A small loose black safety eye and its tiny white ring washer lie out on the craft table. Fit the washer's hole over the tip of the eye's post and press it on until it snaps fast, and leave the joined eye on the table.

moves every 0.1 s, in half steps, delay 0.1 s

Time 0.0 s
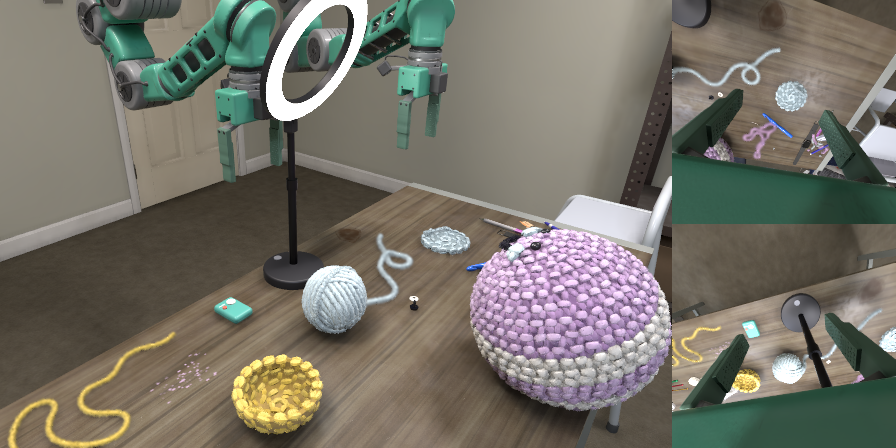C526 R469578460500600500560500580104e403551518 L547573496500600500560500580104e501538573

hold
L500500502 B500500499
L503500506500498500500 B500500497
L506500509 B500500494
L508500513500496500500 B500500491
L511500518500494500500 B500500489
L514500522500494500500 B500500486
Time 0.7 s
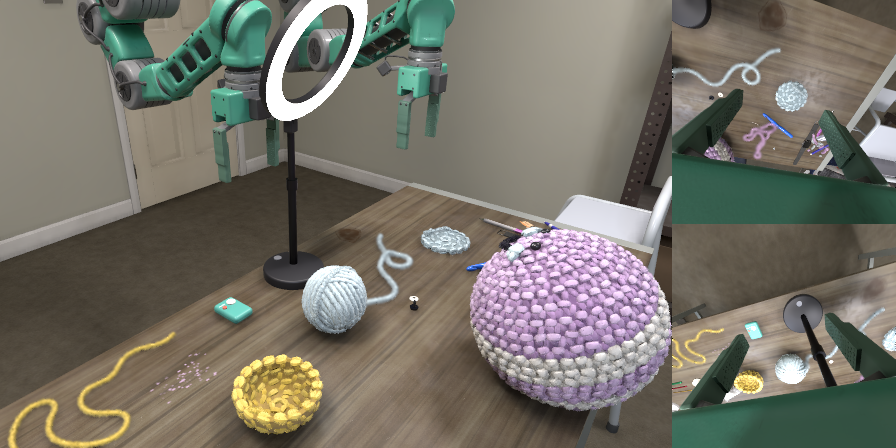C526 R467578460500600500562500578104e402551519 L547573496500600500560500580104e501538574

L515500526500494500500 B500500483
L518500529500492500500 B500500482
L519500531500490500500 B500500480
L520500532500490500500 B500500479
L519500534500490500500 B500500478
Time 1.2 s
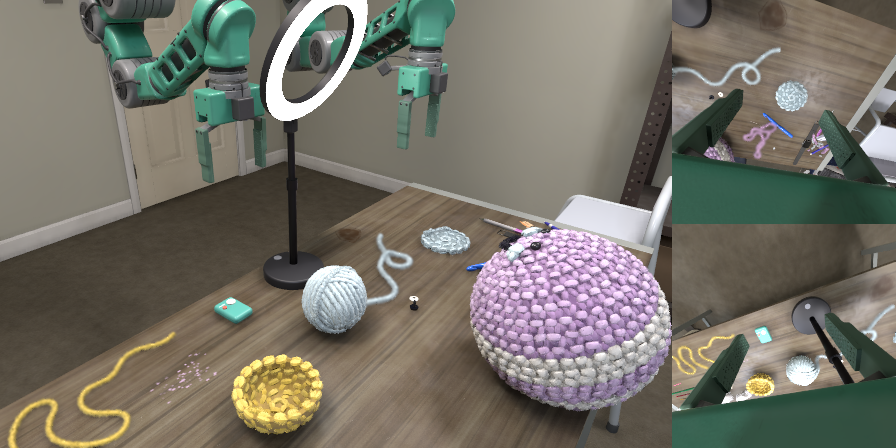C526 R459578459500600500568500573104e399551522 L547573496500600500560500580104e502539574

L520500536500490500500 B500500478
L521502536502490499500 B500500478
L521500535502492499500 B500500478
L521498533500492500500 B500500478
L519500531500490500500 B500500480
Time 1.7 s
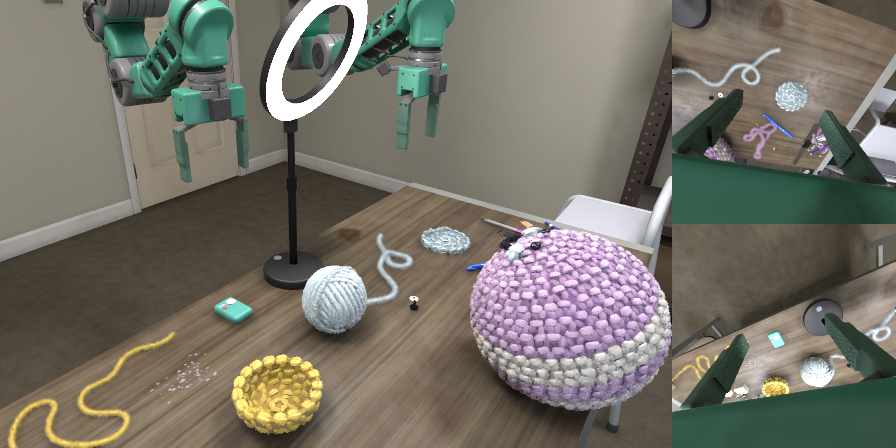C526 R451578458500600500574500567104e396551526 L547573496500600500561500579104e503541573

L517500530500490500500 B500500482
L514500527500492500500 B500500483
L513500523500494500500 B500500485
L513502521 B500500487
L511500515500496500500 B500500490
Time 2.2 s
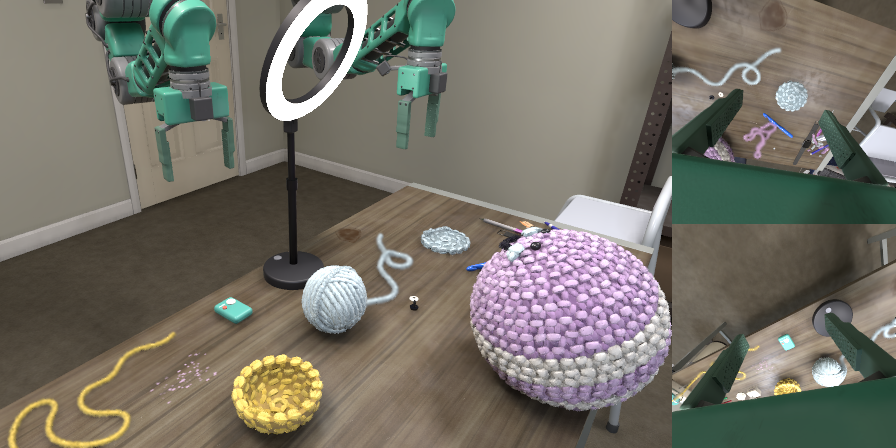C526 R445578458500600500578500563104e395551529 L547573496500600500560500580104e504543573

L507500510 B500500493
L505500506 B500500496
L502500504
L500500500500498500500
L500500500
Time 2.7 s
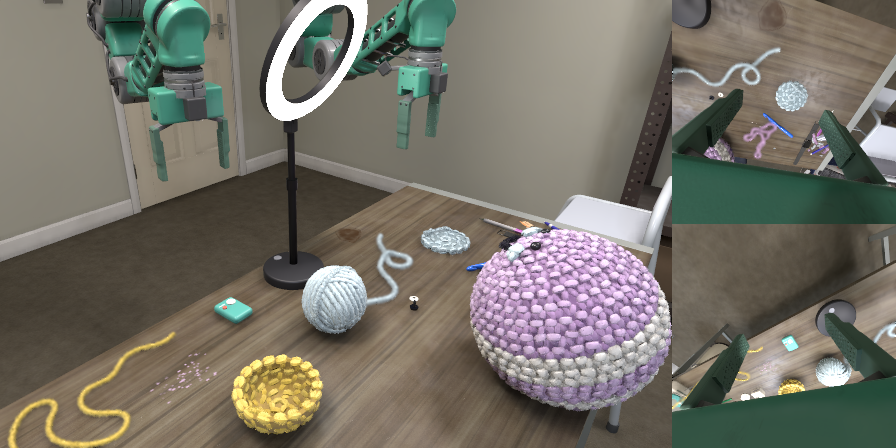C526 R443578458500600500579500562104e394551530 L547573496500600500560500580104e504544573

hold
hold
hold
L510518489500504500460
L522540477500508500460
L534566465500512500460
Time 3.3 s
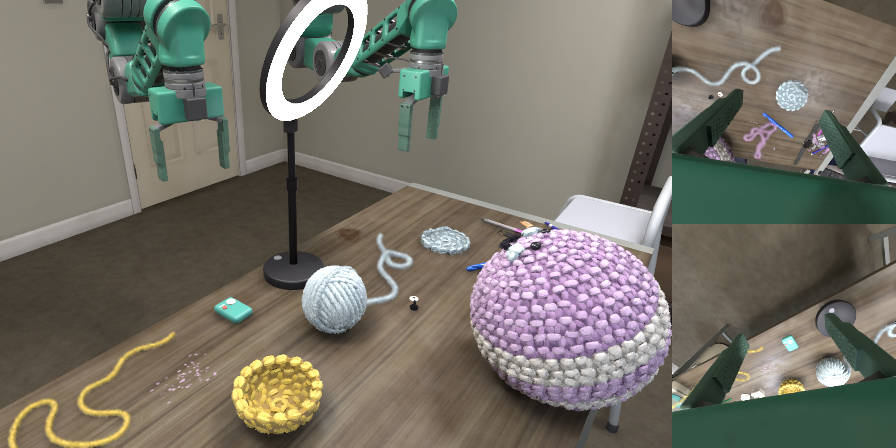C526 R443578458500600500579500562104e394551530 L548575495500600500561500579104e505545573

L543580454500514500500
L547590450500516500500
L549590449499516498460
L549590449499516498460
L549590449497516499460
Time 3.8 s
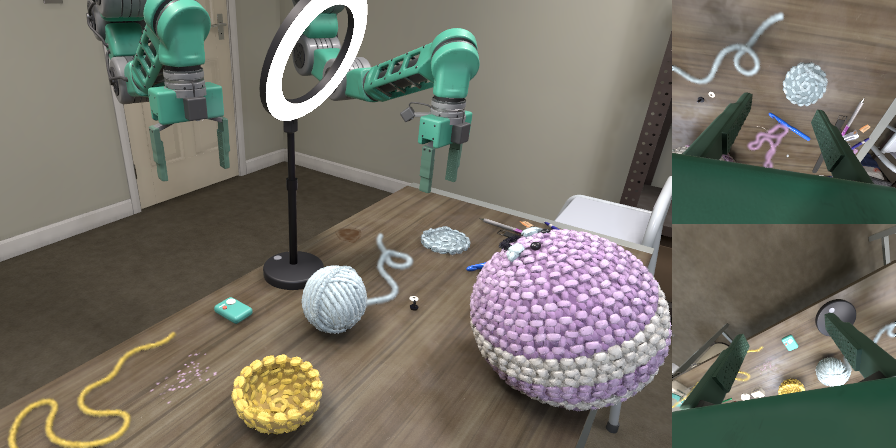C526 R443578458500600500579500562104e394551530 L559595484500600501571500571076e511553563

L549590449497516499460
L547588450497516499460
L538572458499512498500
L528552470499510498500
L515528484
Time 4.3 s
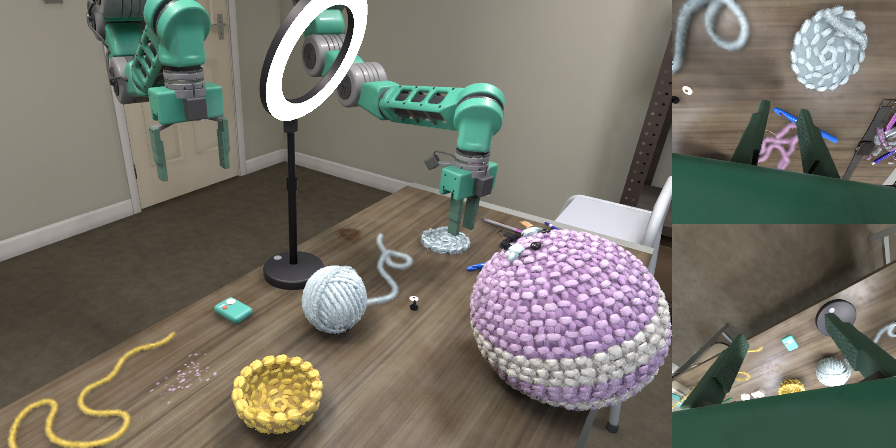C526 R443578458500600500579500562104e394551530 L571616471500600501580500561026e520554551

L506512495
hold
hold
hold
B500500495
B500500482
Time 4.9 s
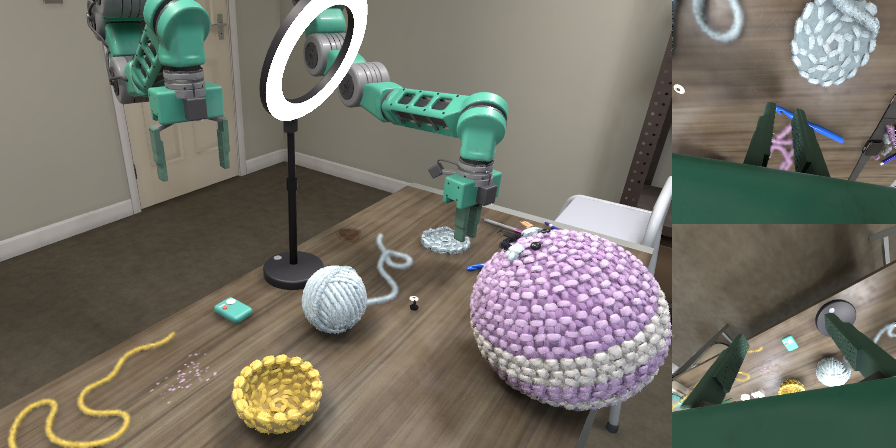C526 R443578458500600500579500562104e394551530 L572618471500600500580500560022e521554550

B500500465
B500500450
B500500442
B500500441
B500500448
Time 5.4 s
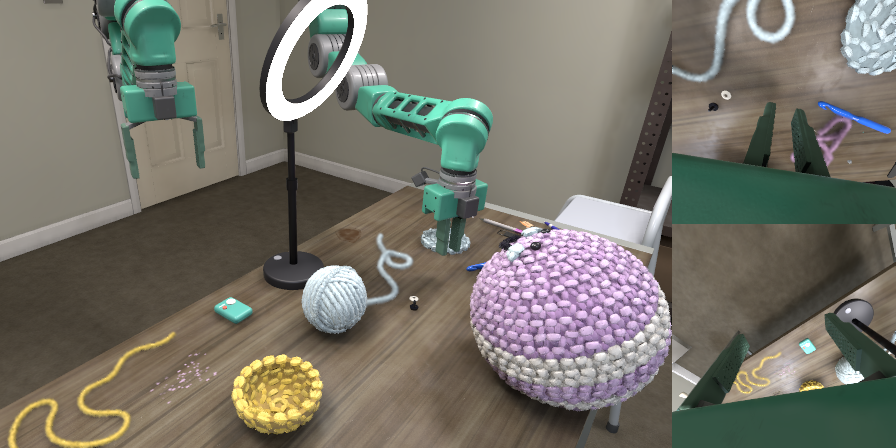C526 R429578459500600500587500550104e390551538 L558618454500600500588500548022e519554540

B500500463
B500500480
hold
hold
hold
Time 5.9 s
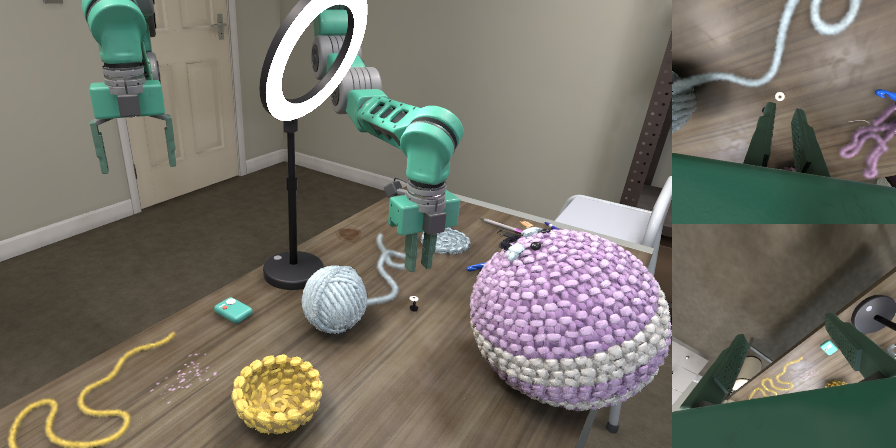C526 R417578462500600500592500539104e388551545 L544618441501600500593499537022e516554531

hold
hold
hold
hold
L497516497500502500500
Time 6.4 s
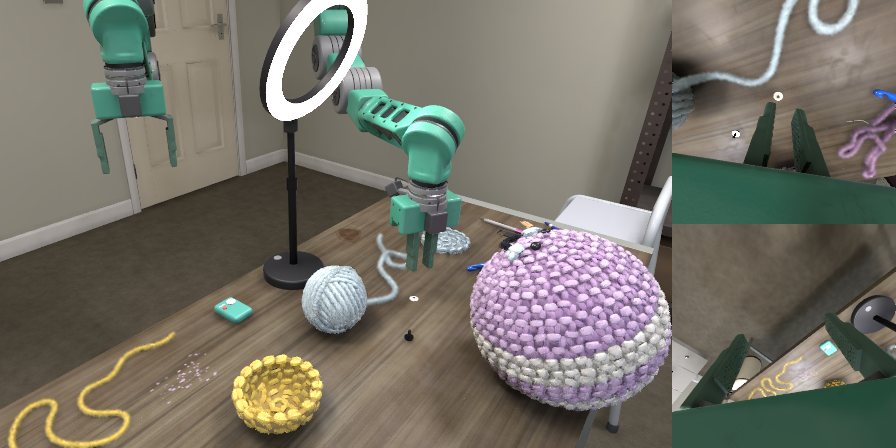C526 R417578462500600500592500539104e388551544 L545618441500600500593500537022e516554531

L496532493500504500500
L494544492500506500500
L495542491498506501500
L496536493498506501500
L499526496
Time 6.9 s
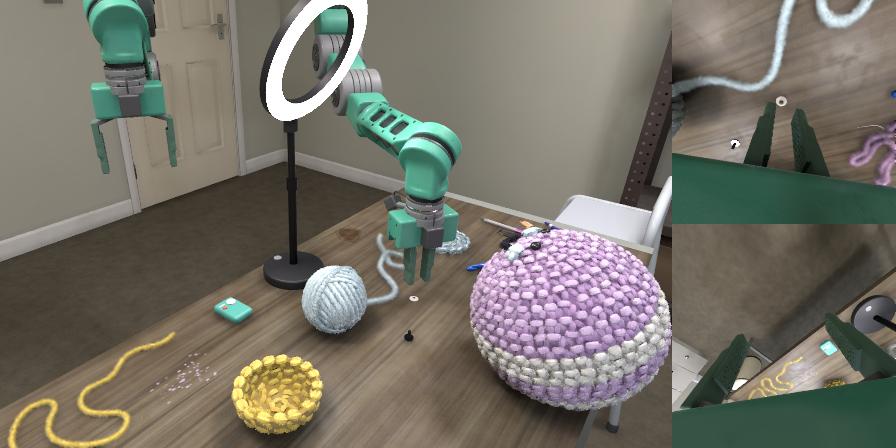C526 R417578462500600500592500539104e388551544 L544626440500600500594500533022e516555530

L499514496
L499506498
hold
hold
hold
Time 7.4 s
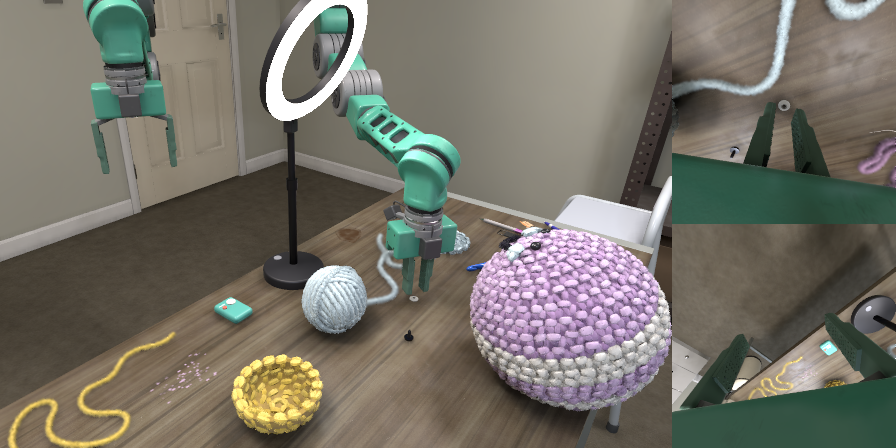C526 R417578462500600500592500539104e388551544 L543629439500600500595500532022e516555529

L501500502
L505500503 B500500498
L509500508500498500500 B500500495
L515500511500496500500 B500500492
L518500516500496500500 B500500490
L523498518500496500500 B500500488
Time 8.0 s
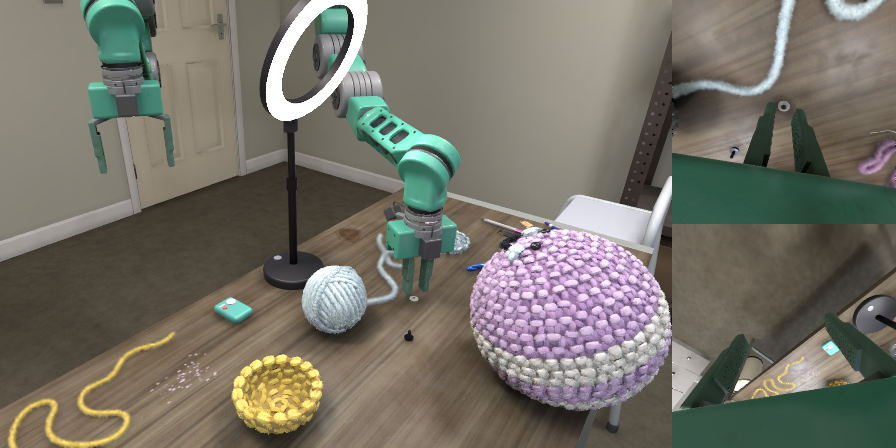C526 R415578462500600500593500537104e388551546 L544629439500600500595500532022e516556529

L525498520500494500500 B500500486
L530500525500492500500 B500500484
L533502527500492500500 B500500482
L533500530500492500500 B500500480
L536500532500490500500 B500500479
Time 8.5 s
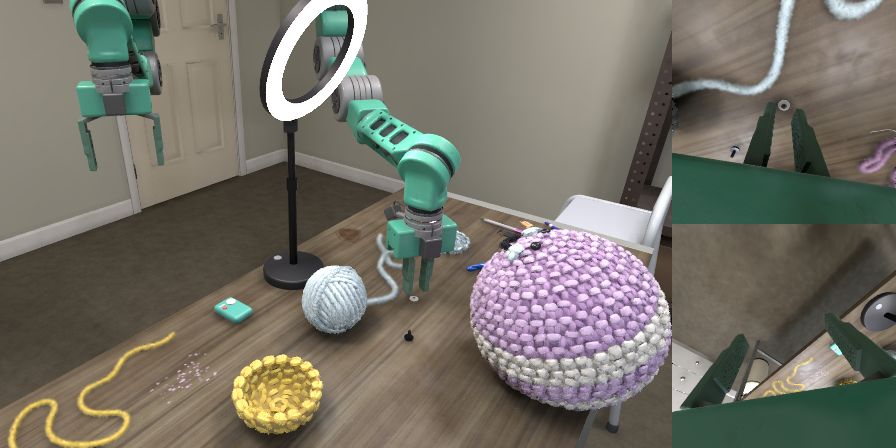C526 R409578465500600500595500531104e387551549 L543629439500600500595500532022e516559529

L538500533500490500500 B500500479
L543502534501490499500 B500500478
L542500534501490499500 B500500477
L540498534500490500500 B500500477
L539500535500490500500 B500500477
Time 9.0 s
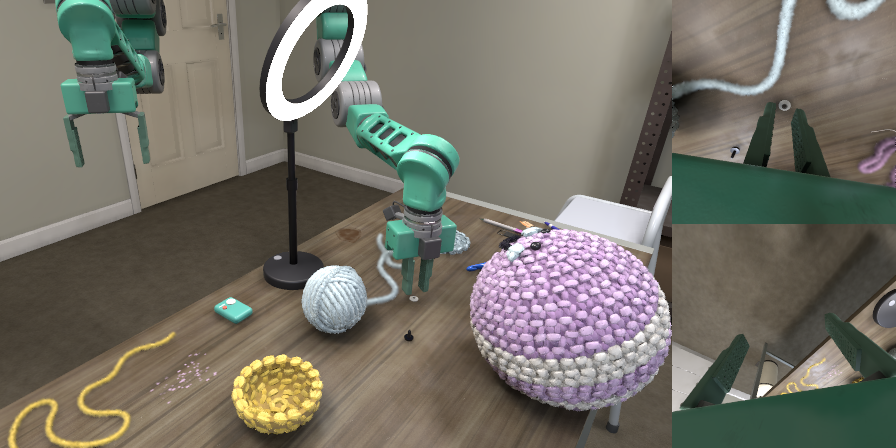C526 R401578468500600500597500523104e387551555 L543629439500600500595500532022e516562530

L541502535500490500500 B500500478
L539500532500492500500 B500500479
L539500531500492500500 B500500479
L535500530500492500500 B500500480
L534500528500492500500 B500500482
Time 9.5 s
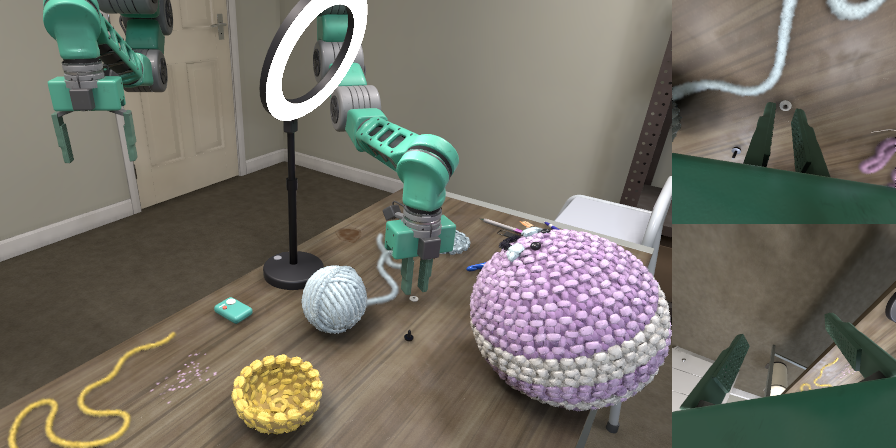C526 R394578472500600500599500515104e387551558 L543629439500600499595500532022e516564530

L530500524500492500500 B500500484
L527500521502494501500 B500500485
L522500518502494501500 B500500488
L517500514 B500500490
L514500512501496498500 B500500492
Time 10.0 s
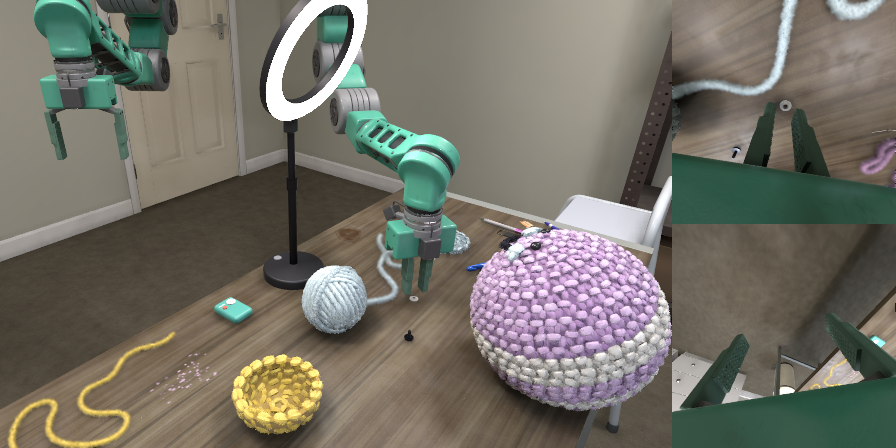C526 R389578475500600500600500509104e387551563 L543629439499600500595501532022e515565529

L509500508 B500500495
L505500503
hold
hold
hold
L500502500
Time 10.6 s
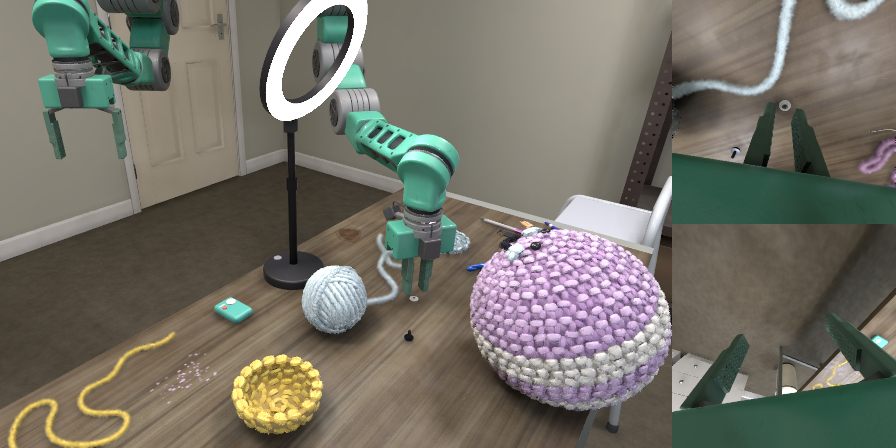C526 R388578476500600500600500509104e387551563 L543629439500600500595500532022e515566529

L502510501
L503520502
L503524502
L501522503
L500518500
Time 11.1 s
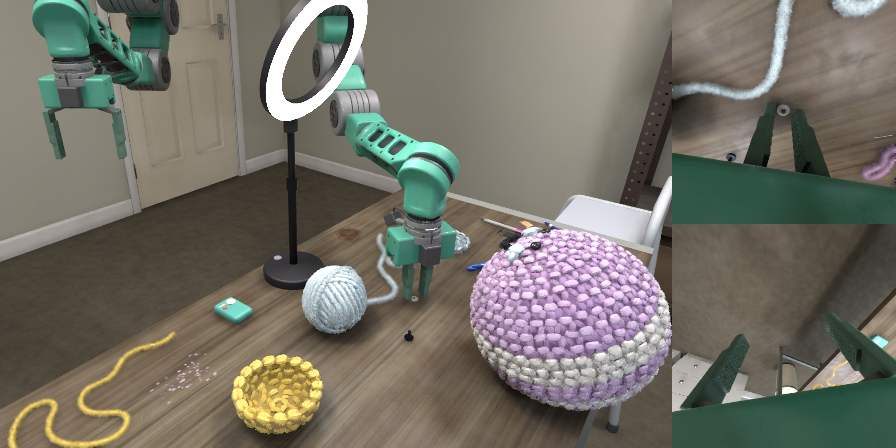C526 R388578476500600500600500509104e387551563 L544633439500600501595500532022e515566529

L500512500
hold
hold
L500506500500500500490
hold
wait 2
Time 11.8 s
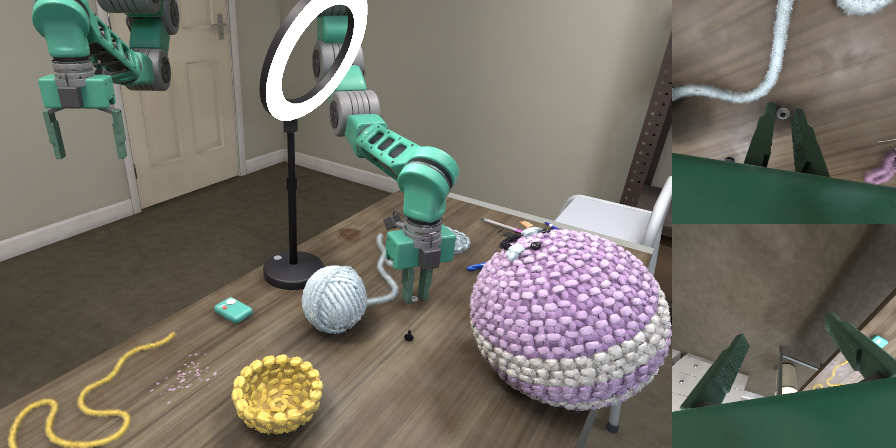C526 R388578476500600500600500509104e387551563 L544634439500600500595500532022e515567529

hold
hold
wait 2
L499482497
L498460489
L494440465
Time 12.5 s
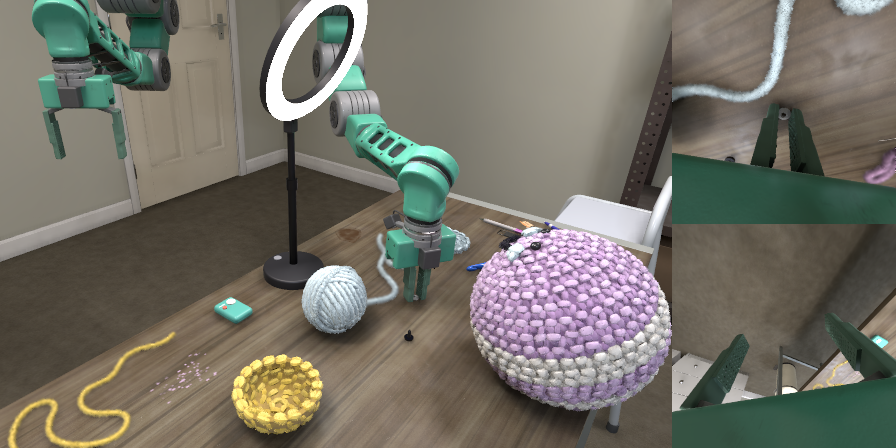C526 R388578476500600500600500509104e387551563 L543631438500600500595500532015e515566528

L490438441
L485456419
L481482410
L482500417
L486506429
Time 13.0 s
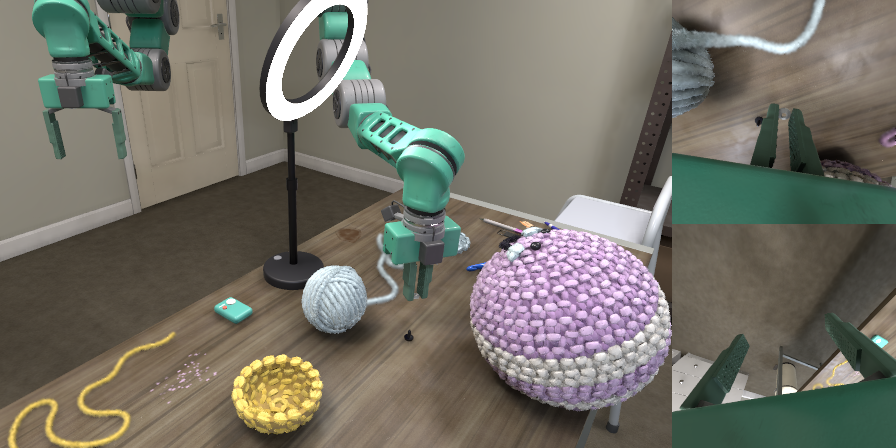C526 R388578475500600500600500509104e387551563 L540622422500600501595500532015e517558515

L490508449
L494508465
L496506483
hold
hold
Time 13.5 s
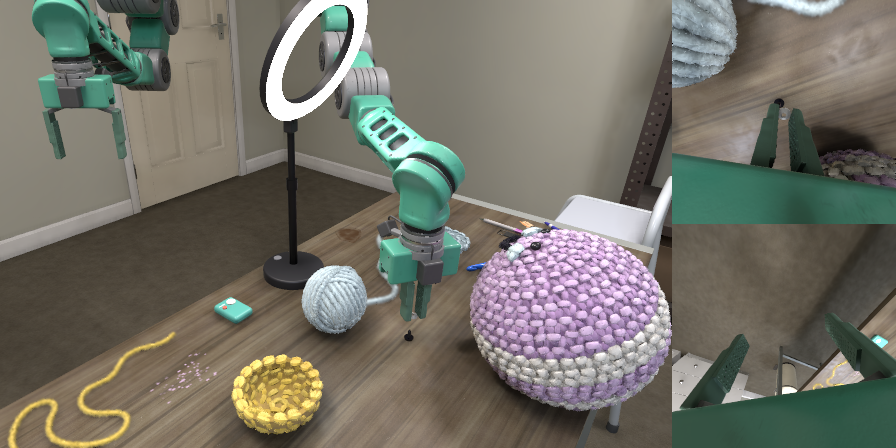C526 R388578475500600500600500509104e387551563 L538624412500600500595500532015e518550504

L500500500
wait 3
L498508496
L496518491
L496522491
L498518492
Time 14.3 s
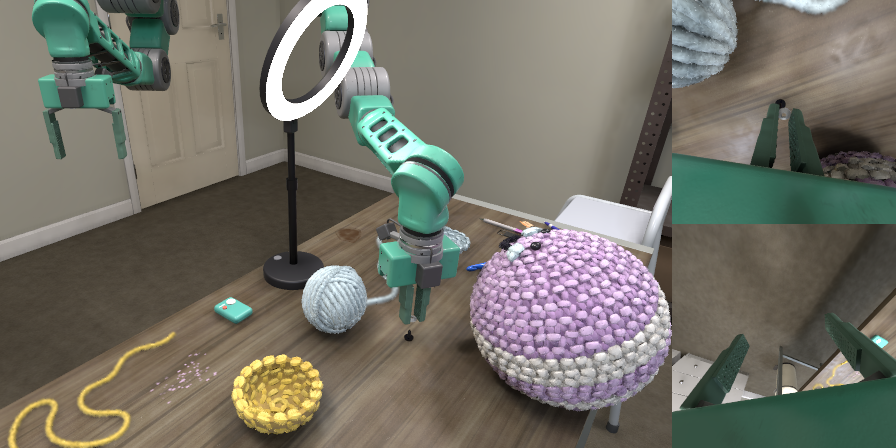C526 R388578476500600500600500509104e387551563 L538625411500600500595500532015e518550503

L499514494
L499512497
L498508499
L500506500
hold
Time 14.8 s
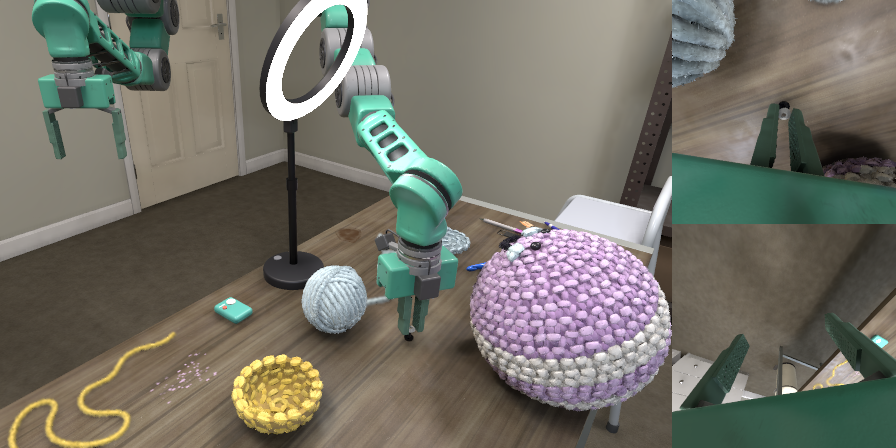C526 R388578476500600500600500509104e387551563 L538629410500600500595500532015e518549501

hold
hold
hold
hold
L500500500500500500510
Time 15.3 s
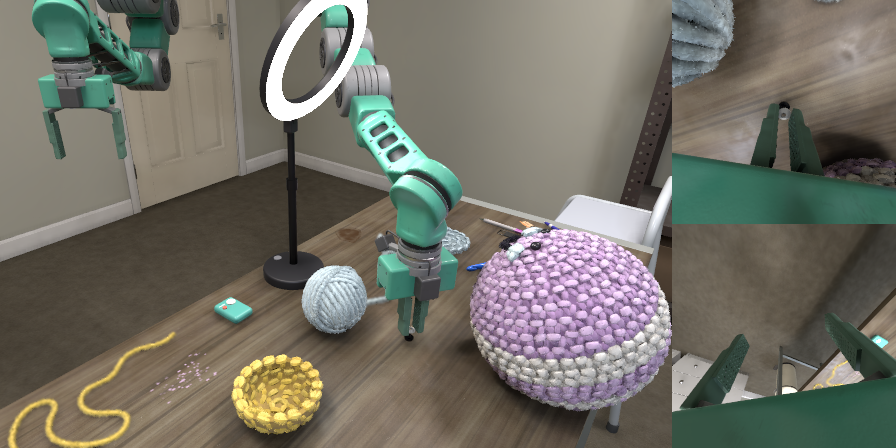C526 R388578476500600500600500509104e387551563 L538629410500600500595500532015e518549501

L500500500500500500506
hold
hold
hold
hold
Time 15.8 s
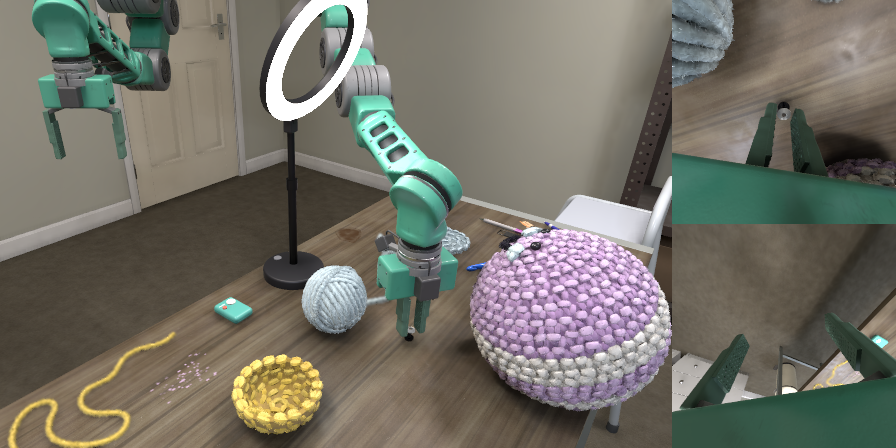C526 R388578476500600500600500509104e387551563 L538629410500600500595500532021e518549501

hold
L500496500
L500490500
L500488500
hold
hold
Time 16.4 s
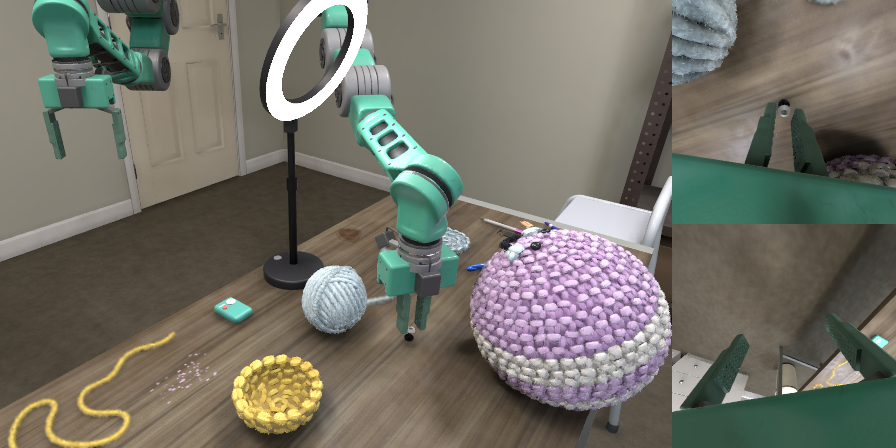C526 R388578476500600500600500509104e387551563 L538627410500600500595500532021e518549501

hold
hold
L500500500500500500487
hold
hold
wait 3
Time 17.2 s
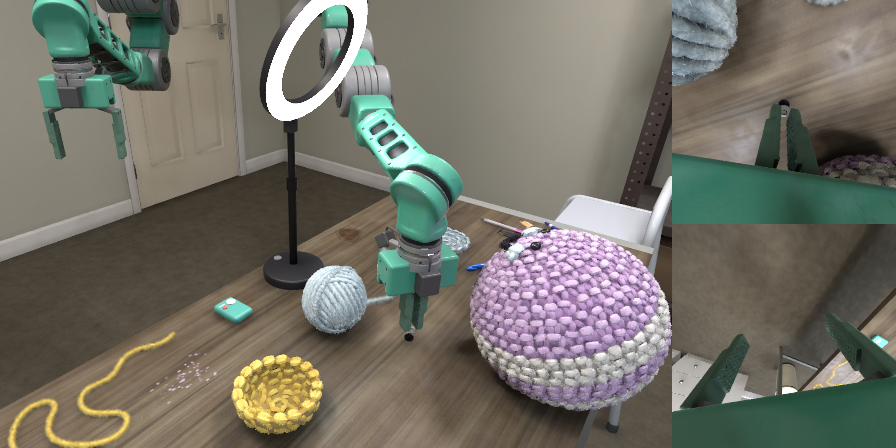C526 R388578476500600500600500509104e387551563 L538627410500600500595500532005e518549501

hold
L500502500
hold
L500504500
L500504500
L500504500
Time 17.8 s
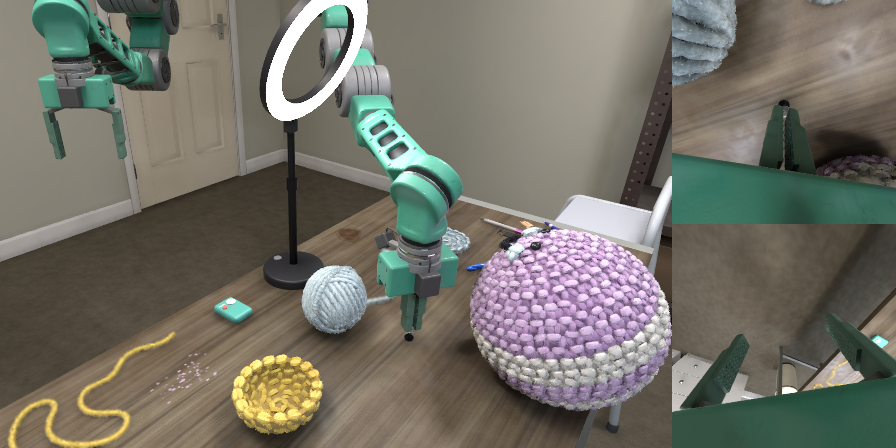C526 R388578476500600500600500509104e387551563 L538628410500600500595500532005e518549501

L500504500
hold
L500502500
L499504502
hold
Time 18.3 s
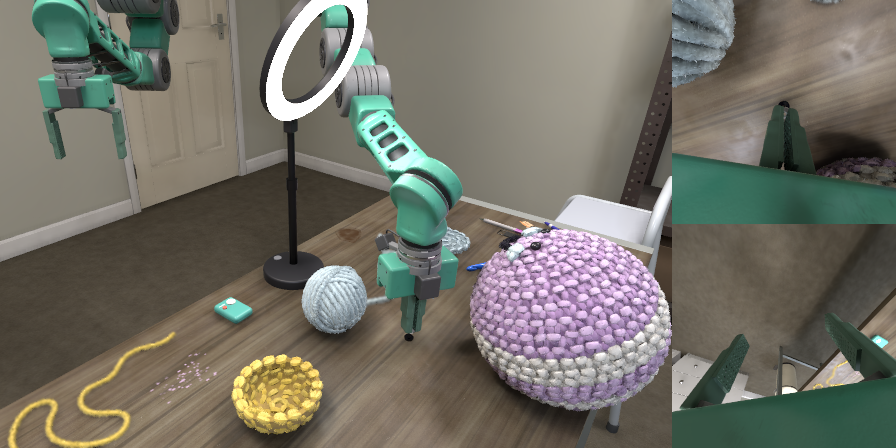C526 R388578475500600500600500509104e387551563 L538629410500600500595500532005e518549501

L499504502
L499506502
L498508503
L498510503
hold
hold
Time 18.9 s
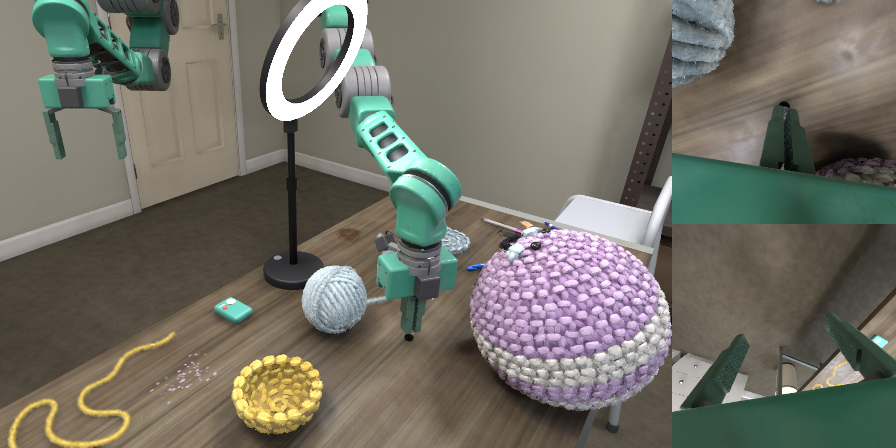C526 R388578475500600500600500509104e387551563 L538629410500600500595500532005e518549501

hold
L498512506
L497516508
L497518508
L498520511
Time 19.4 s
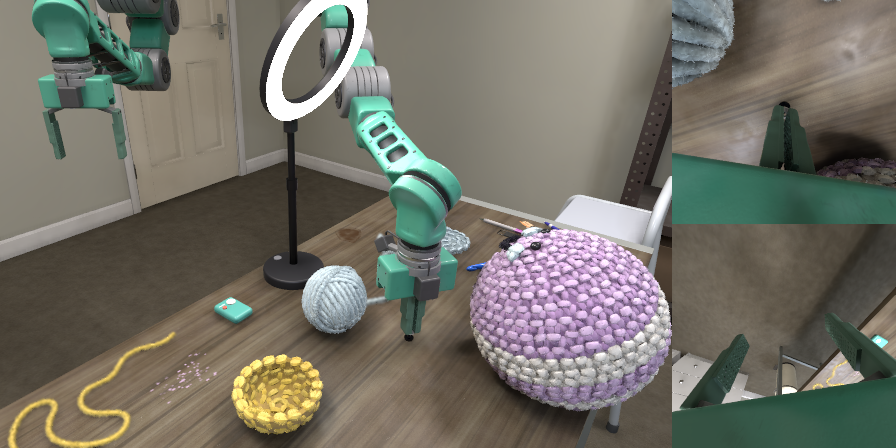C526 R388578475500600500600500509104e387551563 L538629410500600500595500532005e518549501

L497522512
L497526512
L496528514
L495530516
hold
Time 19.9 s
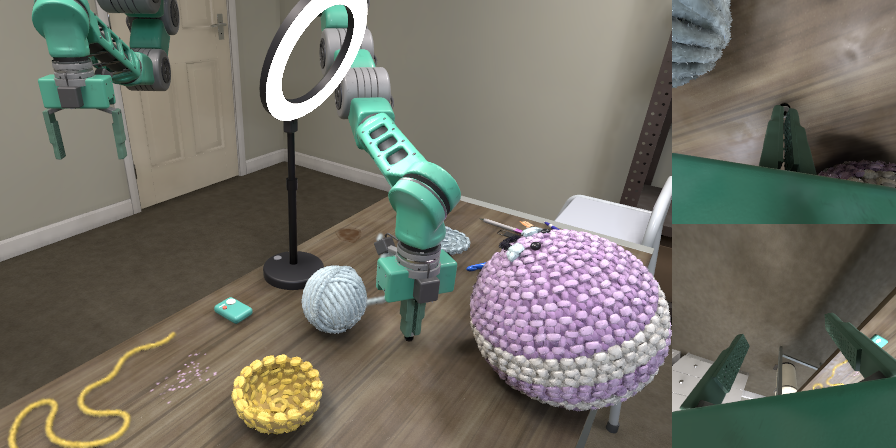C526 R389578475500600500600500509104e387551563 L538630410500600499595500532005e518550502

hold
hold
L495528516
L496530517
L495534518
L495536518
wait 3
L496532517
L498526515
L497520512
L498516511
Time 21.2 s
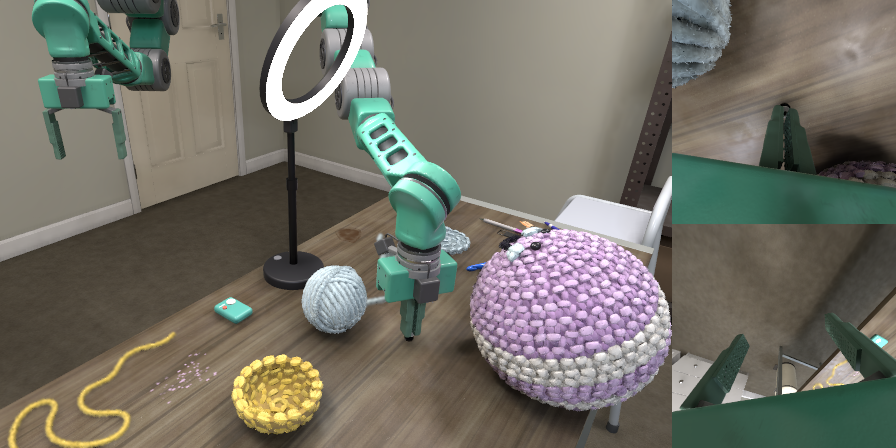C526 R389578475500600500600500509104e387551563 L538630410500600499595500532005e518550502

hold
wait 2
L499502502500500500500
hold
hold
L499502502
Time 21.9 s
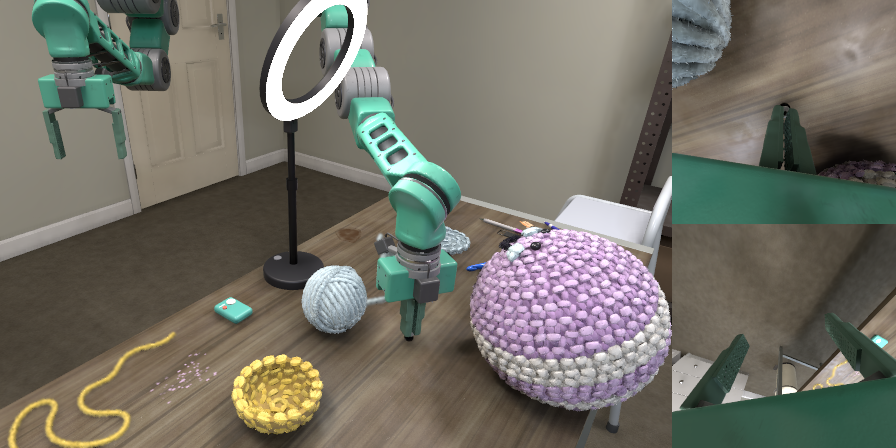C526 R388578476500600500600500509104e387551563 L538630410500600499595500532005e518550501

L500500500
hold
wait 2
L500502500500500500503
L500508504
L499514509503500499500
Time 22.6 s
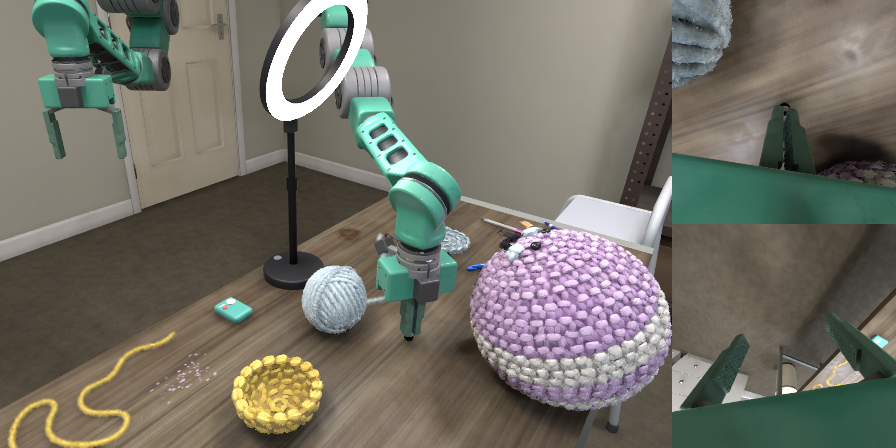C526 R388578476500600500600500509104e387551563 L538630410500600499595500532005e518550501

hold
hold
hold
hold
hold
L496518510
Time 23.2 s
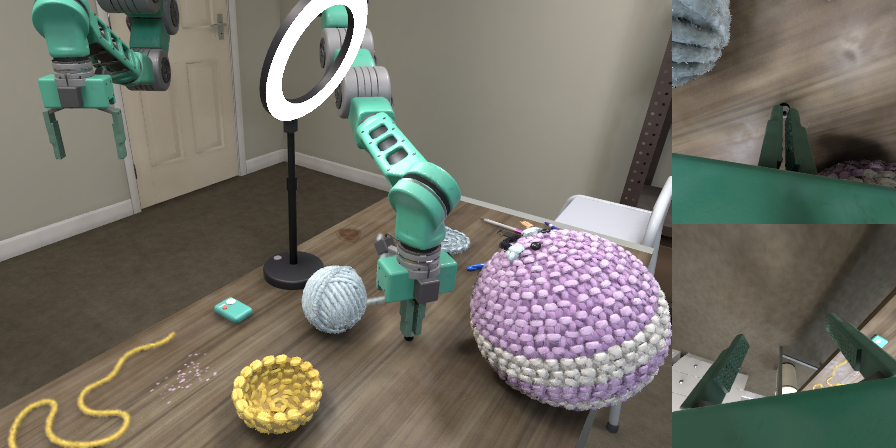C526 R388578475500600500600500509104e387551563 L538630410500600500595500532006e518549501

L497520512
L497524512
L496528514
L495530516
L495532516
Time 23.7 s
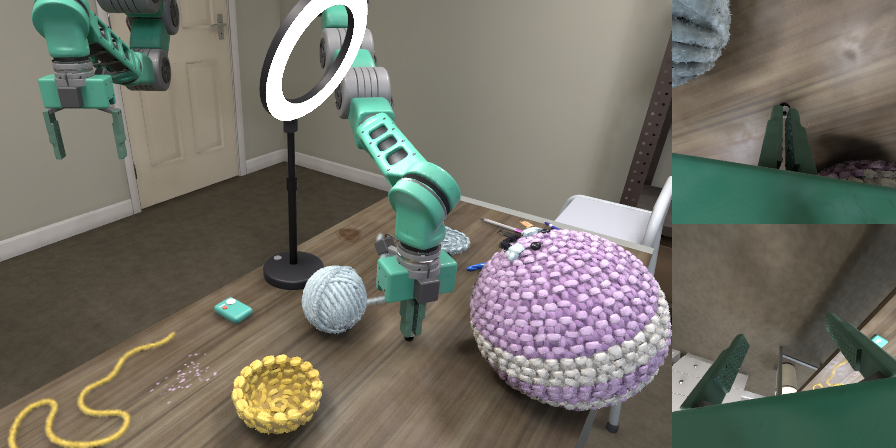C526 R389578475500600500600500509104e387551563 L538630410501600499595500532006e518550501

L494534517
hold
L495534518
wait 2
L494536520
L494538520
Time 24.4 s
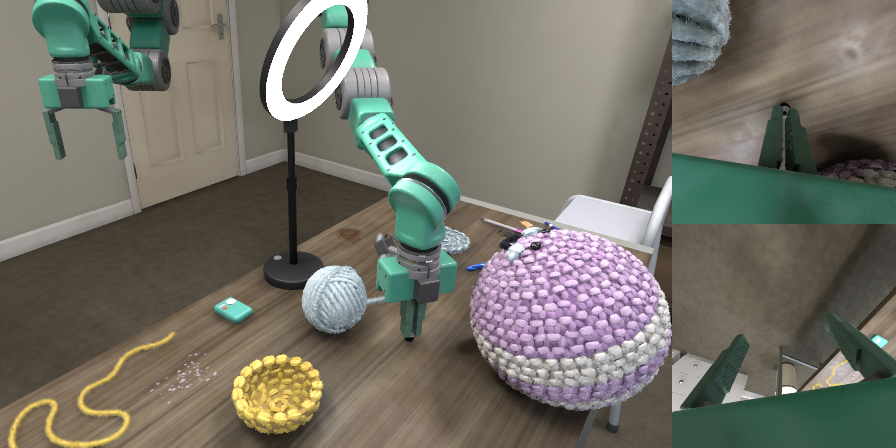C526 R389578475500600500600500509104e387551563 L538630409501600499595500532006e518550502

L493542522
L494544525
hold
hold
hold
L495534518
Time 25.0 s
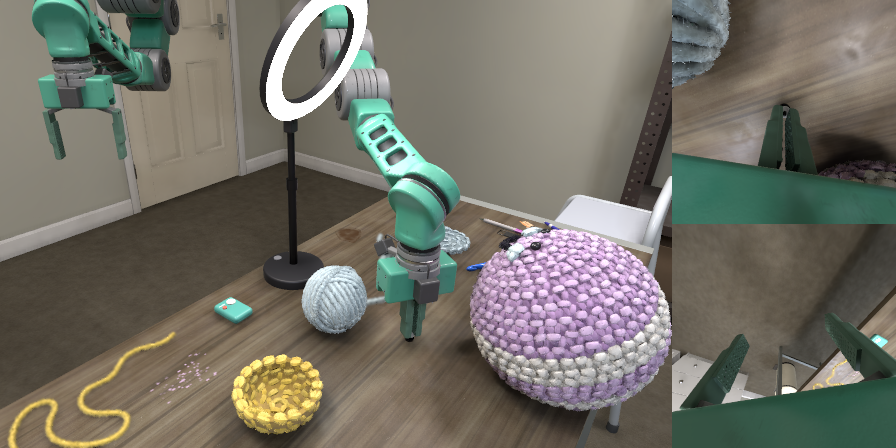C526 R389578475500600500600500509104e387551563 L538631409501600499595500532006e518551502

L496524514
L496516510
L497508505
L498500503
L499496502502500501516
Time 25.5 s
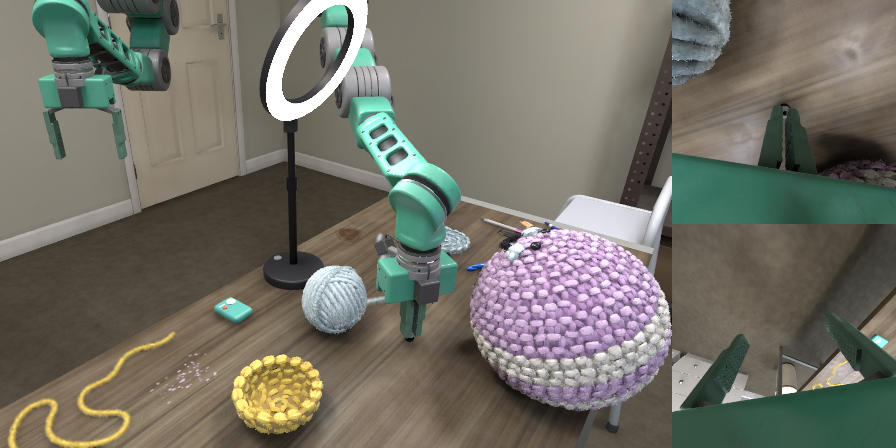C526 R388578475500600500600500509104e387551563 L538630410500600500595499532008e518549500

L500496500
hold
hold
hold
hold
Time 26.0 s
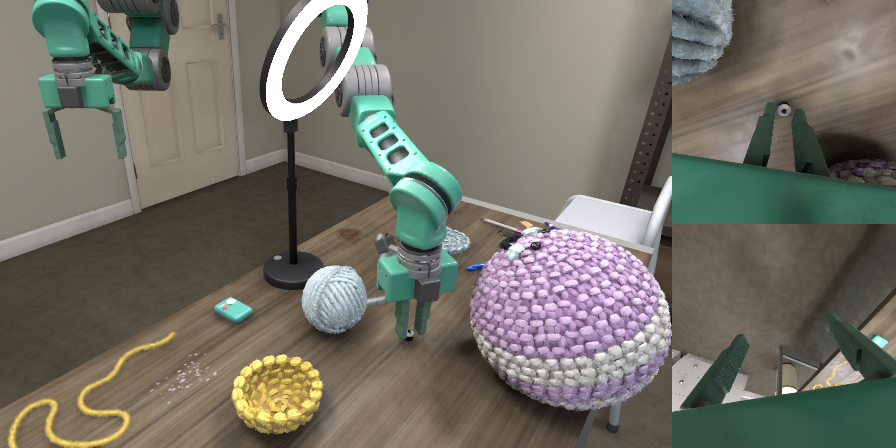C526 R388578476500600500600500509104e387551563 L538630410500600501595500532023e518548500

hold
hold
L499504502
L498508503
L498508503
L499506502
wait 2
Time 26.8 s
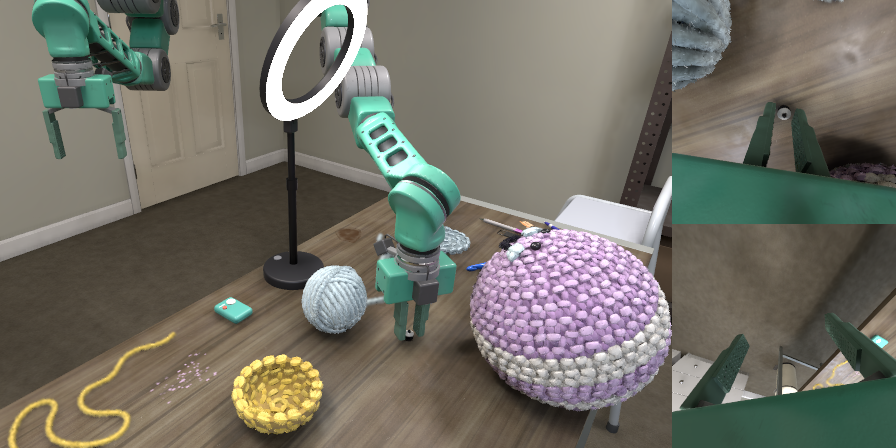C526 R388578476500600500600500509104e387551563 L537631410500600501595500532023e518549500

hold
L500500500500500500489
hold
hold
hold
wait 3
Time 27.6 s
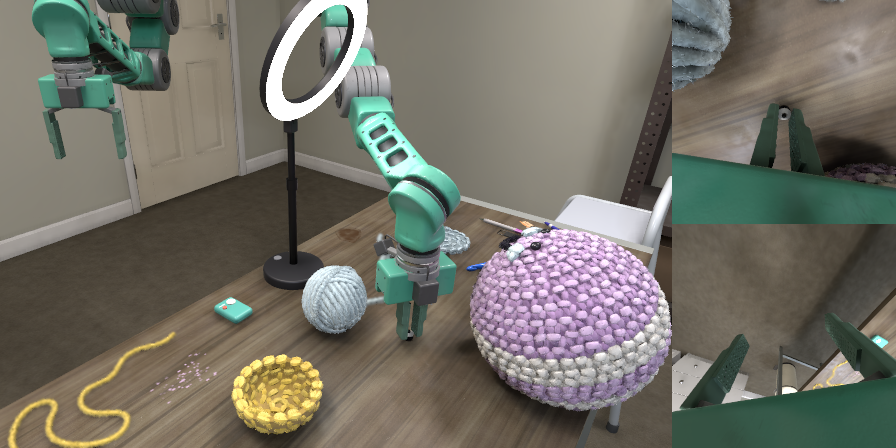C526 R388578476500600500600500509104e387551563 L537631410500600501595500532015e518549500

hold
L500498500
L500494500
L500490500
L500490500
hold
L500498500
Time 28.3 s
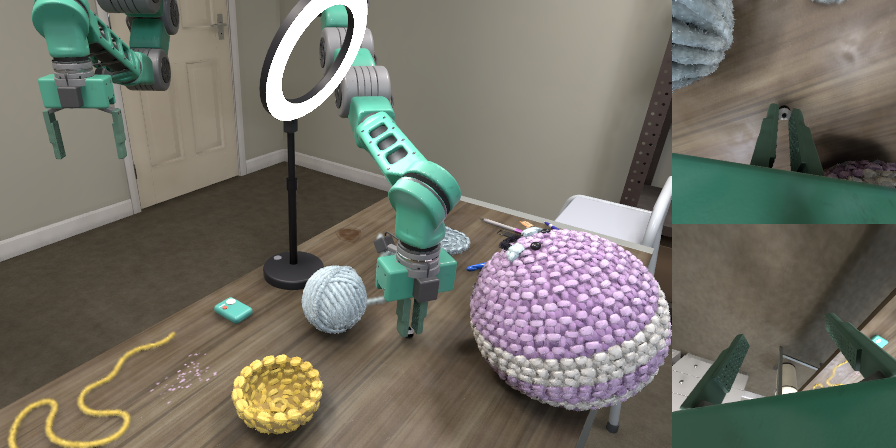C526 R388578476500600500600500509104e387551563 L537629410500600501595500532015e518549501

hold
hold
L500506500
L500510500
L500510500
L500508500500500500510
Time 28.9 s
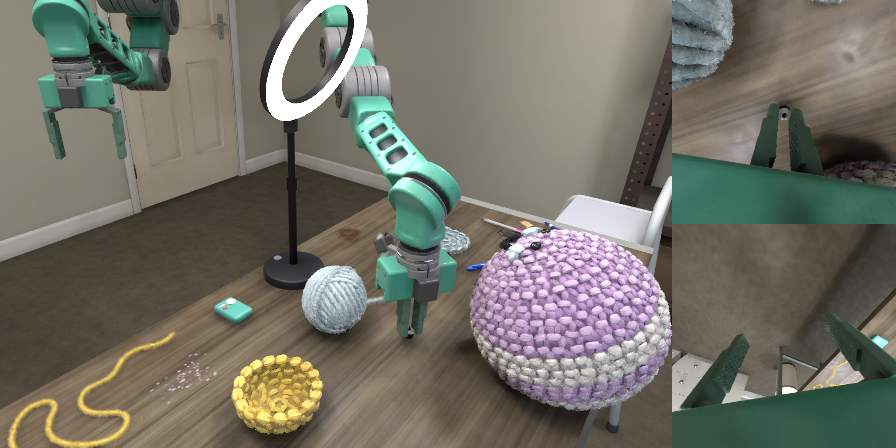C526 R388578476500600500600500509104e387551563 L537631410500600501595500532015e518549500

L500504500500500500507
L500502500
hold
hold
hold
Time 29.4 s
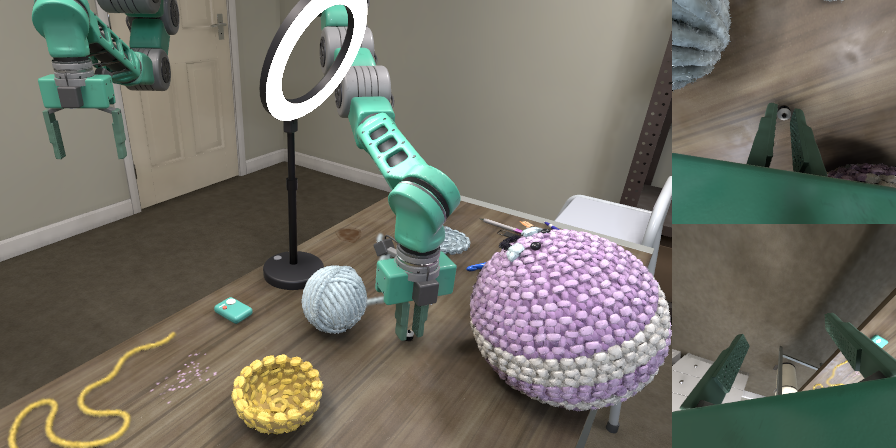C526 R388578476500600500600500509104e387551563 L537631410500600501595500532022e518549500

hold
hold
L504484505
L509468513500500500540
L518454531500500500540
L532456551500500500540
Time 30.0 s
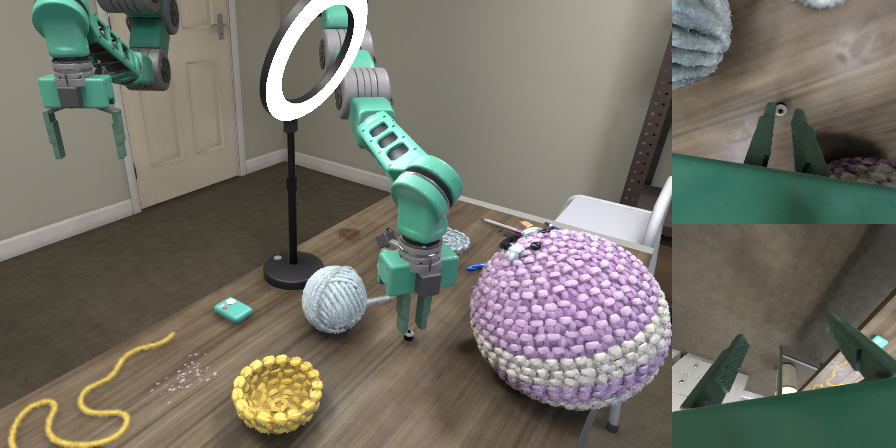C526 R388578475500600500600500509104e387551563 L539627412500600501595500532022e518550502

L544462568500500500540
L553470581500500500540
L555474585500500500540
L551478580502500501536
L541484562
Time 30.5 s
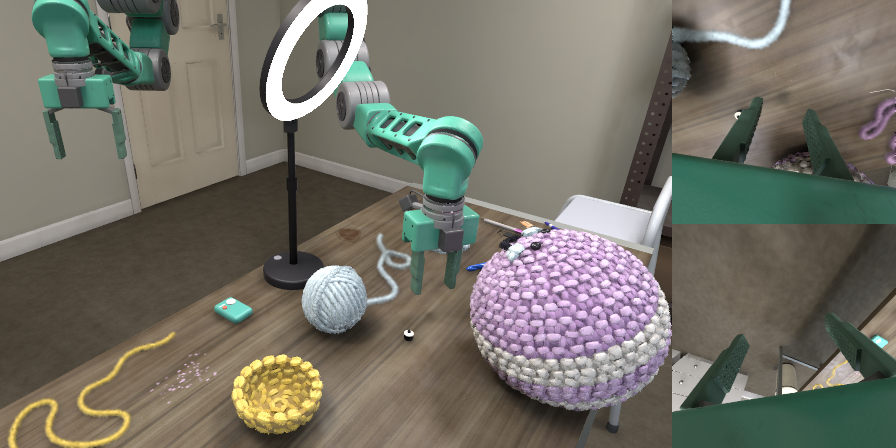C526 R388578476500600500600500509104e387551563 L551618432500600500595500532062e520561521

L531488544
L515494524
hold
hold
hold
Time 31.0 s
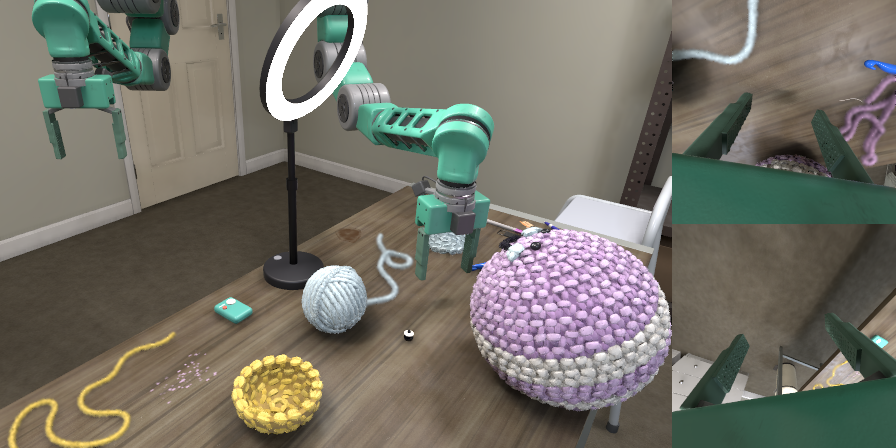C526 R388578476500600500600500509104e387551563 L555616438500600500595500532080e520562525

hold
hold
hold
hold
hold
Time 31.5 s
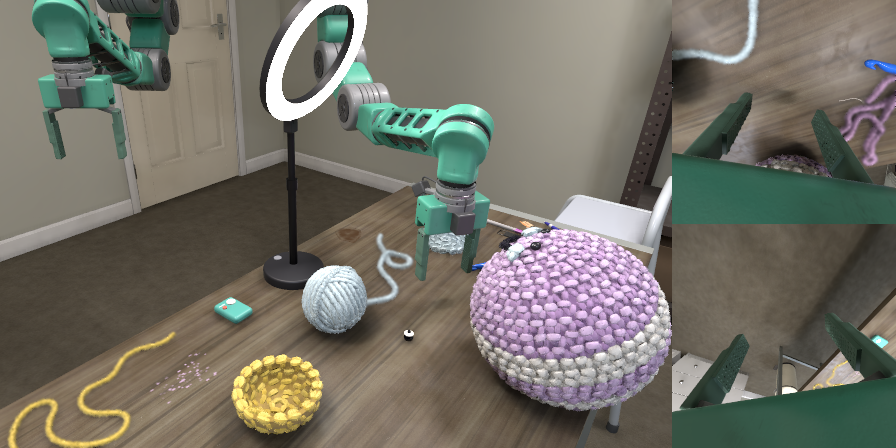C526 R388578476500600500600500509104e387551563 L555616438500600501595500532080e520562525

hold
hold
hold
hold
hold
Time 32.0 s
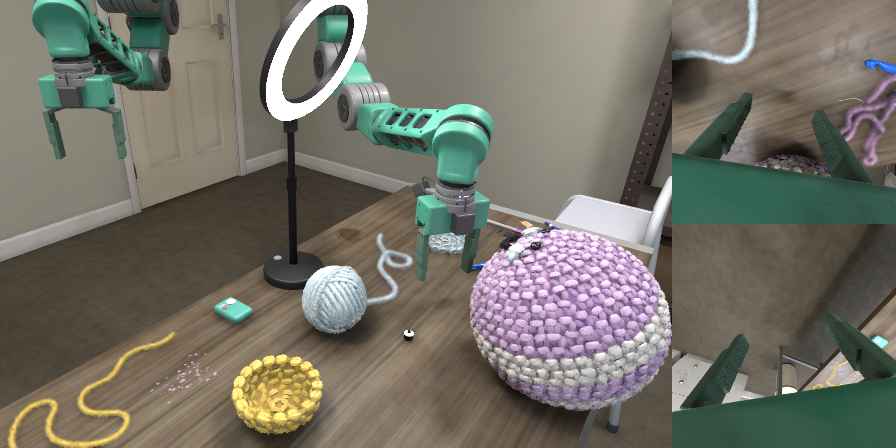C526 R388578476500600500600500509104e387551563 L555616438500600501595500532080e520562525

done
